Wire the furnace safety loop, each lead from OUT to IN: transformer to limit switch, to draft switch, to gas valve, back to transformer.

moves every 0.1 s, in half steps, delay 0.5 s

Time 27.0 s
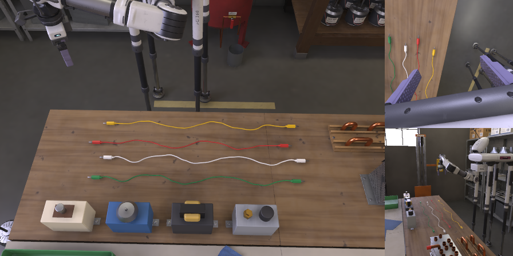C558 R398685440497600499458499591110e486652437

hold
B502503502
B507510506
B514520511
B520528516
B524533519
B524533519
B521530517
B516523513
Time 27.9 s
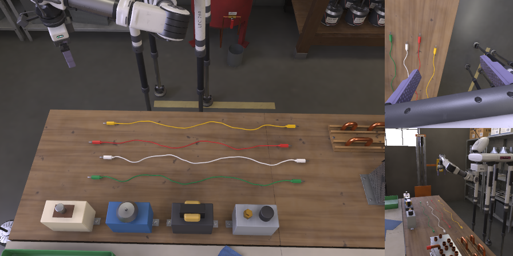C558 R403685436497600499456500590110e492652434

B509513508
hold
hold
hold
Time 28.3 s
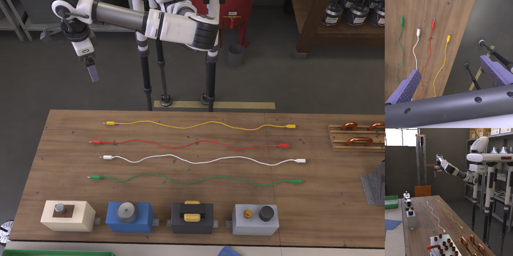C558 R425685420497600499451499587110e513652424

hold
hold
hold
hold
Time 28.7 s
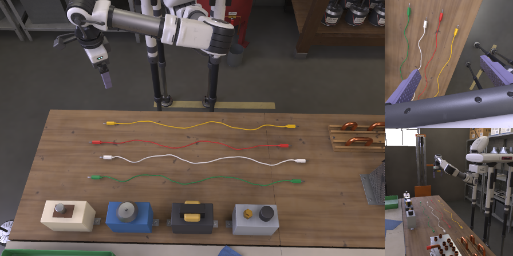C558 R430685417497600499450499587110e518652422

E495501
E474506
E448513
E429517
E432517
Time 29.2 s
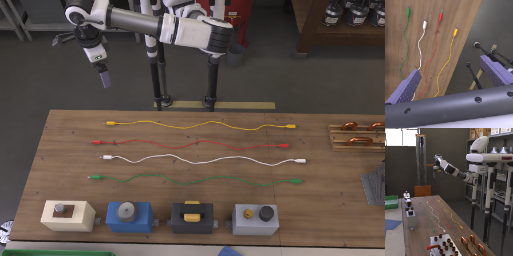C558 R430685417497600499450499587110e518652422

E454511
hold
hold
hold
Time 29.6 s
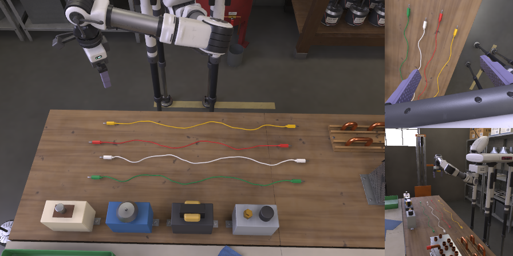C558 R430685417497600499450499587110e518652422

hold
hold
hold
hold
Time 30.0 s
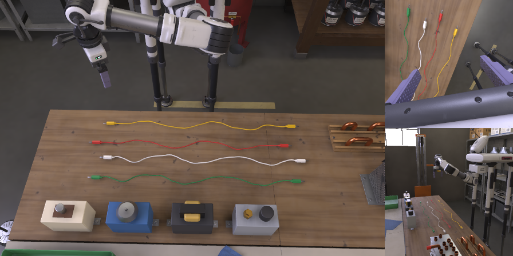C558 R430685417497600499450499587110e518652422

R500502500502498502500
R500506502506496504500e510502502
R502512504510494508500e518502506
R502516508514490512500e530504509
R502520510520486516500e538506513
R502520510524480521500e548508517
R502518508529474525500e556508523
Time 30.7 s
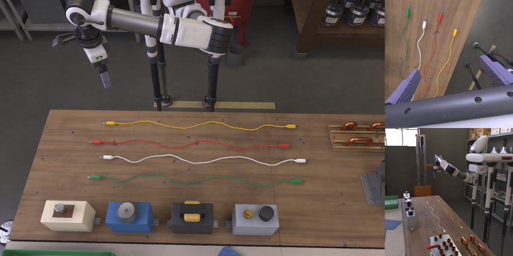C558 R430686417495600501449497586110e519653422

R500514508535470529500e563512527
R500508504539462535500e569514535
R500500494541454537500e575514542
R502490480541448541500e577514550
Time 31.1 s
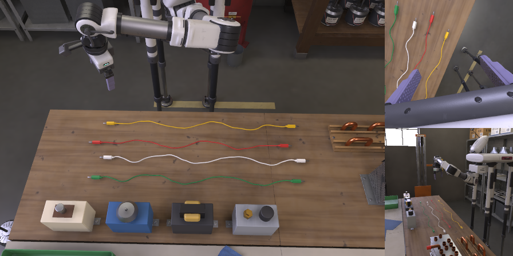C558 R430690419483598514442479578110e527654425

R507480464543440545500e579518558
R517472444545430547500e579518568
R532468421547424547500e578518576
R556468399547418547500e574518584
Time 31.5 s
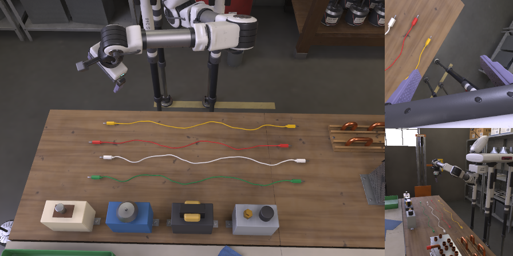C558 R430692420453583530433445549110e541656433

R584474382545410547500e570518593
R613486372545406547500e564520599
R647502371545402545500e556522603
R680520380547400541500e548518609
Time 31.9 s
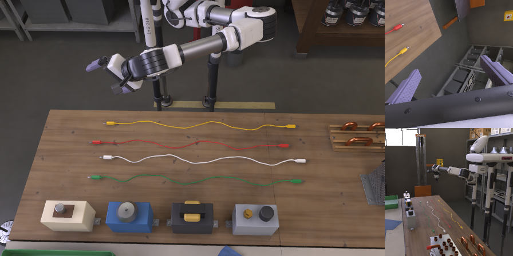C558 R434686408416551519447415493110e558660447

R706540400547400539500e538516609
R725562427545402537500
R731580461545404535500
R724592495545408533500e512514600
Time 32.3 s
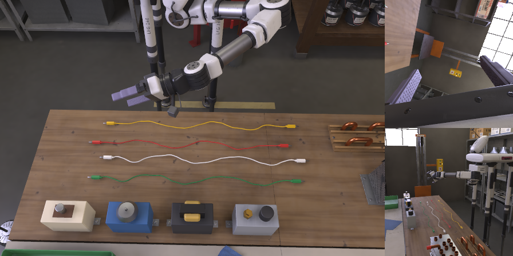C558 R459683381408520466503418443110e572664468

R711596526543414531500
R687594548539420529500
R661586563535428527500
R635578569531436527500
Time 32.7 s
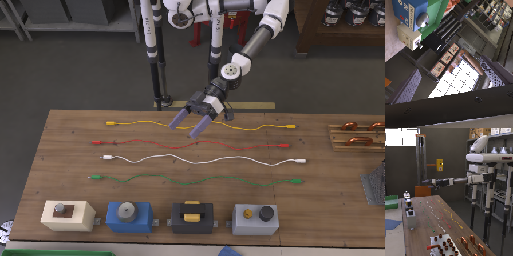C558 R507696365448520417567450446110e579668492

R612568572525442525500
R587556566518450522500
R565544559516460516500
R547534547512470512500
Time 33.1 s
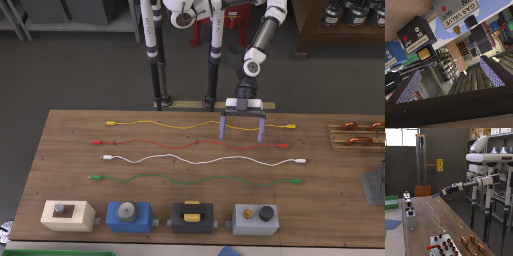C558 R548716375496540408597480487110e580671511

R531522533508480508500
R518512520504488506500
hold
hold
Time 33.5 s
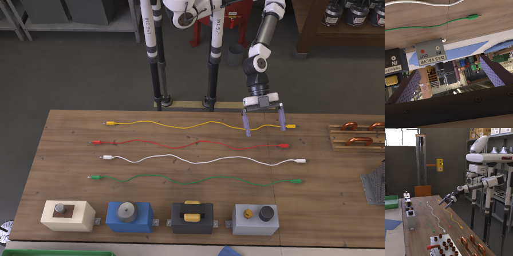C558 R569729390521555419597497523110e578674522

hold
hold
hold
hold
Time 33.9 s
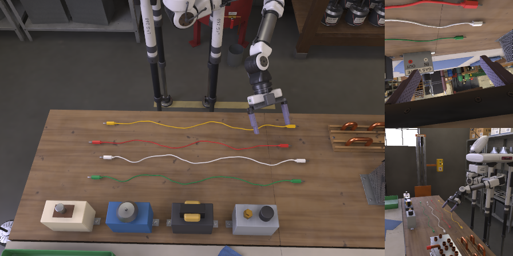C558 R574733395526559424594501533110e578675525

hold
R506508484502490500460
R513518468502478500460
R519524460502470500460
R521526462502464500500
R521522464502462500500e512532420
R519522466502464500460e506520418
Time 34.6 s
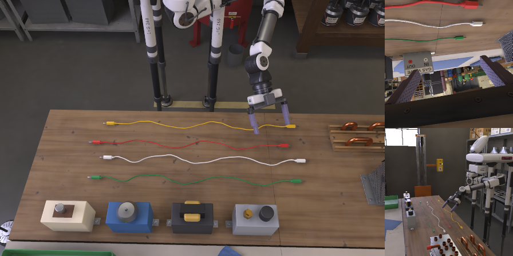C558 R574733393528560425593500536110e579676522

R517520468502464502460
R515520470502464502464
R515520472502464502500
R515518472502464500500
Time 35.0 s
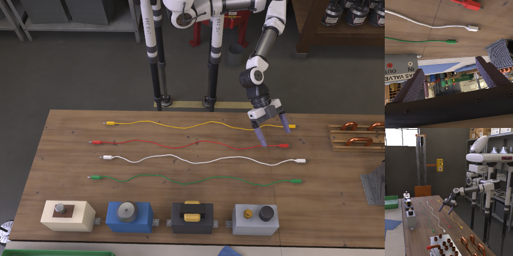C558 R578739385546561435582500558080e582685506

R515518472502464500500e484518420
R513518472500464502500e482516426
R513520472500464502500e478516426
R515520472502464502500
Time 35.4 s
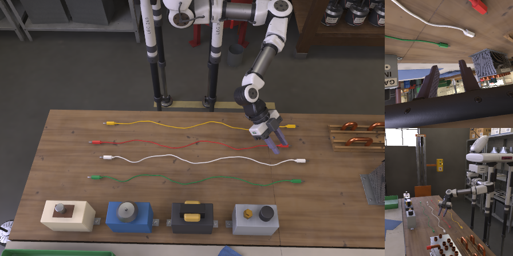C558 R582743378560563451563500578030e582690489

R515520470502464502500
R513522468500464502500
R513522464500466502500
R513522464500470502500
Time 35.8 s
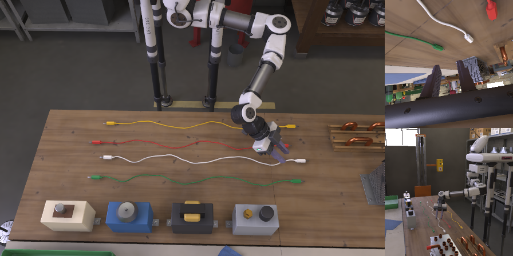C558 R585748372570564470540500592030e578694472

R511522466500480502500
R509520470500488500500e471506461
R506510482
R502502494
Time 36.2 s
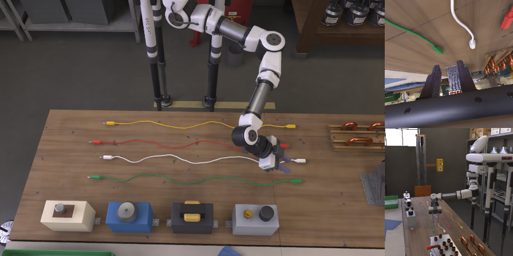C558 R588752365575566490513499599030e570700456

hold
hold
R514512500
R526524499
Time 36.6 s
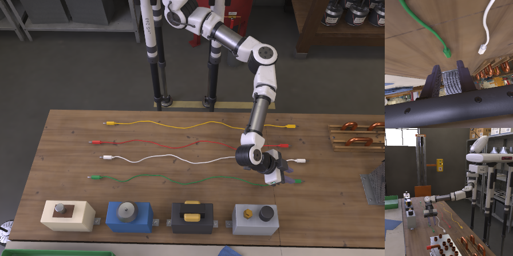C558 R590756359575566499502499600030e564702447

R530532501500498500500
R524532500
R516528500
R508522500
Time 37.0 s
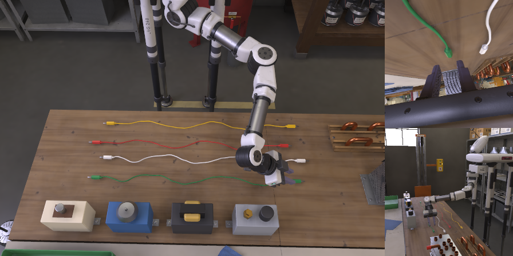C558 R591757359575566498503499600030e564702447

R504512500
hold
R500500500
hold
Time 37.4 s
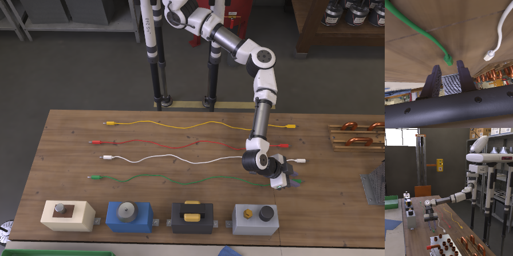C558 R597764359575566499502499600030e563706447

hold
hold
R500500500500500500470
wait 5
R496484500500502500500
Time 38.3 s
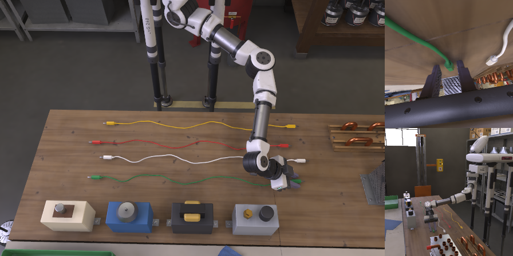C558 R597766359575566499502499600030e563707447

R490456500500506500500e512474508
R470438501500514500500e520460518
R440440501500524500500e525460527
R418454500500532500500
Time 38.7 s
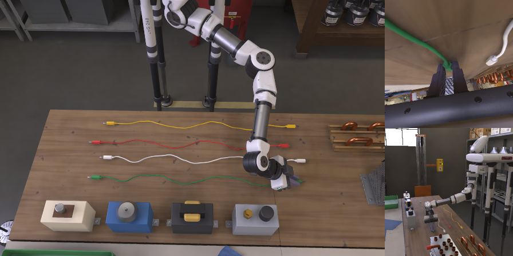C558 R597766359575566499502499600013e563707447

R410474500500536500500
R410490500500538500500e512488518
R412496498502538500500
R416496498502536502500
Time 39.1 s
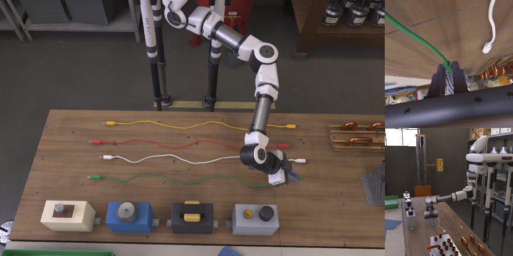C558 R590754359574566491513500599013e567700451

R418498500500536502500e508496514
R420496500500538500500e508492514
R422496500500538500500e504492508
R422496498500538500500e506492510
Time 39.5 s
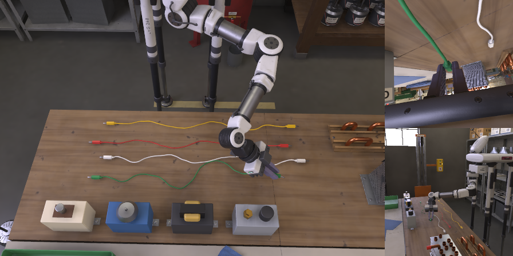C558 R571750359569566470540499592013e570697455

R422498500500538500500e502492504
R422498500500536500500e502490502
R422498500500536502500
R418500498500538502500
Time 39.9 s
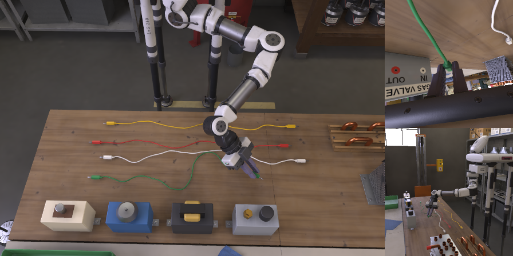C558 R553749358558566452564499577013e572696458

R418500498500538500500e498496496
R416504498500538500500e494496490
R412506496500538500500e492496484
R408508492500538500500e488504478
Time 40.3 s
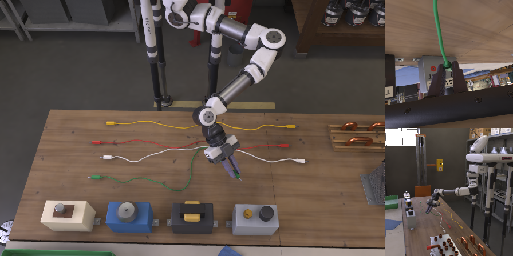C558 R536749358543566438583499556013e572694459

R404512490500536500500e483508472
R410516480500536502500e477508466
R421528466500532502500e475510463
R445528455500524500500
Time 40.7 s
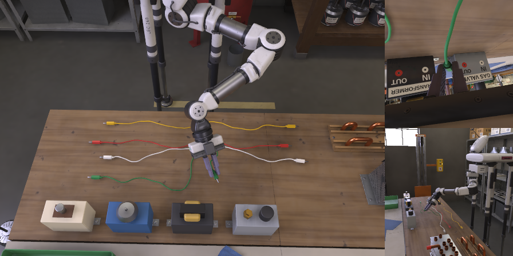C558 R517749357523566428595499531013e571694456

R475522451500514500500
R495512462500506500500
hold
R500500496
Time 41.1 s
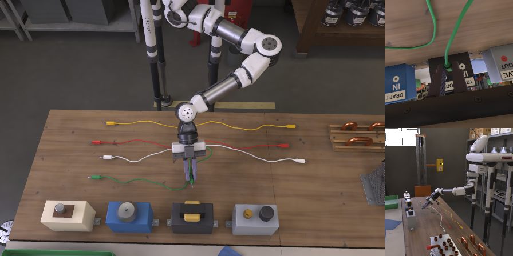C558 R498753353504566425600500505013e566696449

R500500500
hold
hold
hold
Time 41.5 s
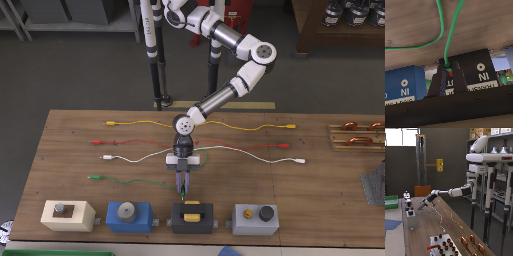C558 R494756345499566425600499498013e563697445

R502500500
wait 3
R498498488500502500500
R498496476
R497496470500502500500e488492484
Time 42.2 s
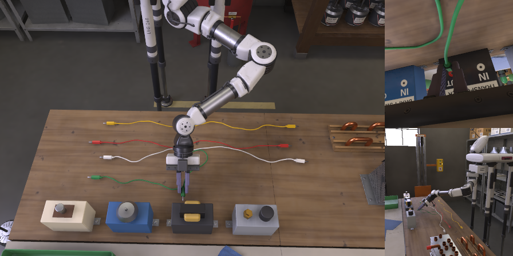C558 R494757345499566425600499498013e563697445

R497496470e488492484
R498498476e490492486
R498498482e492498490
R502498484e494498492
R500500484
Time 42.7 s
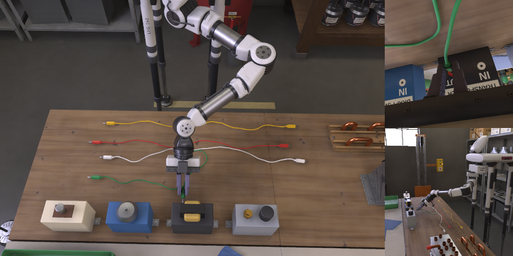C558 R494756342498566425600499497013e561697443

R500500482
R500500478498500500500
R500502478
R499502474
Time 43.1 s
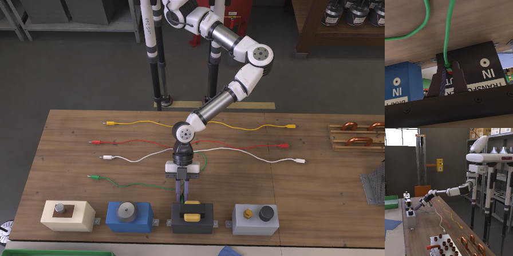C558 R494756337498566425600499497013e559695440

R500502476
R500500482496502500500
hold
R500502480
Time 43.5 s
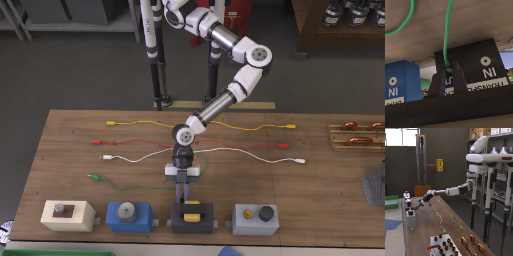C558 R494756335498566425600499497013e558696439

hold
hold
R500500490
R500500496496500500500
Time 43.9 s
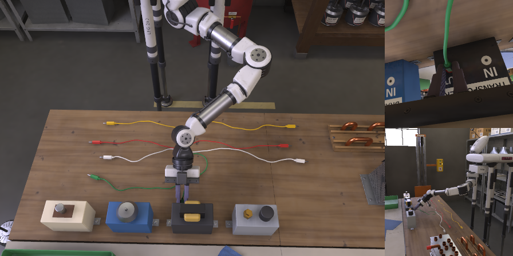C558 R494756334498567426600499497013e558695438

R500500500
R500500502
hold
hold
R500500502500502500516
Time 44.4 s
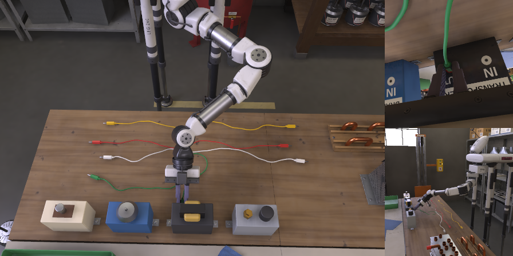C558 R494756334498566425600499497013e558696439

hold
hold
hold
hold
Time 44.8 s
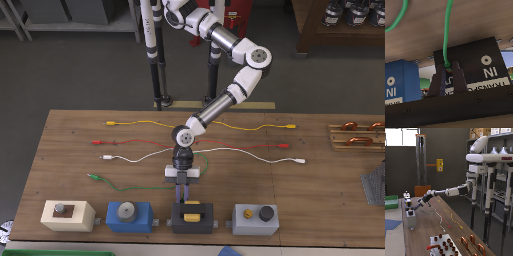C558 R494756334498566425600499497013e558696439

hold
R498486512e504486504
R495462532e514470514
R481450548502508500500e520460520
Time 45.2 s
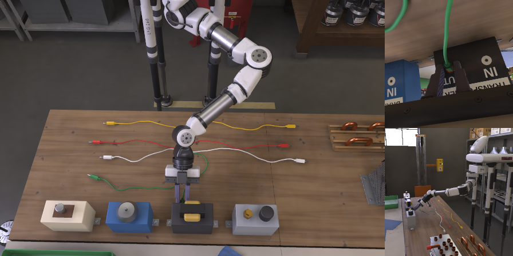C558 R494756334497566425600499496029e558696439

R465458553504522500500
R451472547504534500500
R443490539506538500500e502468506
R441498529506538500500e494464496
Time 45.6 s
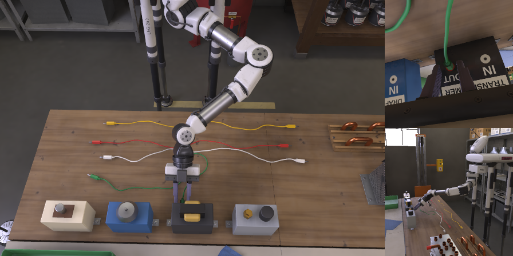C558 R493752337497566425600499496029e560693441

R440502521504538500500
R442504517504538498500
R446506515504538498500
R446506513504538500500e478462480
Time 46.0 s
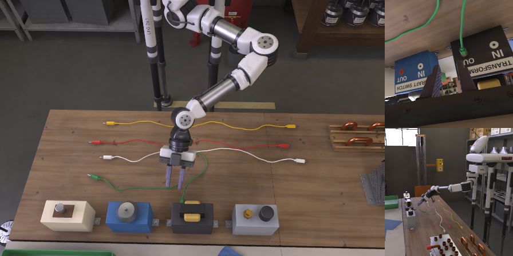C558 R484745347482568429597499474029e563686444

R448506511502538500500e472462477
R448504509502538498500e472470477
R448504509502538498500e474488477
R448504507500538500500e482514478
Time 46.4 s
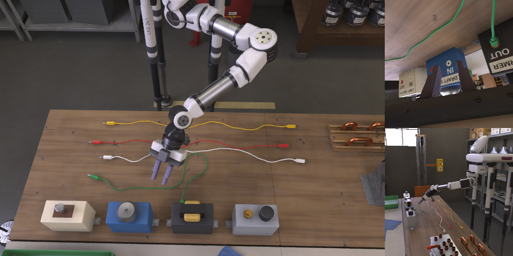C558 R471746351463570439585499448029e560679442

R450506507500538502500
R450506507500538502500
R448506509500540500500
R448506509498540500500
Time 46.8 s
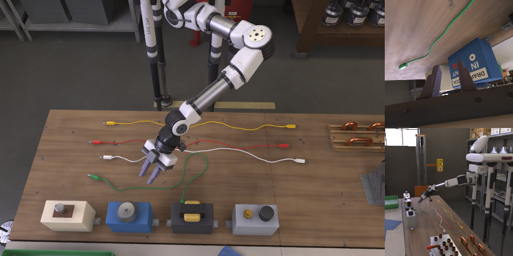C558 R459747353448571453567499426029e554673436

R448506509498538502500
R450508509498538504500e463554475
R448508511500538504500e457544473
R446508511500538504500
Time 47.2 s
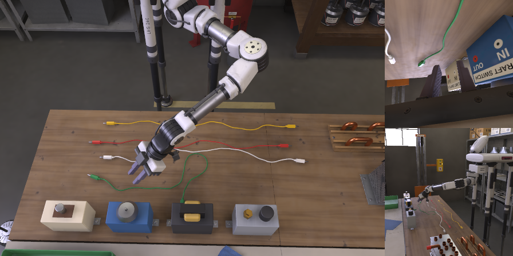C558 R448748355437571469544500410029e551686432

R442510513498538504500
R442512513498536504500
R442514513500534504500e435526471
R444514513500526502500e441516475
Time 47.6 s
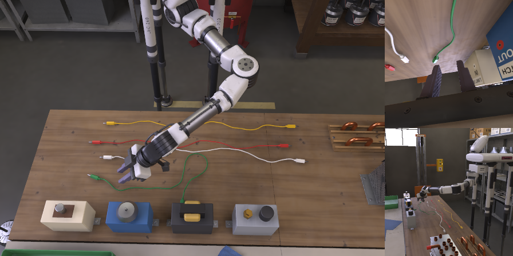C558 R437750357429569488516500401029e543698426

R450514511500518502500e452510481
R466510509500510502500
R484506504
hold
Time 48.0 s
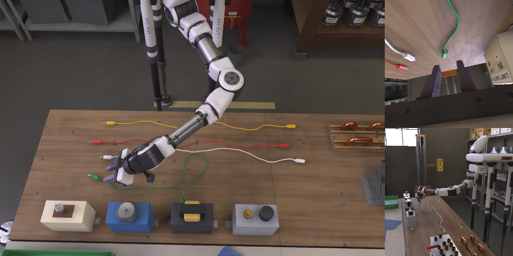C558 R425753360426567508488500401029e530706420

hold
hold
R492514502
R482528506
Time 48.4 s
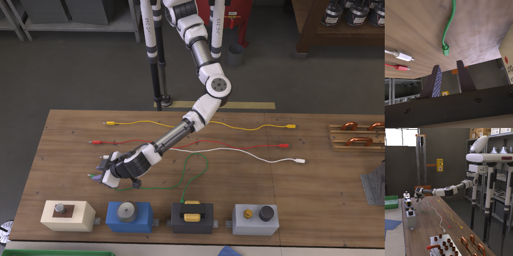C558 R417755362426566515479500402029e523708417

R478536508
R482538506
R486532504
R492524502
R496514500
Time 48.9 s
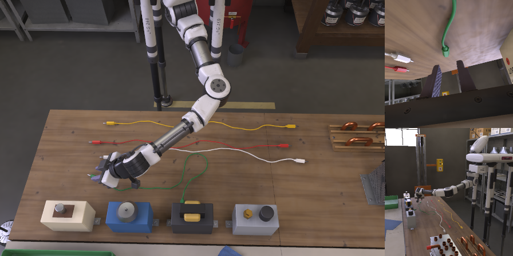C558 R415758362426566515480499402029e521710417

hold
R500502500
hold
R500502500500500500470
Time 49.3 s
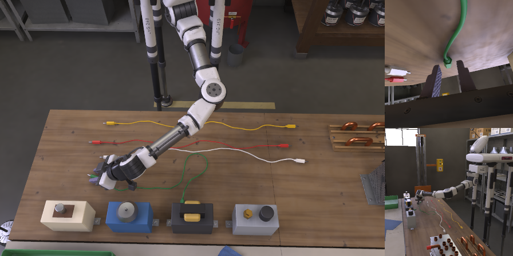C558 R412765363426566515480499402029e519714417

hold
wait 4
R500498498
R500482498500494500500e510480498
R498466496500488500500
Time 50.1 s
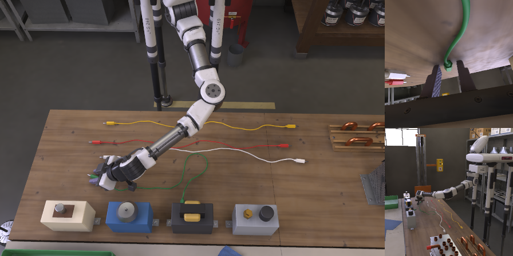C558 R412765364426566515479500402020e519714417

R500468496500478500500
R498482494500468500500
R500490492500464500500
R500490492500464500500e526454501
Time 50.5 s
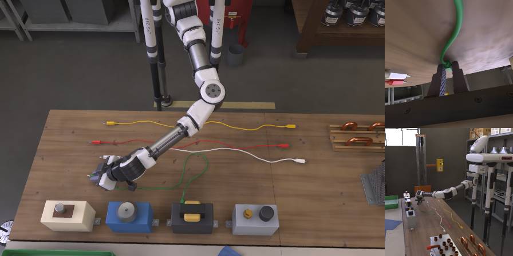C558 R412765363426566515480500402013e519713417

R500490492500462500500
R500492490500462500500
R502492490500462500500
R504492490500462498500
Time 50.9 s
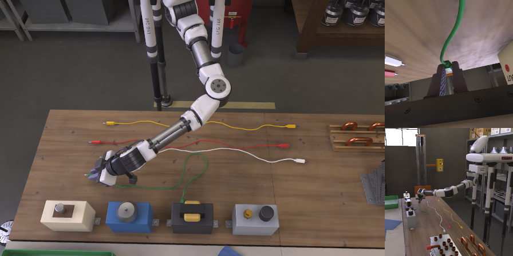C558 R411759362425566501499500400013e526707418

R504492492500464498500e480420494
R500492494502468500500e492478498
R500494492502466502500e510530502
R502492490500462502500
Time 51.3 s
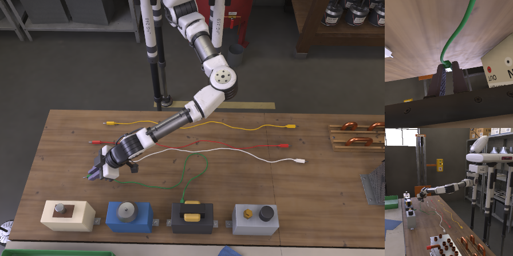C558 R411757360428566479527500404013e528692417

R504488486498460500500
R502490486498462500500e494544498
R502492486498462500500e484528494
R502494488500462500500
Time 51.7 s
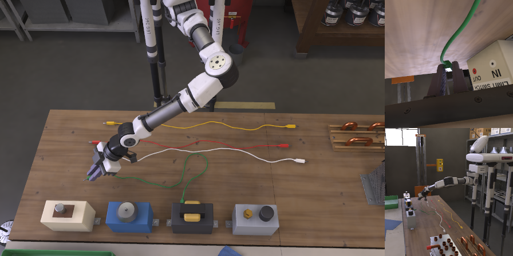C558 R412756359436567462550500414013e526685417

R502494488500462500500
R500496488500462500500
R500498484500462500500
R500500484498462500500e452508487
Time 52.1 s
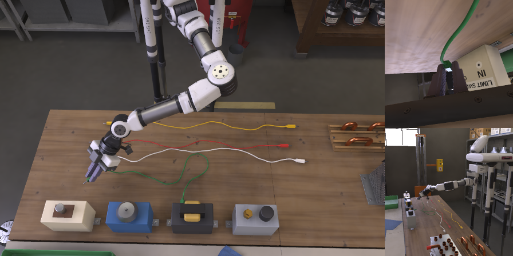C558 R412754356449566445573500431013e525694416

R500500484498462500500
R500502484500464500500
R500506482500466500500
R498508480500466500500
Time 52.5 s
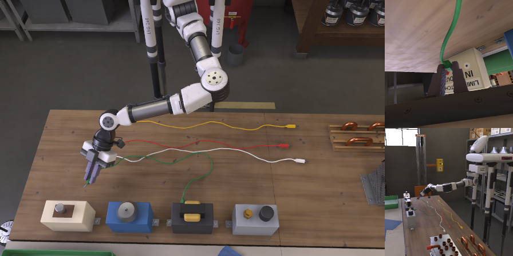C558 R413753353466567433589500455013e517699414

R496510476500474500500e454506495
R495516472500486500500e466504497
R498514478
R500508490
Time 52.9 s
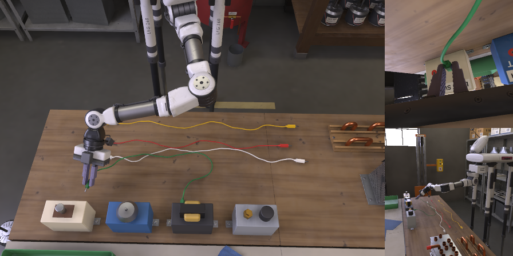C558 R413753350486566427598500481013e507701412

R500500498500500500500
R500500500
hold
hold
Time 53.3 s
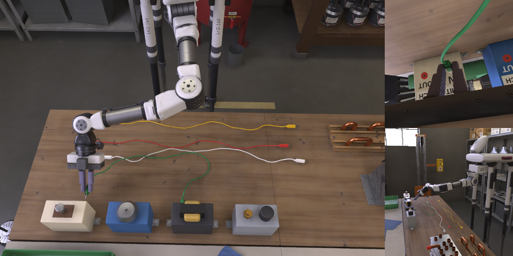C558 R412756344498566425600500498013e499703411

R498498494
R496496486
R496498482502500500500
R498500482
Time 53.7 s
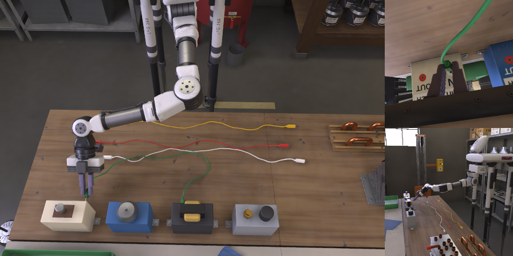C558 R412757344498566425600500498013e499703411

R500500484
R500498484
R500498484
R498500482
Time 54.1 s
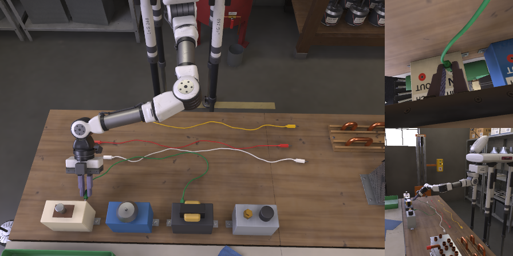C558 R411756341498567426600500498013e497703411

R498500482498500500500
R500502484e492494498
R500502482
R500504478498500500500
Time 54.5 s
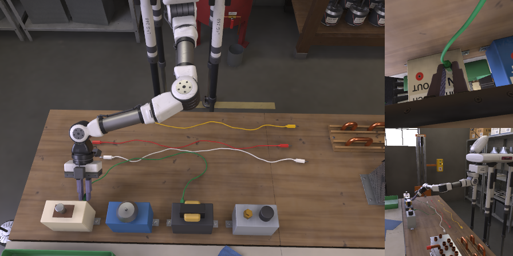C558 R411756338498567426600500498013e496703411

R498502482
R498500482
hold
R500502482
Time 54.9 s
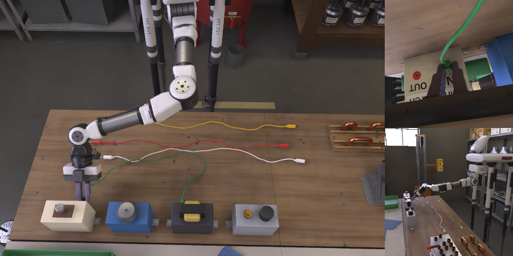C558 R411756335499567426600499498013e495702411

hold
hold
R500502490
R500500498498500502500
R498500502
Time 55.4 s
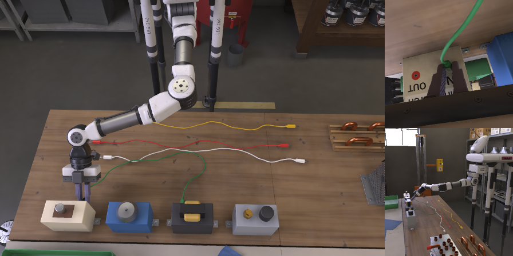C558 R411756335500568426600499498013e494702411

R498500504
hold
hold
R500500504500502500517
hold
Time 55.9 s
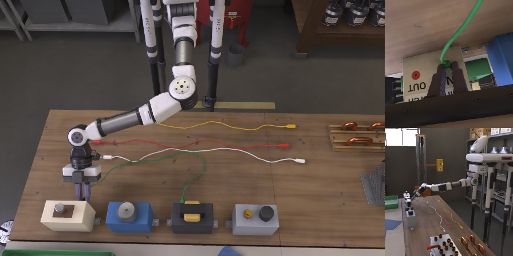C558 R411756335499567426600500498013e495703411

hold
hold
hold
R500500500
R502488512
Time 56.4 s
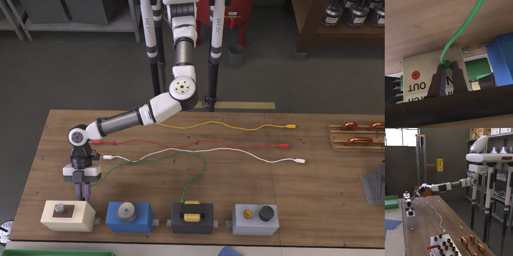C558 R411756335499567426600500498013e495703411

R505466534
R507458542500508500500e534476499
R505470536500522500500e544478501
R503486528500532500500e554484505
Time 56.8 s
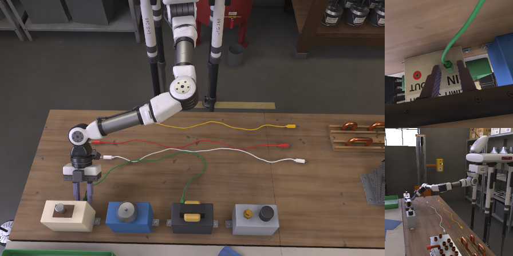C558 R411756336498567426600500498030e495703411

R503494526502536500500
R503494526502538500500
R502494524500538500500
R502498524500538500500e552488513
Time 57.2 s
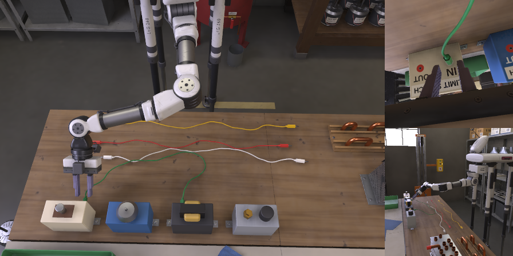C558 R412749342495567426600500493030e502699411

R504500524500538500500
R504502524500538500500
R506504524500538500500
R506504524500538500500
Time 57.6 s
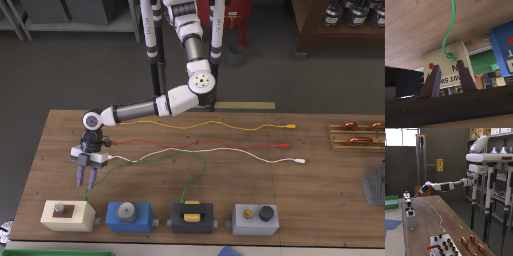C558 R412747348475567430594500466030e515698413

R507504526502536500500e534472513
R507504528502536500500e526464509
R509506528500538500500
R509508528500538500500
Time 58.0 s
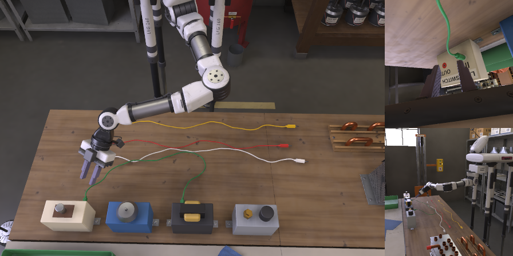C558 R413747353456567440581499441030e525695416

R511506528502538500500
R513506530502538500500
R515508532500538500500
R515510536500538500500
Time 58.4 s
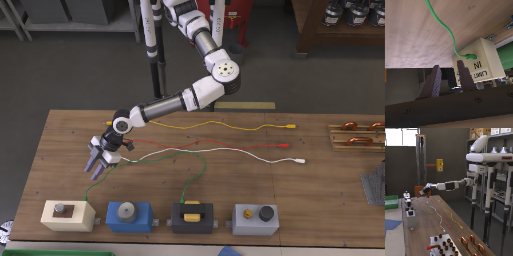C558 R415748359441567454561500421030e531689419

R515510540500538500500
R519512546500538500500
R523514550500536500500
R525516549500528500500e526532521
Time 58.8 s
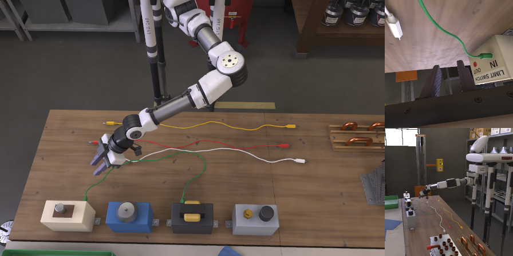C558 R417750365431567472537500407030e536687421

R525518547500518500500
R519512536500510500500
R508506516
hold
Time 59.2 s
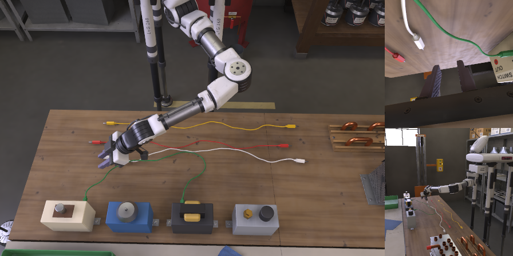C558 R421752374426567492510500401030e542700425

hold
hold
R490514502
R480530502
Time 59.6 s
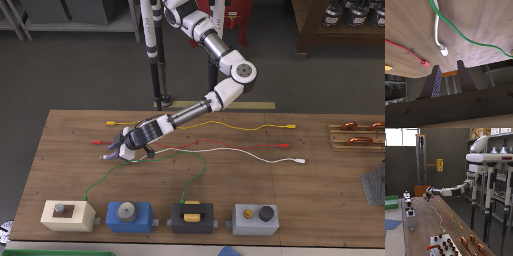C558 R426755383425567501498499400030e546703429

R478536502500498500500
R484534502e486508492
R488530502
R492522500
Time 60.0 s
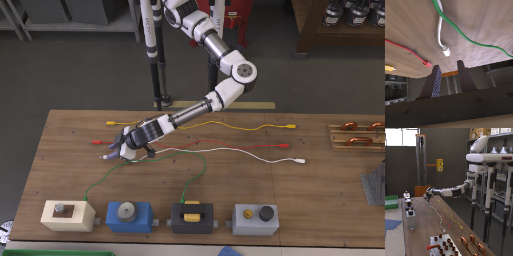C558 R425756383426567501498500400030e545704428

R498514500
R500504500
hold
hold
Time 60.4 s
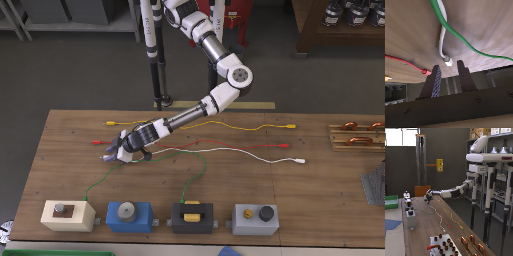C558 R421764383425567501499500400030e542707427

R500502500500500500469
hold
hold
hold
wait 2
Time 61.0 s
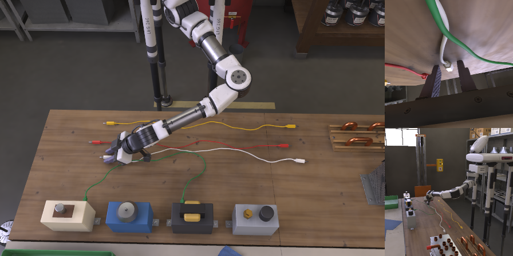C558 R421765383425567501499500400030e541708427

R498488496500498500500
R496466494500494500500
R488452488500484498500
R482454480498472498500e490426482
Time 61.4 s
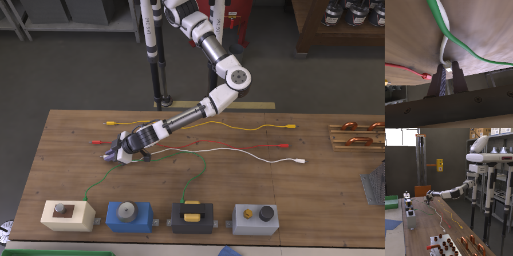C558 R421765384425567501499500400013e541708427

R475466474498466500500e480412478
R473478473500464500500e468410477
R471484473500464500500e458424477
R471490475500464500500e462466481
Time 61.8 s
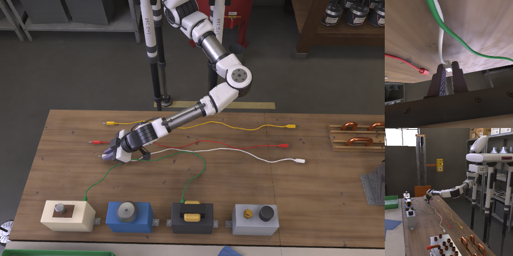C558 R420759382426567496505500400013e541702426

R473494473500464502500e474516487
R473494471500462502500e480548486
R475496473500462500500
R477496472500462500500
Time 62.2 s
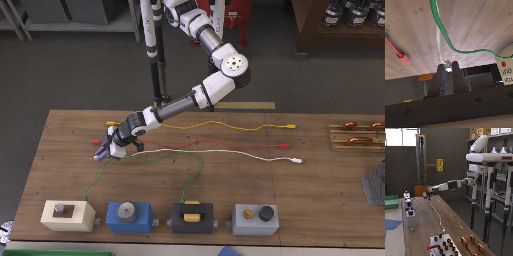C558 R414753376430567477530499405013e535684421

R477500472500462502500
R477500472498462502500e454536485
R479498474498462500500
R480498476500464500500
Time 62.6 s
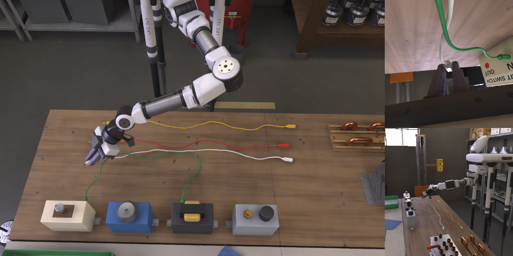C558 R408752371438567459555499416013e529691418

R478500476500464500500
R477502474500464500500
R479502472500464500500e430506487
R479502472500464500500
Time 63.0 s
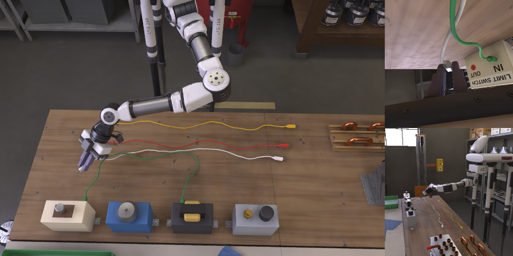C558 R403752365452567443576500435013e519700415

R479502472498464500500
R479504468498464500500
R483508466500464500500
R489514464500466500500e434504503
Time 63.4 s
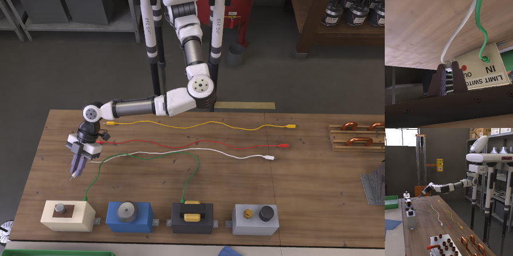C558 R399753359469567433591500458013e506703412

R495516462500474500500
R499512460500486500500
R501508468500494500500
hold
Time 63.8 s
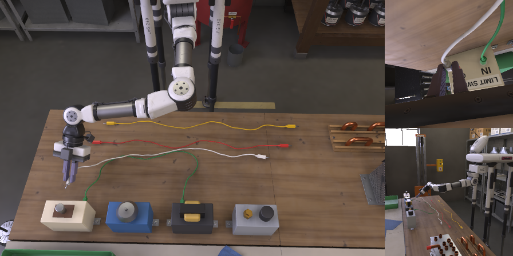C558 R395754352488567427599500484013e490705411

hold
hold
hold
R500498492500498500500
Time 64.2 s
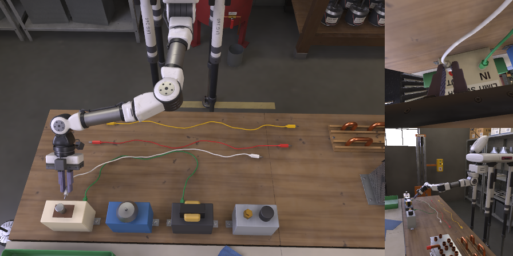C558 R394757344498567426600500498013e481706412

R498496486
R498496484500498500500
R498498484
R498498484500498500500
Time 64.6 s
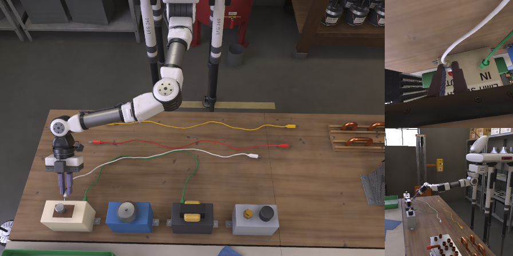C558 R394757344498567426600500498013e481706412

R500498484
R500500484
R500500482498500500500
R500500482
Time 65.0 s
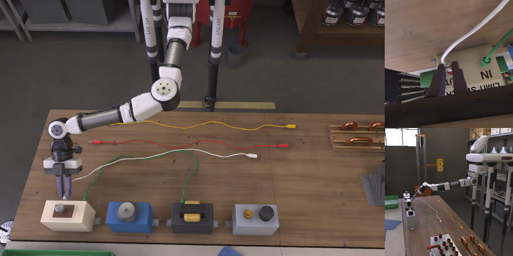C558 R394756341500567426600500499013e479706412

R500500482e496492500
R500502482
R500502478
R500502480
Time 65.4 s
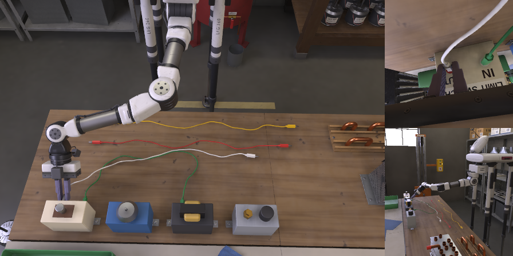C558 R394756338500567426600499500013e477706413

R500500482
hold
R500502482494500502500
hold
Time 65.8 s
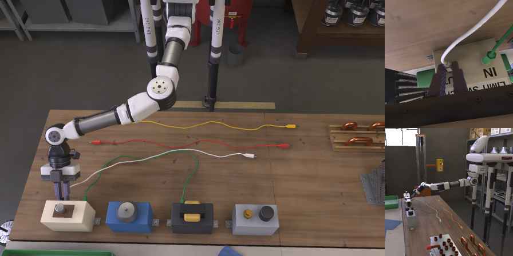C558 R394756336501567426600499500013e476705413

hold
R500500490498502500500
R500500498
R500500502498500502500
R500500504
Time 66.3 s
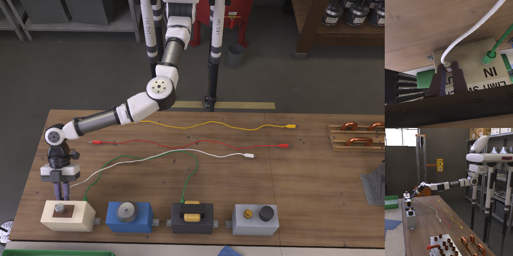C558 R394756336501567426600499500013e476705413

hold
hold
R500500504500500500517
hold
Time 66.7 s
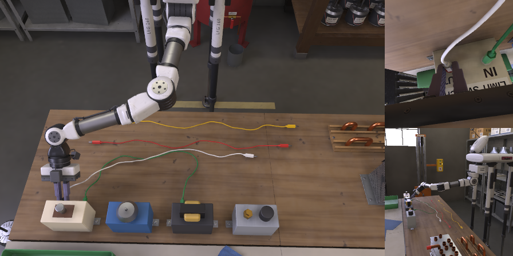C558 R394756336500567426600499500013e477705412

hold
hold
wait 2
R502486512
R507462532
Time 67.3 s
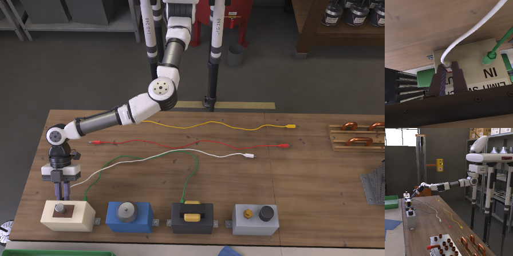C558 R394756336500567425600500499013e477706412

R525450549500494500500e536474491
R551456563502488498500e550474491
R577472562502482498500e566490495
R597490552500476500500e574500498
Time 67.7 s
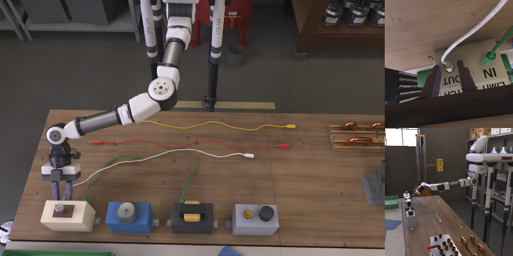C558 R394755337500567426600500499030e478705412

R607502540500474500500e576506502
R613504532500472500500e574510506
R615506528502470500500e570508509
R615506524502470498500e566506511
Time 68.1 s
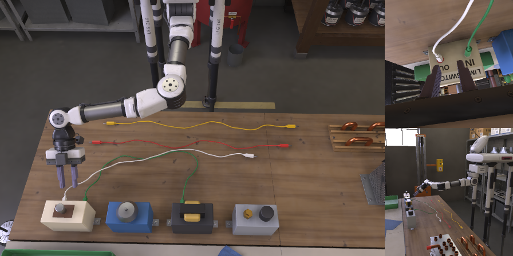C558 R404746350505567426600500507030e489701411

R616504522500468498500e566510515
R616504522500466500500e566512519
R616506522502466500500e566496519
R617508524502466498500e562458515
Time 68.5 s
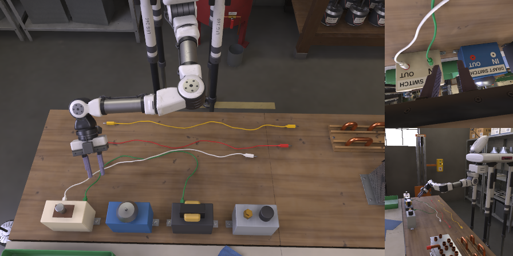C558 R427746357519567428596500527030e505703412

R617506524500464498500e560434515
R617504524500464500500e554422517
R615504524502464500500
R615504524502464500500
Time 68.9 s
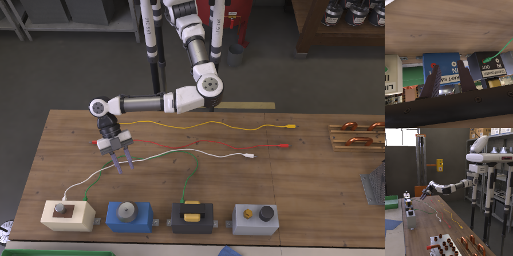C558 R452747362536567435587500548030e520703415

R613504524502466500500
R613504524500466500500
R613504526500468500500e539400531
R611504526500468500500e517342526
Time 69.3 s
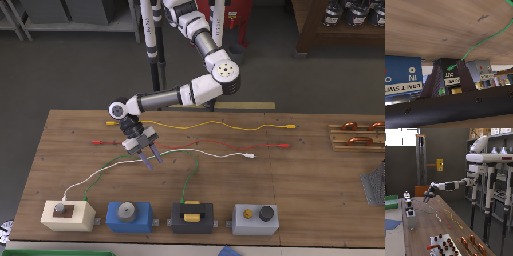C558 R477748367551567447572500569030e533691420

R613500526500468500500e531412537
R609508526502470500500e551488547
R611508524502472500500e551500547
R609510526500474500500e549500549
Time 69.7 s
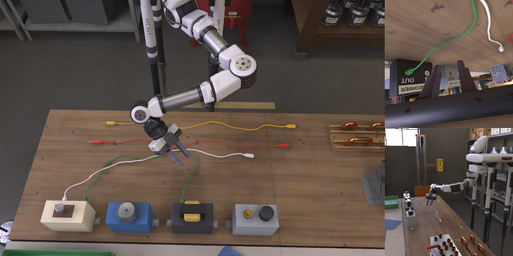C558 R502749373562568461553500585030e546685428

R603514526500476500500e547504549
R596520522500480500500e541506545
R582520520500486500500e533506539
R562516517500492500500e525500533
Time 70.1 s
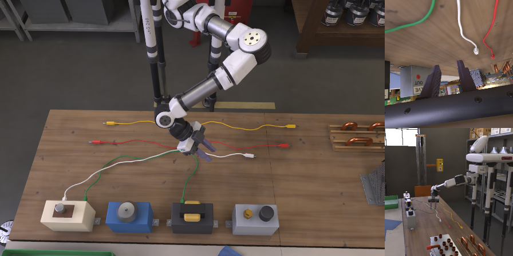C558 R526750378570568477532499595030e554674437

R540510509500496500500
R518504504
hold
hold
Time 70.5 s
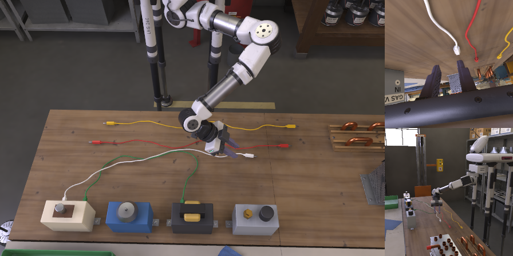C558 R547754383573568487518500598030e563675447

hold
hold
hold
R498500498
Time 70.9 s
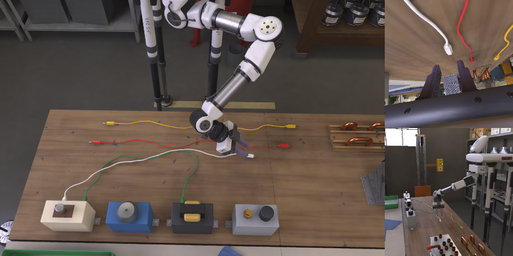C558 R552755385573568489516500599030e565675450

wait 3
R508516500500498500500
R516530500
R518536500500498500500
R516536502
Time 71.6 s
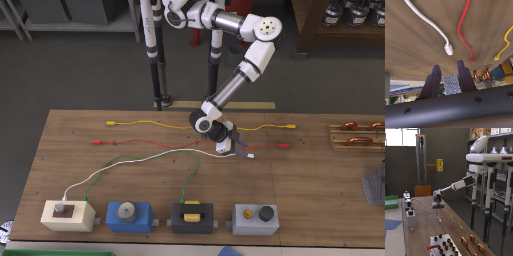C558 R552755385573568489516500599030e565675449

R512530502e498514494
R508522500
R502512498
R500506500
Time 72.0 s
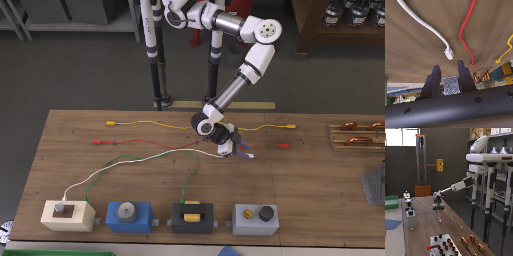C558 R555760385573568490514500599030e566678449

hold
hold
hold
R500500500500500500469
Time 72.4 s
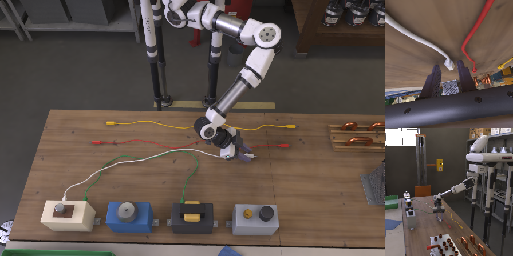C558 R556765385573568490514500599030e566681449

hold
hold
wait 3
R500494500
R494470498500502500500
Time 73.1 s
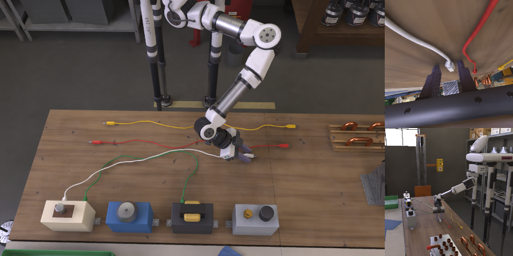C558 R556765385573568490514500599016e566681449

R482444492500508500500
R452438483500520500500e488458494
R423446474500530500500e478458482
R409466468502536500500e473474473
R409484466500538500500e471486469
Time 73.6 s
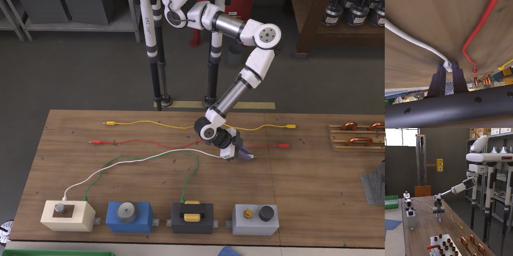C558 R556764385573568490515500599013e566679449

R411492466500538500500
R413496470500538500500
R415496472500538500500e480496476
R419496472500538500500e476492477
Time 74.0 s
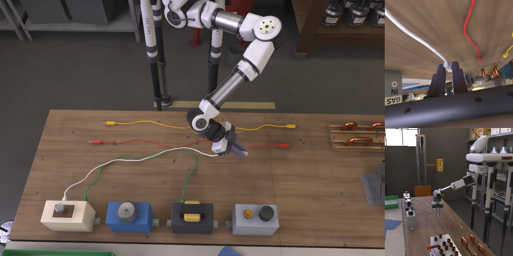C558 R544752380570568477531500595013e562672446

R419496472500538500500e478492478
R419496472500538500500e480494480
R419496474500538500500e482496482
R419498476500538502500e478494482
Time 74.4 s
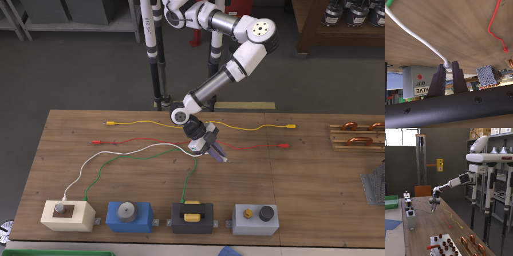C558 R525750373561567458557499582013e557671440

R417498474500538502500
R417500474500538500500
R413504474500538500500e476506479
R411508474500538500500e472504477
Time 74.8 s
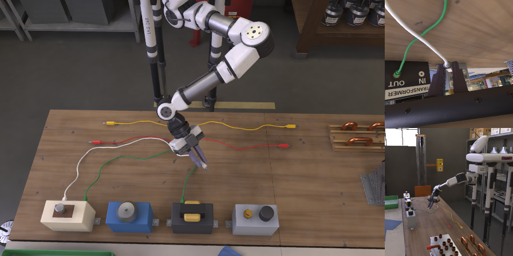C558 R507749367547567443578499563013e551669435

R407510472498538500500e471512475
R405514468498538502500e467518473
R415524456500536502500e465520473
R433528445500530500500e467522475
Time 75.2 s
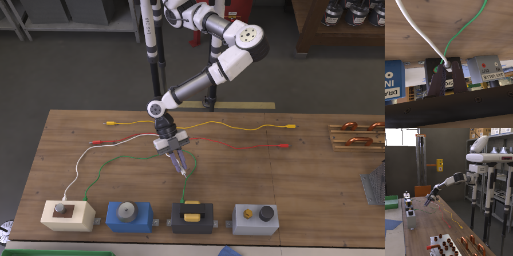C558 R489749361529567432592499538013e546670431

R463524445500520500500e478522482
R487518452500510500500e488514490
R499508472
hold
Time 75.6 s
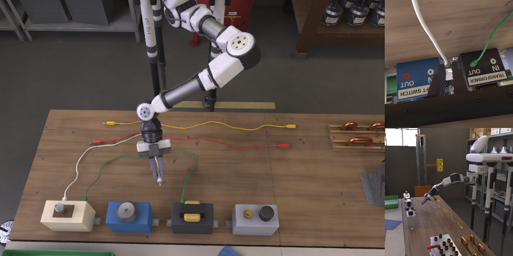C558 R468752354508567426599500510013e539673425

R500500500
hold
R500500498
R498496494
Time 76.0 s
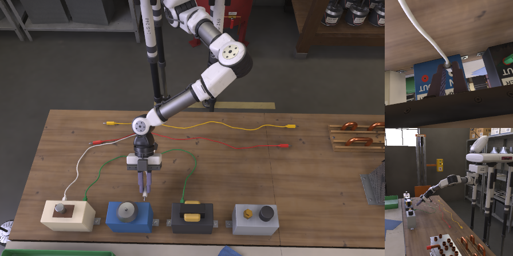C558 R462757343499567426600499498013e535676422

R496494488
R498494484
R498496484
R500498486
R500498484
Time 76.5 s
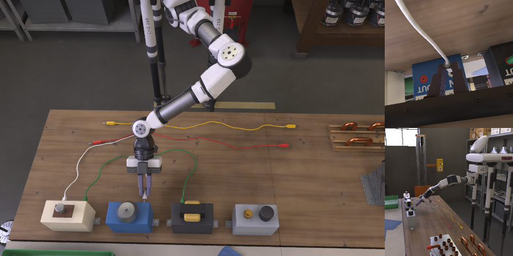C558 R461757343499567426600499498013e534676422

R500500484
R498500484
R498500482
R498500480e492500496
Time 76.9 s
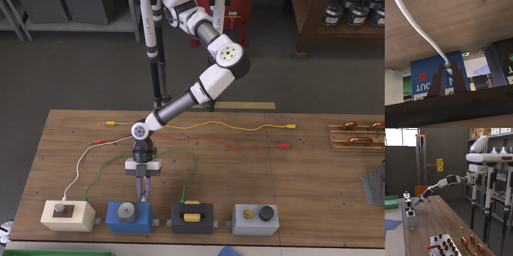C558 R461756340499567426600499498013e533677421

R498502480e492500496
R497502474e494504496
R498502476496502502500e494504496
R498498480e498506498
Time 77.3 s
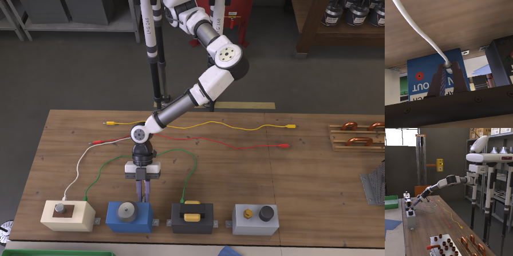C558 R461756337499567426600499498013e532677420

R498500480e498506498
Re498506498
hold
hold
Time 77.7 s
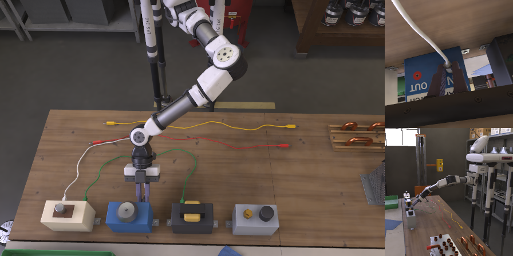C558 R461756335499568427600499498013e531677420

R498500488
R498500496496502500500
R498500500
R498498502498500500500
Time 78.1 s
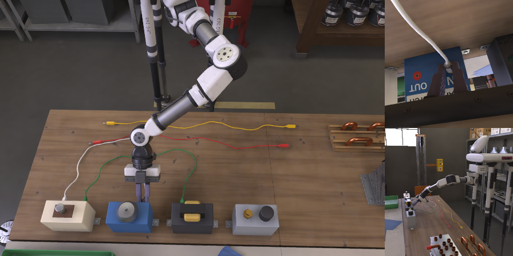C558 R461756335499568427600500498013e531677420

hold
hold
R498498502500502500517
hold
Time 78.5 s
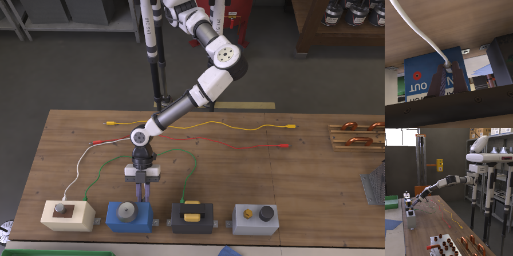C558 R461756335499567426600499498013e532677420

hold
hold
hold
hold
R500498504
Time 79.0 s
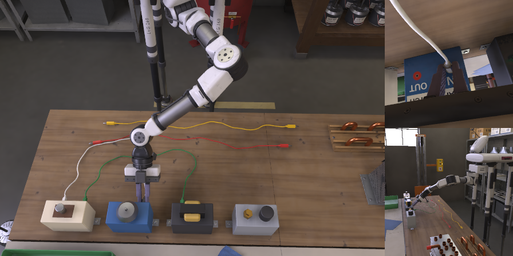C558 R461756335499568426600499498013e532677420

R498478522
R497458540e516462516
R491458548508512500500e520452522
R485472548516524500500e518450524
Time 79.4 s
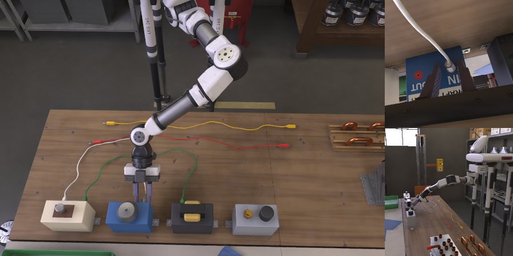C558 R461755335498567426600499497030e532677420

R483484544518530498500e516458522
R481490544520530496500e518478518
R477496542518532496500e520496514
R477500540516532496500e514498510
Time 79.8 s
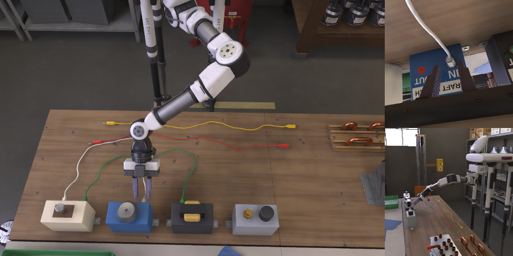C558 R460750341497568427600499496030e535670423

R477502540516534496500e512502508
R473502543514534494500e514516504
R473504541510536494500e510514502
R471506539506536496500e504500502
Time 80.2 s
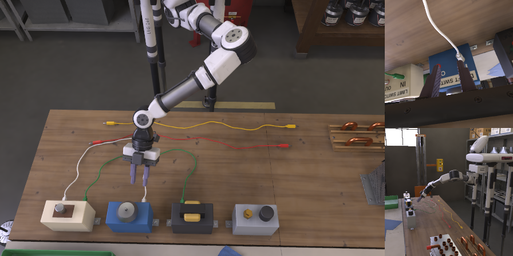C558 R456746351484577439597499474030e539665427

R469504539504536498500e502498502
R467504541502536500500e504504502
R465504539498536504500e506510502
R463506539496536506500
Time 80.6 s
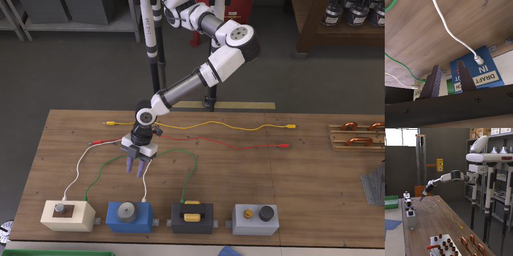C558 R450746360473584452587499450030e541667428

R459506539494534508500
R457506539492534510500
R453506541492534512500
R451508545494534514500e506530496
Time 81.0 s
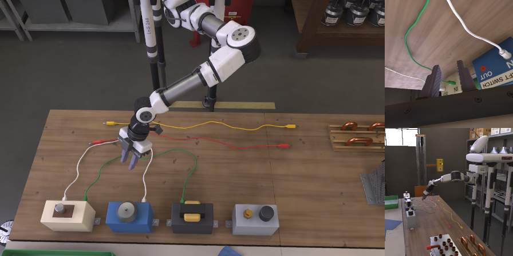C558 R443747369462585463570500429030e542667428

R447512553494532516500e502532494
R443514559494530516500
R439518563496528516500
R441520565496524514500
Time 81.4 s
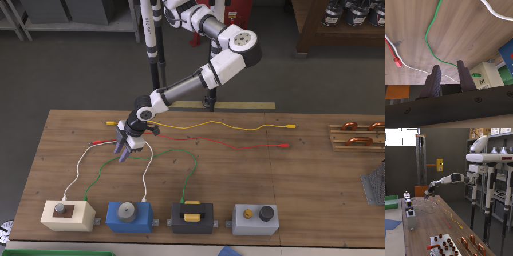C558 R434748377448580470549499413030e543673428

R453518555498514510500
R465512541500506506500e488524490
R482508522e492512494
hold
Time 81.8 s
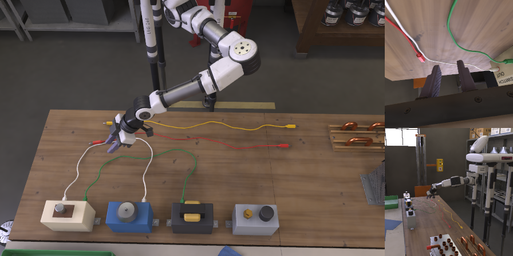C558 R422751389433572481527499404030e543682426

hold
R500500500
R498502500
R490512500
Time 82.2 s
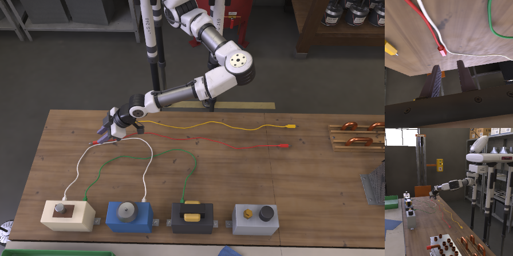C558 R413755400427567487518500402030e540688424

R480526500
R478532500
R482532502
R488526502
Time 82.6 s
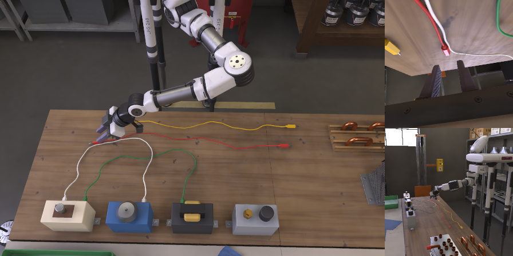C558 R413755400427567487518500402030e540688424

R492522502
R496512506
R496504514
R496500518
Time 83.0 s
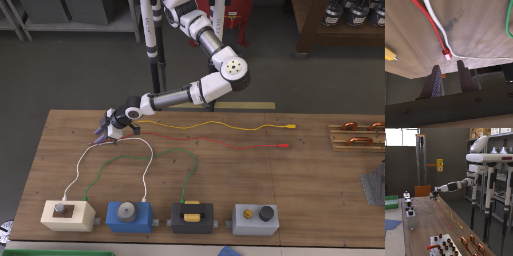C558 R409760400427568487518500402030e536695422

R496500520500498500500
R498500516e500508502
R498502510e500502500
R498506506
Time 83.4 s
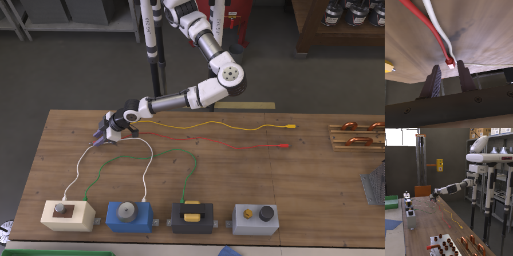C558 R407764401427568487518500402030e535699421

hold
R500504502
hold
hold
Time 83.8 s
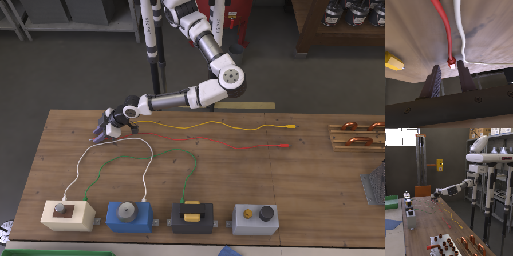C558 R406764405428568486519500402030e536701422

hold
R500500500500500500469
hold
hold
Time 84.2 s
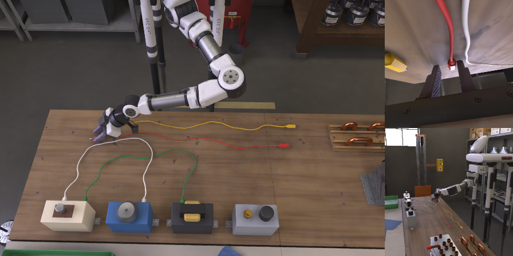C558 R406765406428567486519500402030e536702422

hold
hold
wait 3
R502484496500498500500
R506456492500494500500
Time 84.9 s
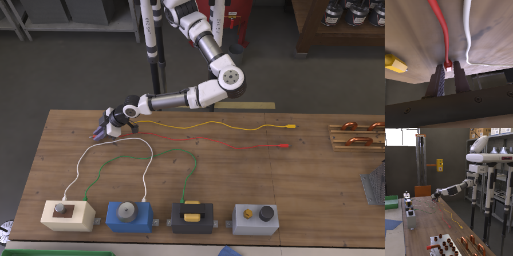C558 R406765406428567486519500402014e536702422

R514438478500484500500
R525440459500472500500
R533454445500464500500
R537470439498462500500
R537482439498462500500e514518512
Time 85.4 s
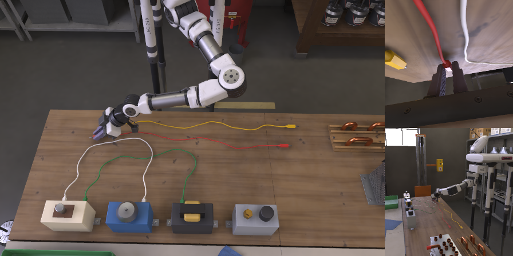C558 R407761405428567485521500402013e537700422

R537490441500460500500e508516508
R537494443500460500500
R537496445500462500500
R537498445500462500500
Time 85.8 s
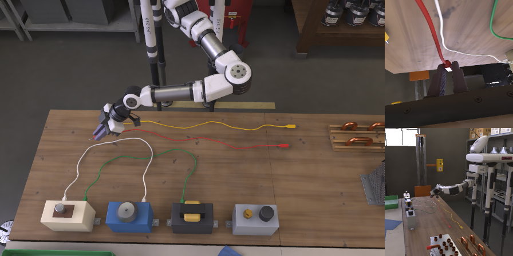C558 R414750394434567467544500410013e541701425

R539500445500462498500
R537502447498462498500e488512494
R537502447498462500500e488512494
R539504447500462500500e482512492
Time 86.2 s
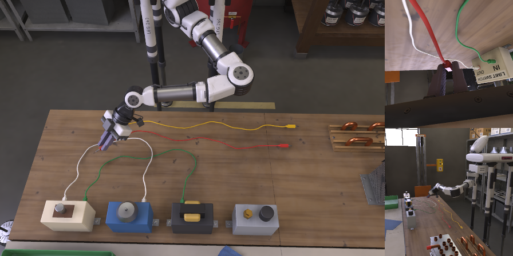C558 R422749382446568450568500427013e542705427

R539506447500462500500e482512492
R539508445500462500500e480510490
R541512441500460500500e476512488
R537516437500462500500e472512487
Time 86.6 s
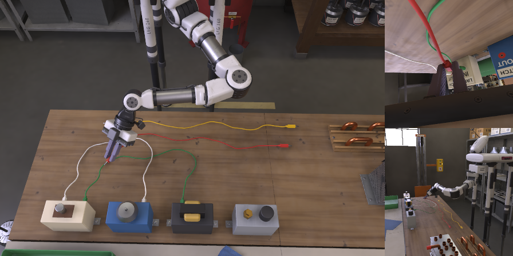C558 R430749370463568436586500449013e540709426

R531520435498466500500e466512485
R521522438498472498500e464510485
R509518444500482500500e468506487
R501512460500492500500
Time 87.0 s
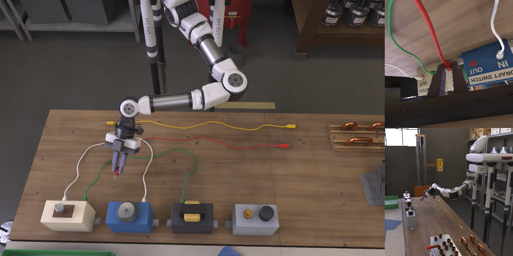C558 R439751358483568429597500476013e536711424

hold
R500500498
hold
hold
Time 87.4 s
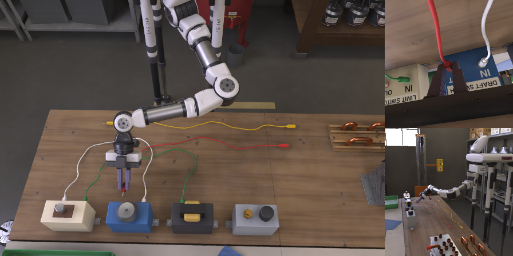C558 R444755344498568427600500497013e529713421

R498500492
R498498486500502500500
R500498484
R500498484
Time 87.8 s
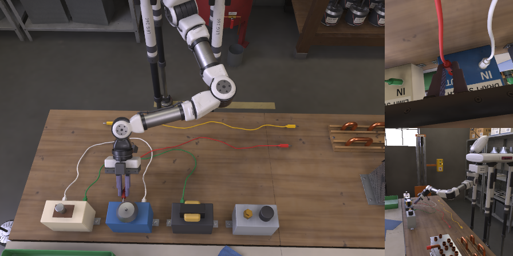C558 R444756342499568426600499498013e528713421

R500498484
R500498484
R500500484
R500500482
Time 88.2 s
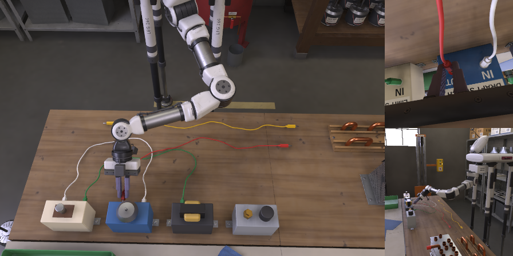C558 R444756340498568427600499497013e527713420

R498500482498502500500
R498500482
R498502480e494496496
R498502478496500502500e494496496
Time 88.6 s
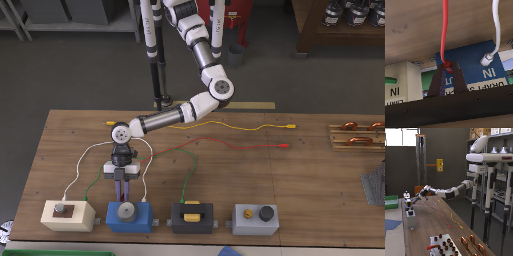C558 R444756337498568427600499497013e526713420

R498500482
R498500480
hold
hold
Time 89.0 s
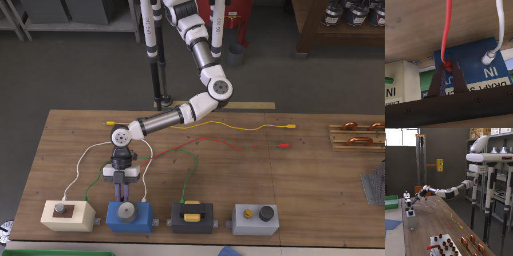C558 R444756334498568427600499497014e524712419

hold
R498500488
R498500496496502500500
R498500500
R498500502
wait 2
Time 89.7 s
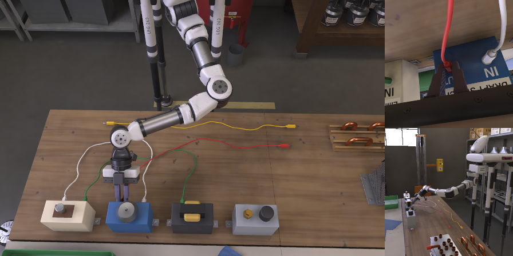C558 R444756334498568427600499497013e524712419

R498498502500500502516
hold
hold
R498498502500502500500
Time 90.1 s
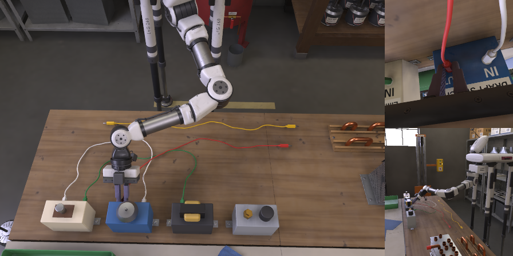C558 R444756334498567426600499497013e525713419

hold
hold
R504488512
R507464534
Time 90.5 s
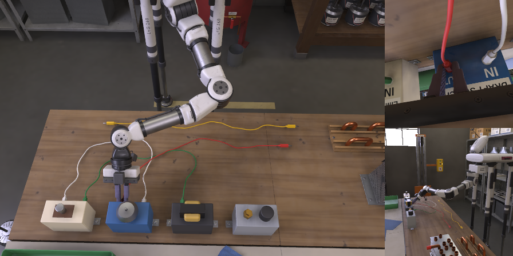C558 R443756334498567426600500497026e525713419

R523450554500496500500e538478511
R549454567500492500500e554478521
R573470568502490500500e569490535
R591490560504486500500e575500544
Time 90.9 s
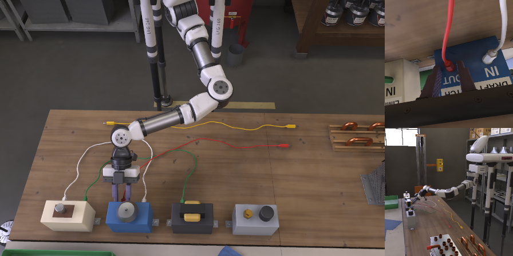C558 R444755335497568426600500496029e526712419

R603502550504482500500e573504551
R609504542502480498500e571504555
R611504538502478500500e563504557
R613506534504474500500e561504559
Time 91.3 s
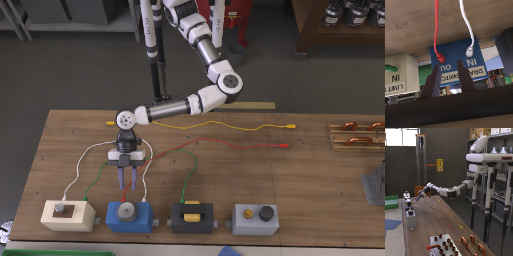C558 R453746349501568426600500501029e537709424

R615508532504472500500e553504559
R613506532504468500500e549504557
R613504532504466500500e541506555
R611506532504464500500e537506553
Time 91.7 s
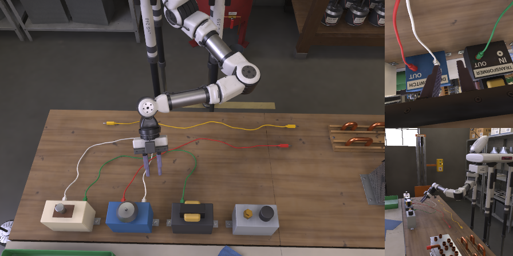C558 R476746358511569428599500515029e552710436

R609506532502462502500e531504549
R603504532502460502500e527506545
R599502530502462500500e521508542
R595504528502462498500e517502534
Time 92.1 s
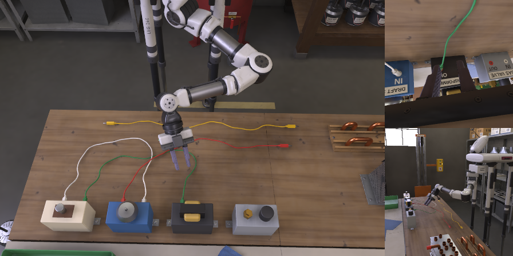C558 R501747366526571435593500537029e563711449

R593504528500460498500e515504532
R591502528500460500500e513508532
R589502528498462498500e513506532
R587502528498462498500e511502528
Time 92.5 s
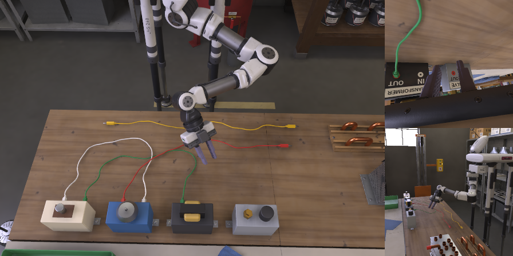C558 R523748373543572446579500562029e569712460

R587504528500462496500e508504524
R587506530500462496500e510498524
R589508530498462496500e516470522
R591510532498462496500e520438516
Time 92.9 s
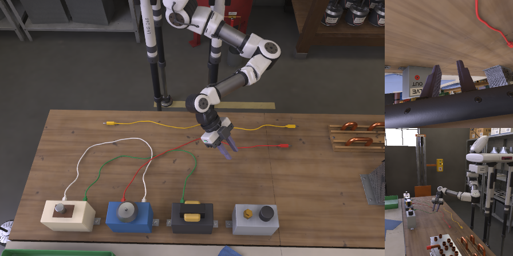C558 R543749379557572460557500582029e572714467

R591512534500464494500e518430512
R589516534500466494500e512458516
R579516530500472496500e506490518
R562516523500482498500e506504524
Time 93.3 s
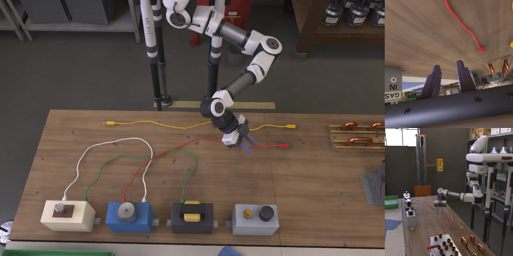C558 R563750385568570478531500595029e575711472

R540512515500492500500e504504518
R516506508
hold
hold
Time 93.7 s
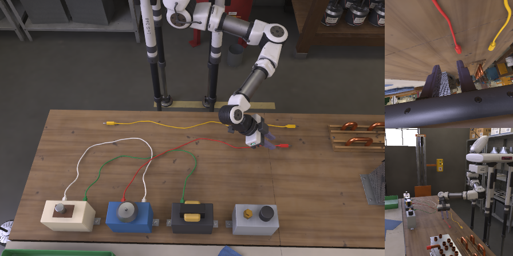C558 R582753393574567495507499600029e578702475

R508516502500498500500
R518530504
R520538504
R516536504
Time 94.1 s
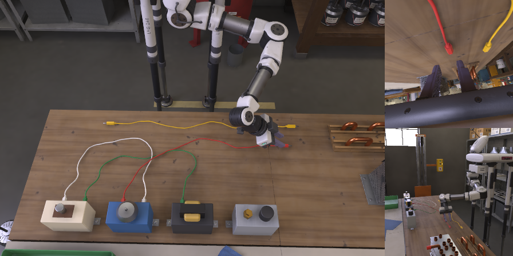C558 R587755395574567498503499600029e579703478

R510532504
R506524502e498506498
R504512500
hold
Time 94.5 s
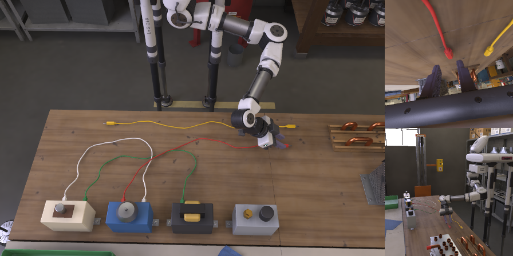C558 R590760395574567499502499600029e578705479

R500500500
hold
R500500500500498500470
hold
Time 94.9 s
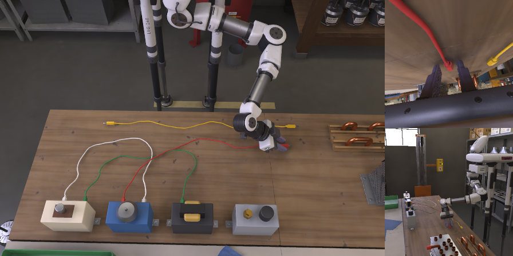C558 R592765396574567499502499600029e578707479

hold
hold
hold
hold
R500496500500502500500
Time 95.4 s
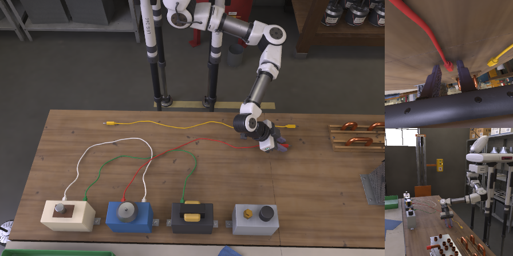C558 R592765396574567499501499600029e578707479

R498474496500506500500
R496452492500510500500
R490444482500520502500e508464510
R483450470500530504500e508462512
R479462464502536506500e506468512
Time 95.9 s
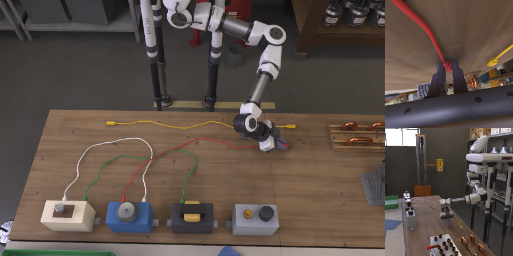C558 R592765396574567499502499600013e578707479

R477474460502538504500e504476510
R475484457500538504500e502484506
R475490457500536504500e502490506
R473494459502536504500e502488504
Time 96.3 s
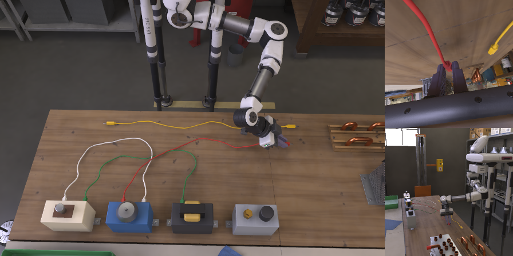C558 R590756393573568490513500599013e580701482

R473496459502536502500
R475498459500538502500
R475498461500538502500
R475498463500536502500
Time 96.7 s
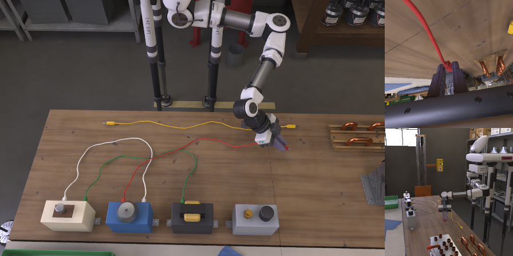C558 R585750384565570472540499592013e580697483

R475500461500536500500e500494500
R473502461500538500500e500490498
R473504463498538500500e500496500
R473506463498536500500e500498498
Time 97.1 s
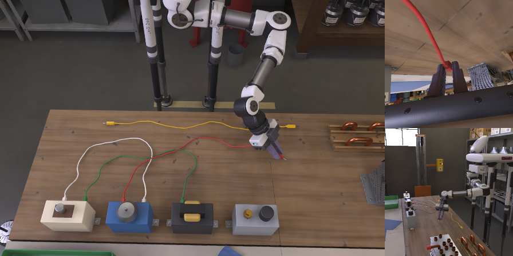C558 R579750375554572456564499577013e581695484

R473506461498536500500e500496496
R471508461496536498500e498500490
R471508459496536498500e498496488
R471510457496538500500
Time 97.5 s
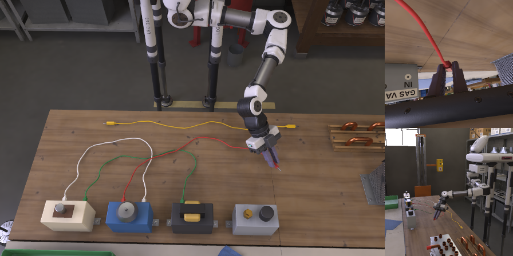C558 R574750366540572443583499556013e581694484

R473512455496538500500
R479516452496534500500
R485520452496530500500
R491518454496520500500e489494464
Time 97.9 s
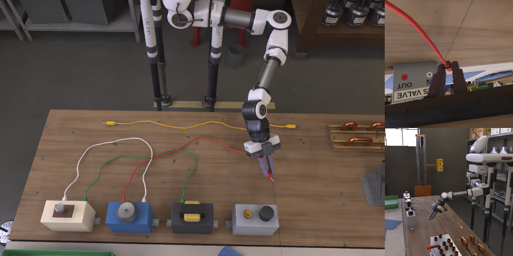C558 R567751357523570432595499532013e580693481

R497510460498510500500
R500506476500504500500
hold
R500500500
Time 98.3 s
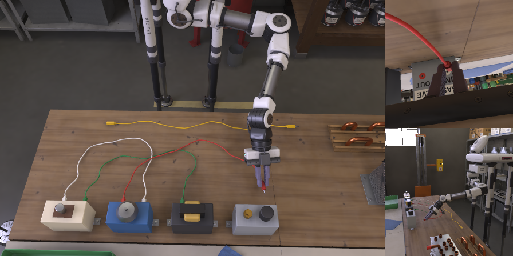C558 R562754347504568427600500505013e579693475

hold
hold
R498498494498502500500
R498494488
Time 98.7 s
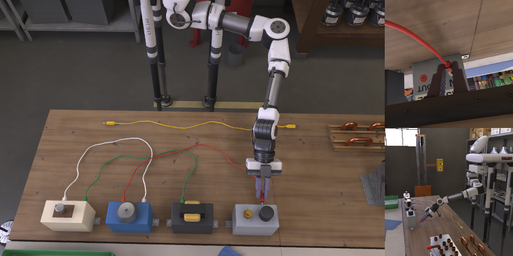C558 R562757340498567426600500498013e577692469

R500494486
R500496486
R500498486
R500500486
R500500484
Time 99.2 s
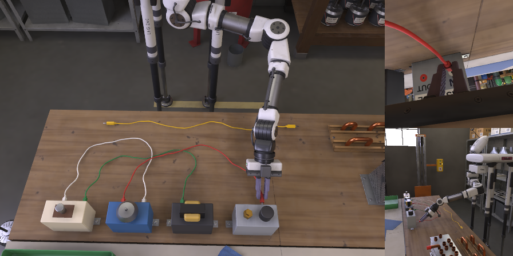C558 R561756339498566425600500497013e577692469

R500500484
R500500482498502500500
R500500480e494502486
R498502478e492502482
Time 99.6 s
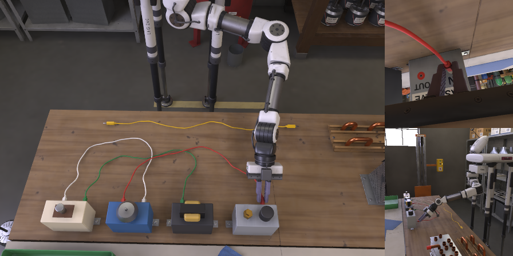C558 R561755336498566425600500497013e576693466

R497502474e490502478
R498502476496500500500
R498500480
hold
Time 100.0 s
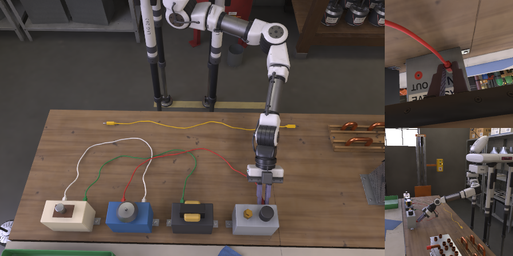C558 R562755334497567425600500496013e575693464

hold
hold
R498500488
R498500496496500500500
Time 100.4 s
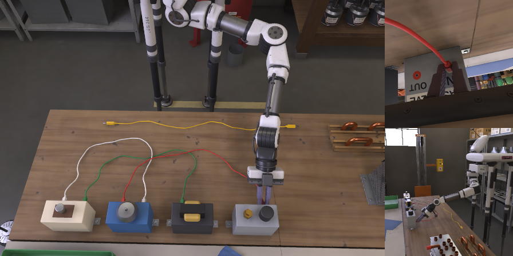C558 R562756332498567426600500497013e574692462

R498500500
R498498502
hold
R498498502500502500500
hold
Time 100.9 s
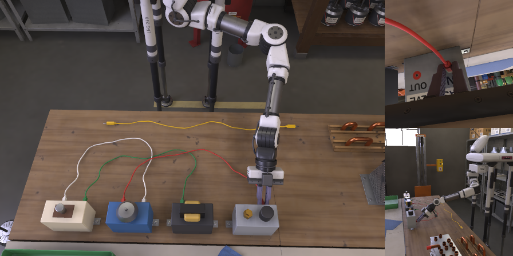C558 R561756332498567425600500497013e574692463

hold
R498498502500500500517
hold
hold
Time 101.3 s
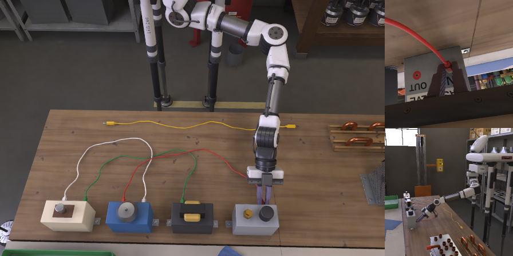C558 R561756332498566425600500497013e574693463

hold
hold
hold
R500498504
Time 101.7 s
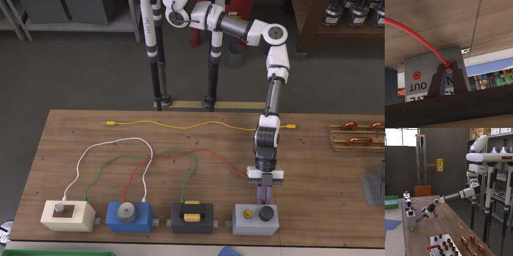C558 R561756332498566425600500497013e574693463

R502478524
R505456546500498500500
R513452564500484500500e521466558
R521462572500470500500
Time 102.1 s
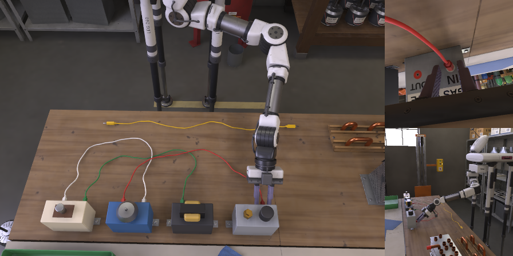C558 R561755333498566425600500497030e574693463

R525480571500464500500
R527490567500464500500
R527498563500462500500
R529500559500462500500
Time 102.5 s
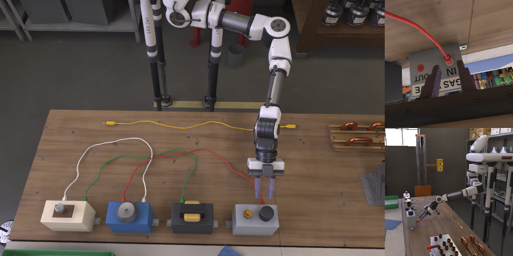C558 R563748342502566425600500502030e578688472

R529502555500462500500
R529504555500462500500e502504520
R529506553502462500500
R529506553502464500500
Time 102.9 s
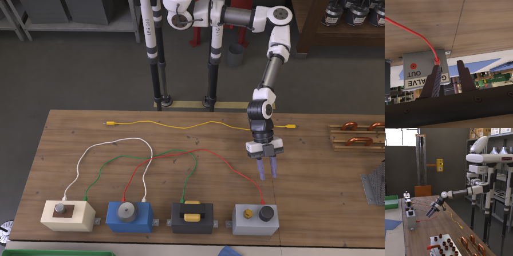C558 R568745357522566428596500529030e581690484

R529508553500462500500
R531506551500462500500
R529506551502462500500e500506504
R529506553502462500500e500504504
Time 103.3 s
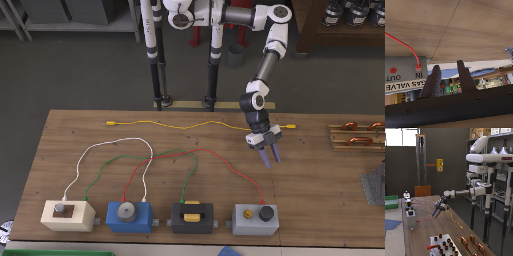C558 R575745369541566438584500555030e582692489

R529506555500462500500e500506506
R529508555500462500500e500508506
R529508555500464500500e500508508
R529510557500464500500e500510510
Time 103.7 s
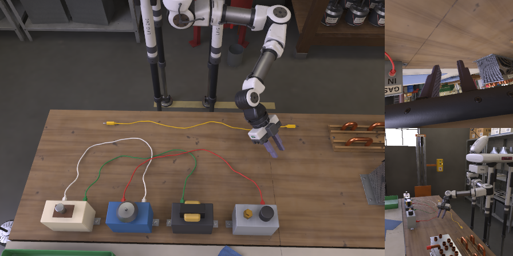C558 R581747381557567452565500576030e582695492

R529512563502462500500
R529514565502462500500
R529516567500464500500
R529518565500468500500e498514524
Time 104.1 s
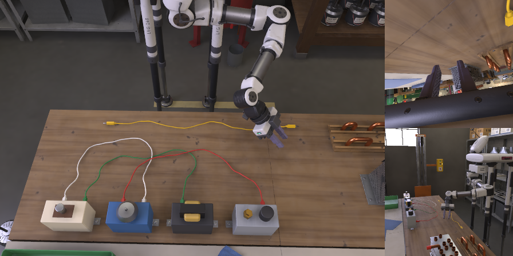C558 R587749393568567469541500591030e582697493

R525516557500478500500e499506528
R519514546500486500500e499506528
R511510526e500500520
Re500500506
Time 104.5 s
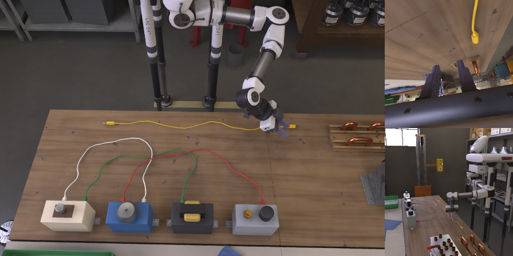C558 R594752407573567489514500599030e582701497

R500498500
hold
R500500500
hold
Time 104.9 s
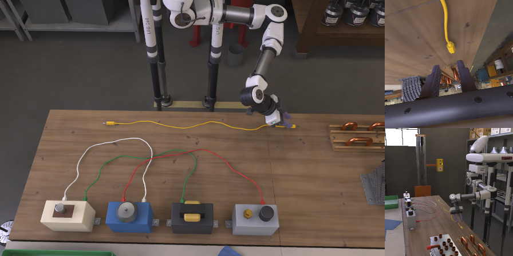C558 R598755417574567498503500600030e582702503

hold
R502500500
hold
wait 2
R508516504500498500500
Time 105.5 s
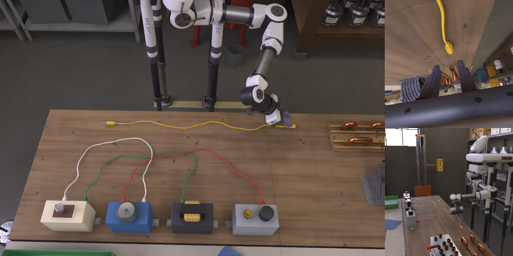C558 R598755417574567498503500600030e582702503

R516532506
R518538504
R516538504
R512532502e498508500
R508524502
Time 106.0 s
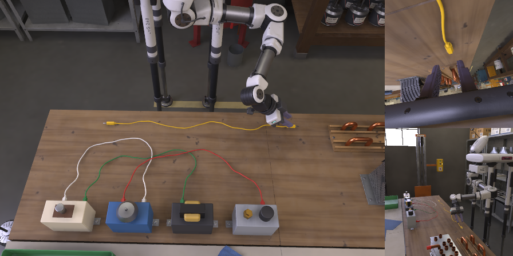C558 R598755417574567498503500600030e581703503

R502514500500500500500
hold
hold
R500500500500500500470
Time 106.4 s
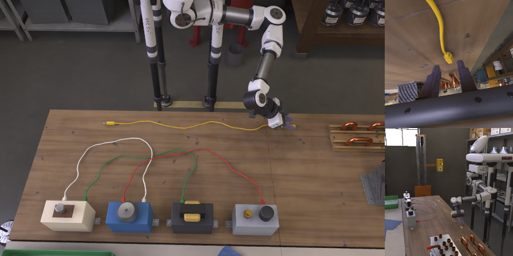C558 R602763418574567499502500600030e581706504

hold
hold
hold
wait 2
R500496500
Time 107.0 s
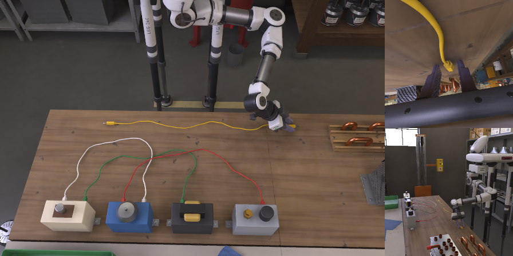C558 R603765418574567499502500600030e581706504

R496470494500504500500
R490444486500510500500
R475438467500520500500e506464494
R459444447500530500500e506462482
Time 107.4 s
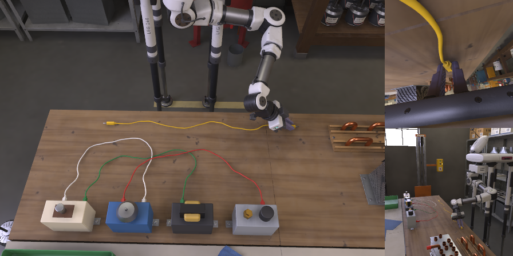C558 R603765418574567499502500600013e581706504

R451462437500536500500e504472478
R449480435500538500500e502482476
R451490437500538500500e502486480
R451494441500538500500
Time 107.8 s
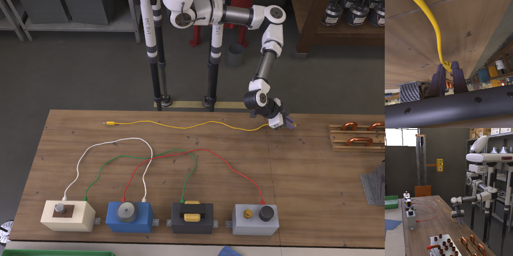C558 R601758416574567495507500600013e581702504

R453496443500538500500
R455496445500536500500
R455496445500536500500e502490488
R453496445500538500500e500490484
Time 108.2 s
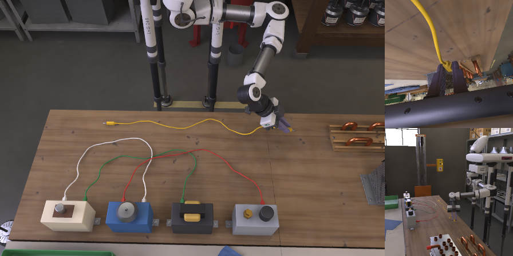C558 R590750402570567476533499594013e582697499

R455496447500538500500e500490486
R455496447498538502500e500490488
R453500449500536502500
R453500449500536500500
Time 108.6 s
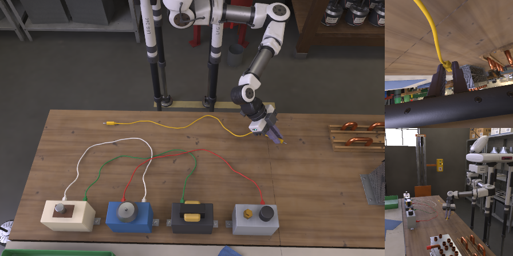C558 R580749390561567458558499582013e582696495

R453502447500538500500
R451504447500538500500e498494476
R451506447500536500500e495492468
R447506445498536500500e493490462
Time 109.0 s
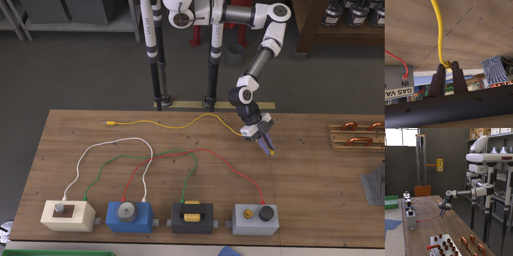C558 R570748378546567442579500562013e582694491

R447510441498538502500
R447514437500538502500
R455522433500534500500
R465524431500530500500e483490436
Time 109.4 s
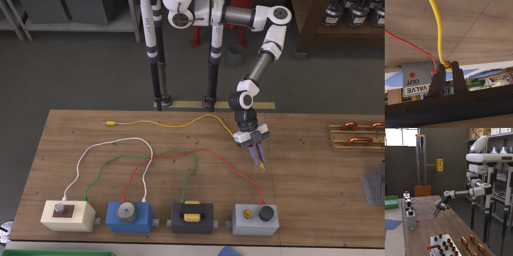C558 R560749366528567432593499538013e581693485

R479522438500520500500e483488444
R493514452500510500500
R499508474500504500500
hold
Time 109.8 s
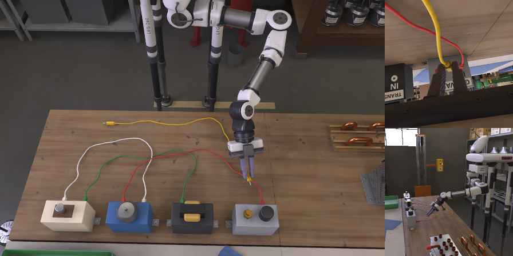C558 R548752353508567426599500511013e579691475

R500500500
hold
hold
R498498494
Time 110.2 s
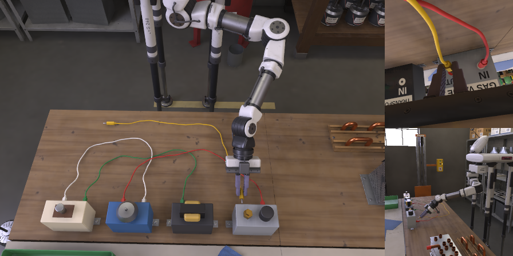C558 R544756341498567426600500498013e575690465

R496498490498500500500
R498498486
R498500486
R498498486
R500498486
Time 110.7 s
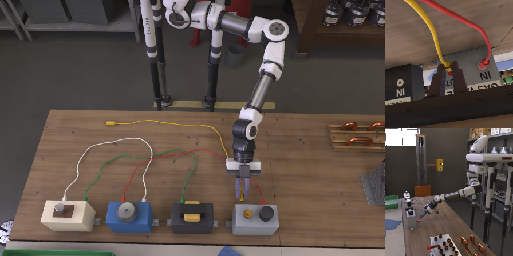C558 R544756340498567426600500498013e575690464

R502498484
R500500484
R500500482
R500502482498500500500
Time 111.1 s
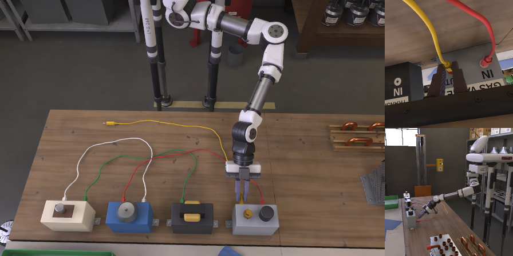C558 R544756337498566425600500497013e574691462

R500502480
R500502478
R500502480
R500500482496500500500
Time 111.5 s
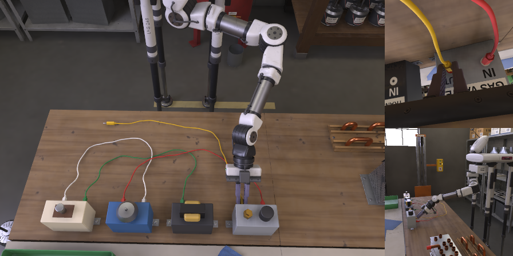C558 R544756334498566425600500498013e573690459

hold
R500502482
hold
hold
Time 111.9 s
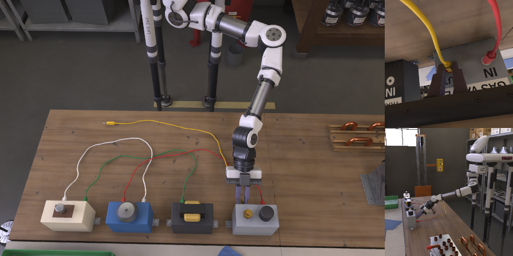C558 R544756333498567426600500498013e572690458

R500500488
R500500496498500500500e502496500
R500500500
R498500502
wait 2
R498500502500502500517
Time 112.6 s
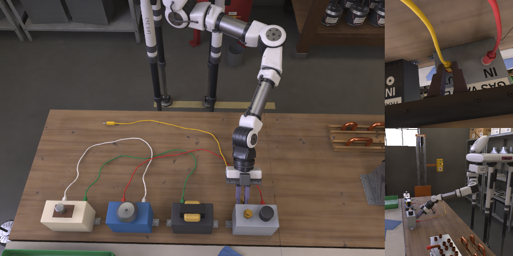C558 R544756333498567426600500498013e572690458

hold
hold
hold
hold
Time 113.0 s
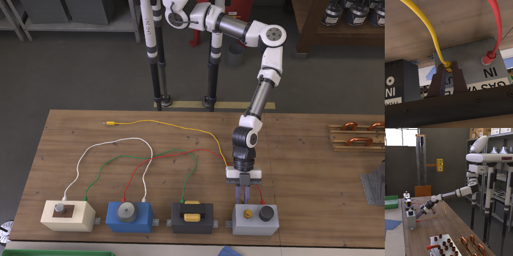C558 R544756333499566425600500498013e572690458

hold
R500488512
R497464534
R483452556500508500500
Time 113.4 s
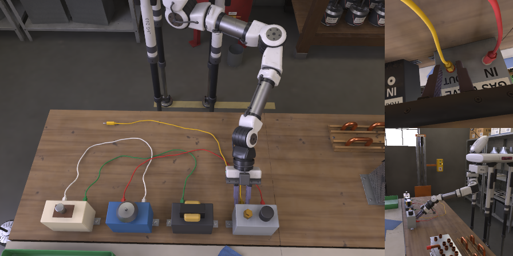C558 R544756333498566425600500497030e572690459

R463454573504522500500e517440550
R448470575506532500500e511430546
R435488571506538500500e503438532
R429502563506538500500e498454520
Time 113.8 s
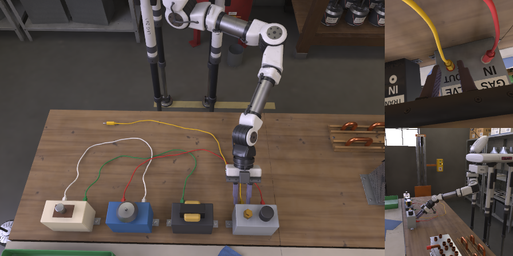C558 R543752336498566425600500497030e574688462

R427504558506538498500
R425504554504538498500
R425504552504538500500
R425504548504538500500
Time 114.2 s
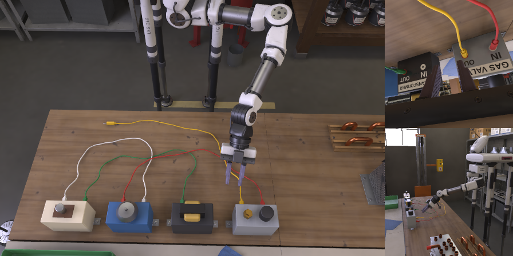C558 R533745352483568429597500476030e576675472

R425504546504540498500e504522498
R425504546502540498500e504526496
R423504548502538500500
R423504548500538500500
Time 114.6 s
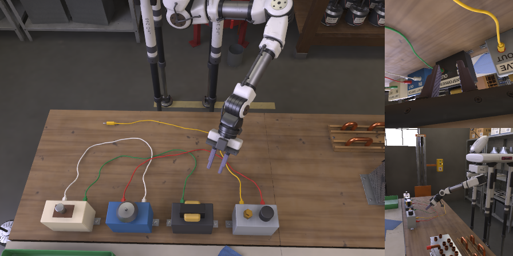C558 R517746364465571439587499450030e576671474

R421504548500538500500e500536484
R417504550500538502500e496528478
R413504554500538502500
R411504556500536502500
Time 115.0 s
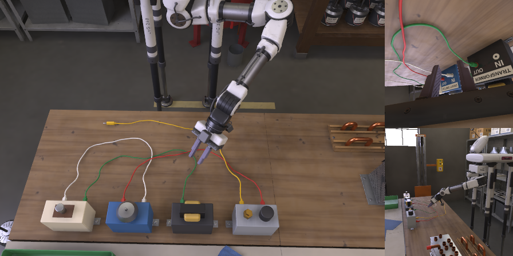C558 R500747374450572452569500428030e577676473

R407502558500536502500e485526460
R405504560500534504500e481516456
R405504560498532504500
R405504560500528504500
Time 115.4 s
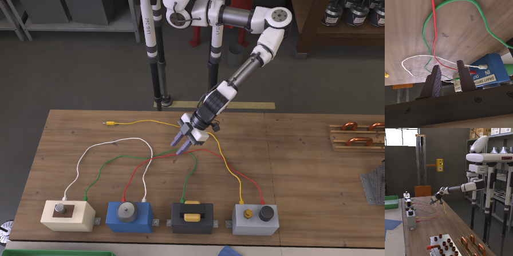C558 R482748385438572468546499411030e576683469

R407502558500526502500e469504441
R407508560500522502500e459498435
R407514560500518502500e457498435
R411518558500516502500e451502435
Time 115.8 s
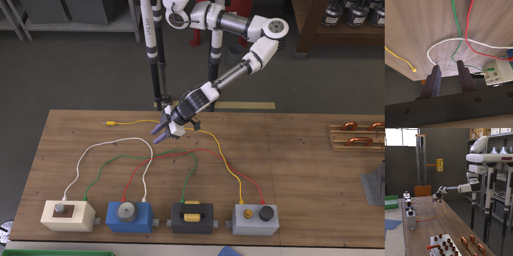C558 R462749398431570485521500402030e573688460

R419518552500514502500e449492437
R431516545500508502500e447496445
R447516537500504502500e457504459
R466512523e471506475
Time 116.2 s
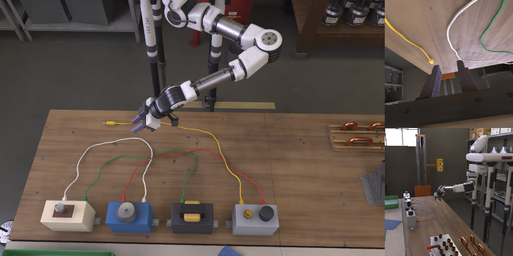C558 R441750411428569497505500400030e564688446

R486506510
hold
hold
hold
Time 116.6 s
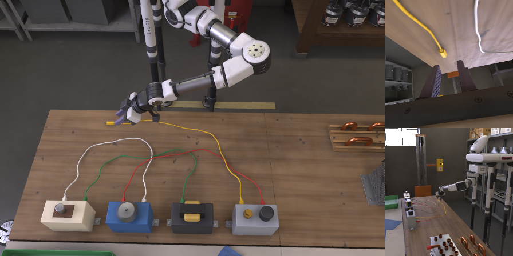C558 R425754420427568502497500400030e553688434

R488514500
R478528500500498500500
R476536502
R482536500500498500500
R486530500
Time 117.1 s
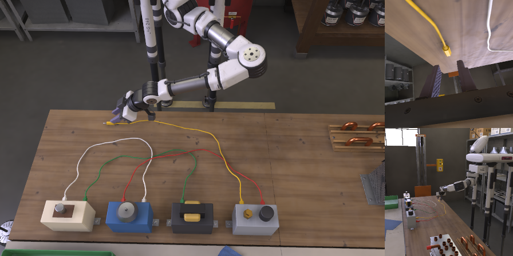C558 R424755422427568502497500400030e552688433

R492524502
R496514500
hold
hold
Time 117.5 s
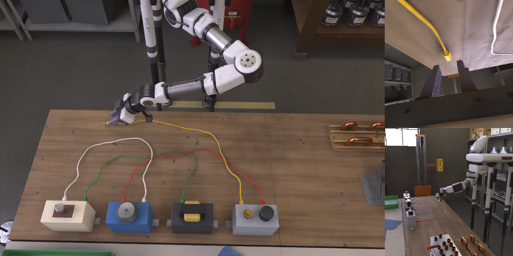C558 R419761422427568501498500400030e548695429

hold
hold
hold
hold
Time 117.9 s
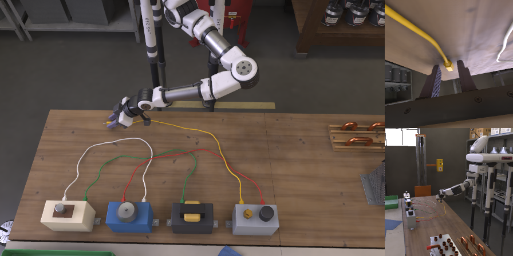C558 R418765422427568501498500400030e547698429

R500498500
hold
hold
hold
R500500500500500500469
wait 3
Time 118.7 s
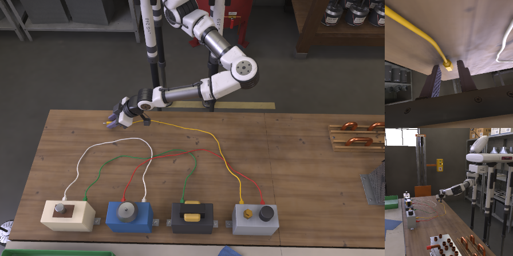C558 R418765422427568501498500400030e547698429

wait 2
R504484498500498500500
R508456494500494500500e510468506
R526440479500488500500
R551440459500478500500
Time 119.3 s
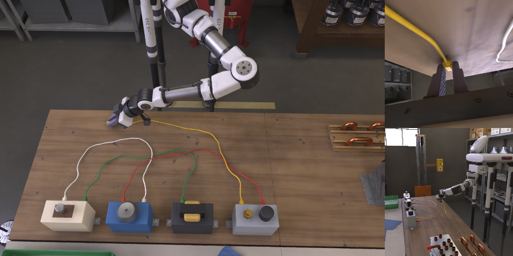C558 R418765422427568501498500400013e547698429

R573454440500470500500
R583476432500464500500
R583490432500462500500e553496561
R581494434500462500500
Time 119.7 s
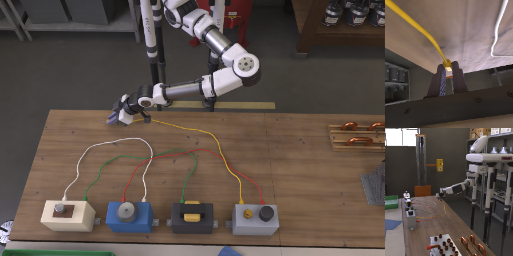C558 R420757420427568497503500400013e550692431

R579496436500462500500
R577496438500462500500
R575496440500462500500
R573496442498462498500
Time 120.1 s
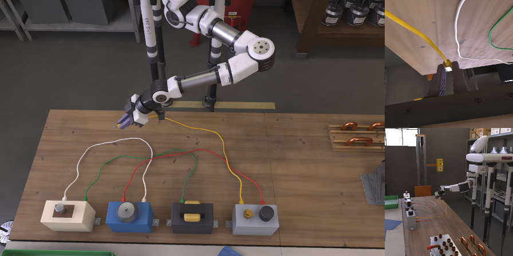C558 R438750406430568479529500404013e563688444

R573496442498462498500e517522534
R573496444500462500500e513520530
R573496444500462500500e511522526
R573496444500462500500e508524522
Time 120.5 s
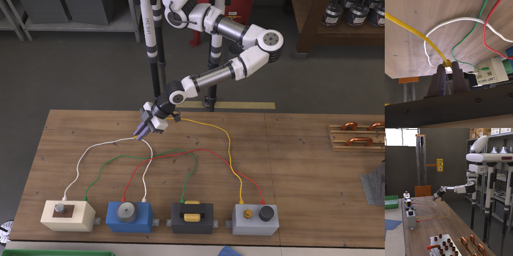C558 R455749393439568461554500416013e570692455

R575498444500462500500e504522516
R577500444498462500500e504518514
R581502442498462500500
R583504440500462500500
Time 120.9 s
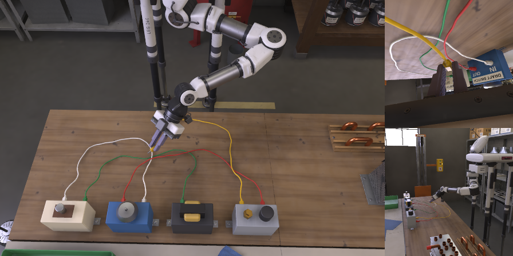C558 R471748381453569445576500435013e574697462

R585508438500462498500
R587512434500462498500e494516490
R581518430500464500500e490518482
R565526429500470500500e481520468
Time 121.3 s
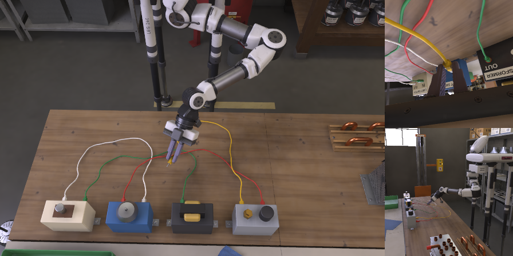C558 R488748368470568433591500459013e574701465

R539528431500478498500e477518460
R515522442498488498500e475516461
R501512460498494500500e481508470
R498504482e492502486
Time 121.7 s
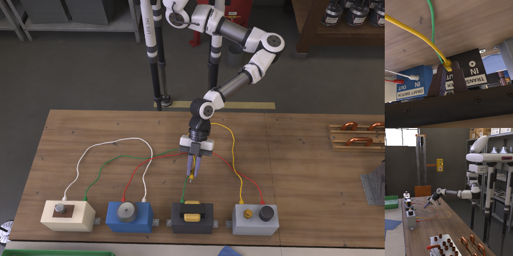C558 R507751354490569428599500486013e573705463

Re498504498
hold
hold
R500498492500498500500
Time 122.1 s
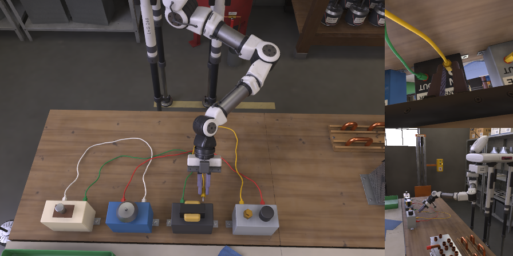C558 R512756342498568427600500498013e568708455

R498496486
R498498482500498500500
R498498482500498500500
R500498484
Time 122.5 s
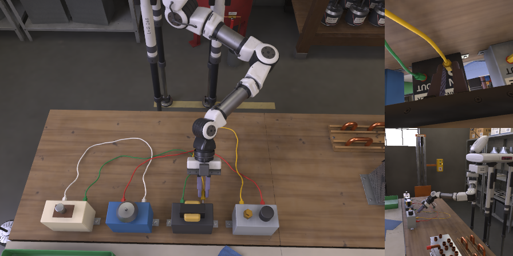C558 R512756341498568427600500498013e568709455

R500498484
R498500484
R500500484
R500500484498500500500
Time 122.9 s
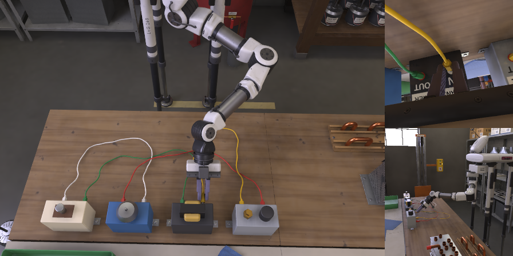C558 R511755338500568427600500500013e566709452

R500500482e492494486
R500500480
R500502478
R500500482496500500500
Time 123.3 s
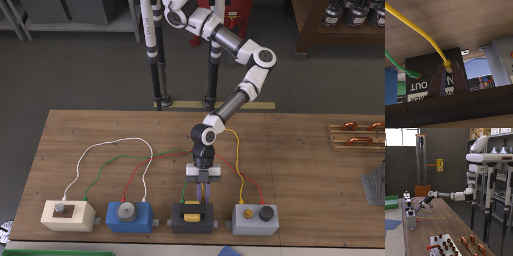C558 R511755335500569427600500500013e565709450

R500498480
hold
R500500480
hold
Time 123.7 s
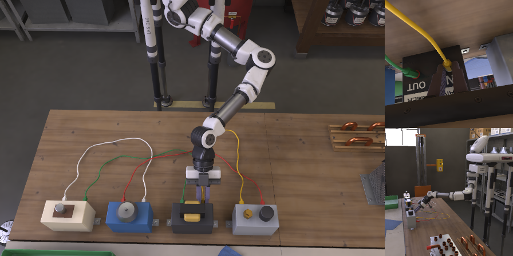C558 R511755333500569428600500500013e564707448

hold
R500500490
R500498496496500500500
R500498500
R498498502
hold
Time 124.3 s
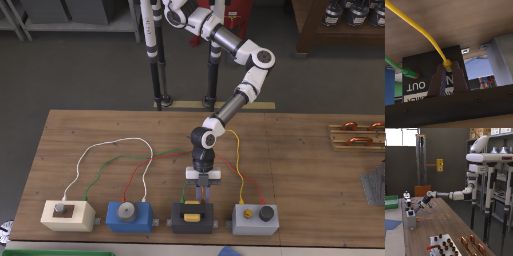C558 R511755333500570428600500500013e563707448

hold
R498498502500500500527
hold
hold
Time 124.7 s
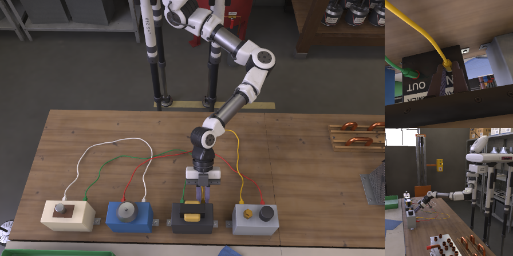C558 R511755333500569427600500500013e564708448

hold
hold
hold
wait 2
R502486512
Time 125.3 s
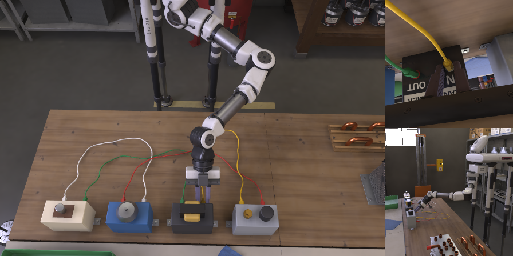C558 R511755333500569427600500500033e564708448

R503462532
R501444556e531466535
R502440576e537466549
R502448590e539472561
R504458598e535478565
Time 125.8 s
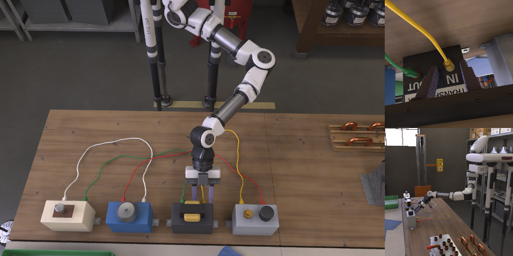C558 R511755333500569427600500500040e564708449

R504468604e533482571
R502472606e532484575
R502474602e528488577
R502476596e524488576
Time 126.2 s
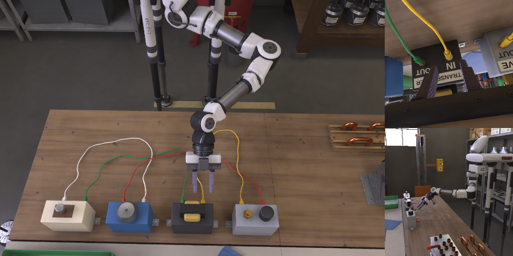C558 R512743347500568427600500500040e572701459

R502480584e515490564
R501486566e513492556
R501492542
R500496518
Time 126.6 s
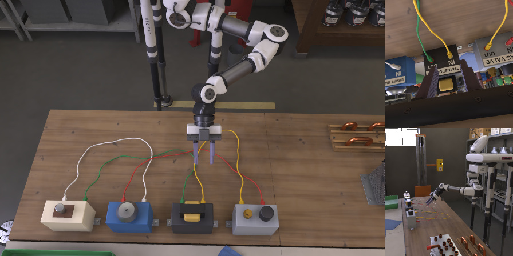C558 R512736369500568427600499500040e579698476

hold
hold
hold
hold
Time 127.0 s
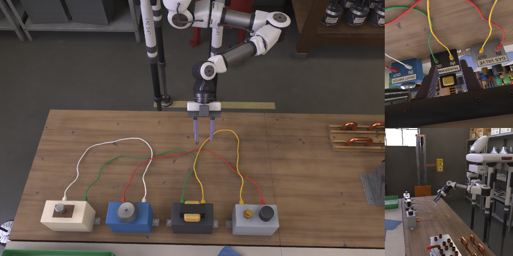C558 R513732386500568427600499500040e581696487

hold
hold
hold
hold
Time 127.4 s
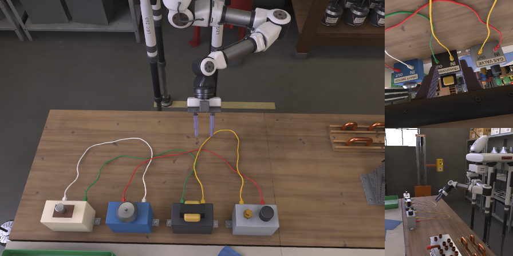C558 R513731387500568427600500500040e581696488

hold
hold
hold
hold
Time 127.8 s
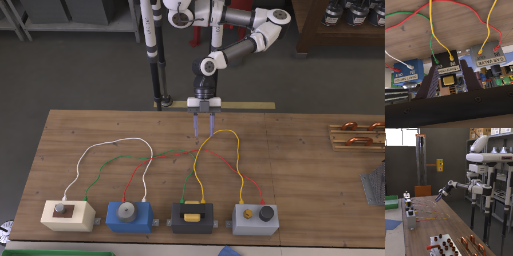C558 R513731387500568427600500500040e581696488

hold
hold
hold
hold
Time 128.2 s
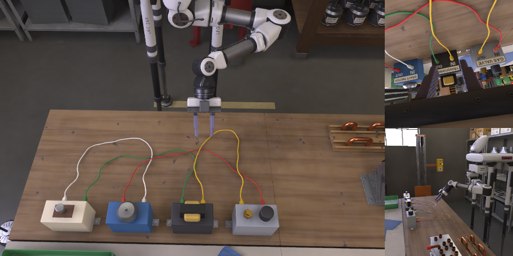C558 R513731387500568427600500500040e581696488

done
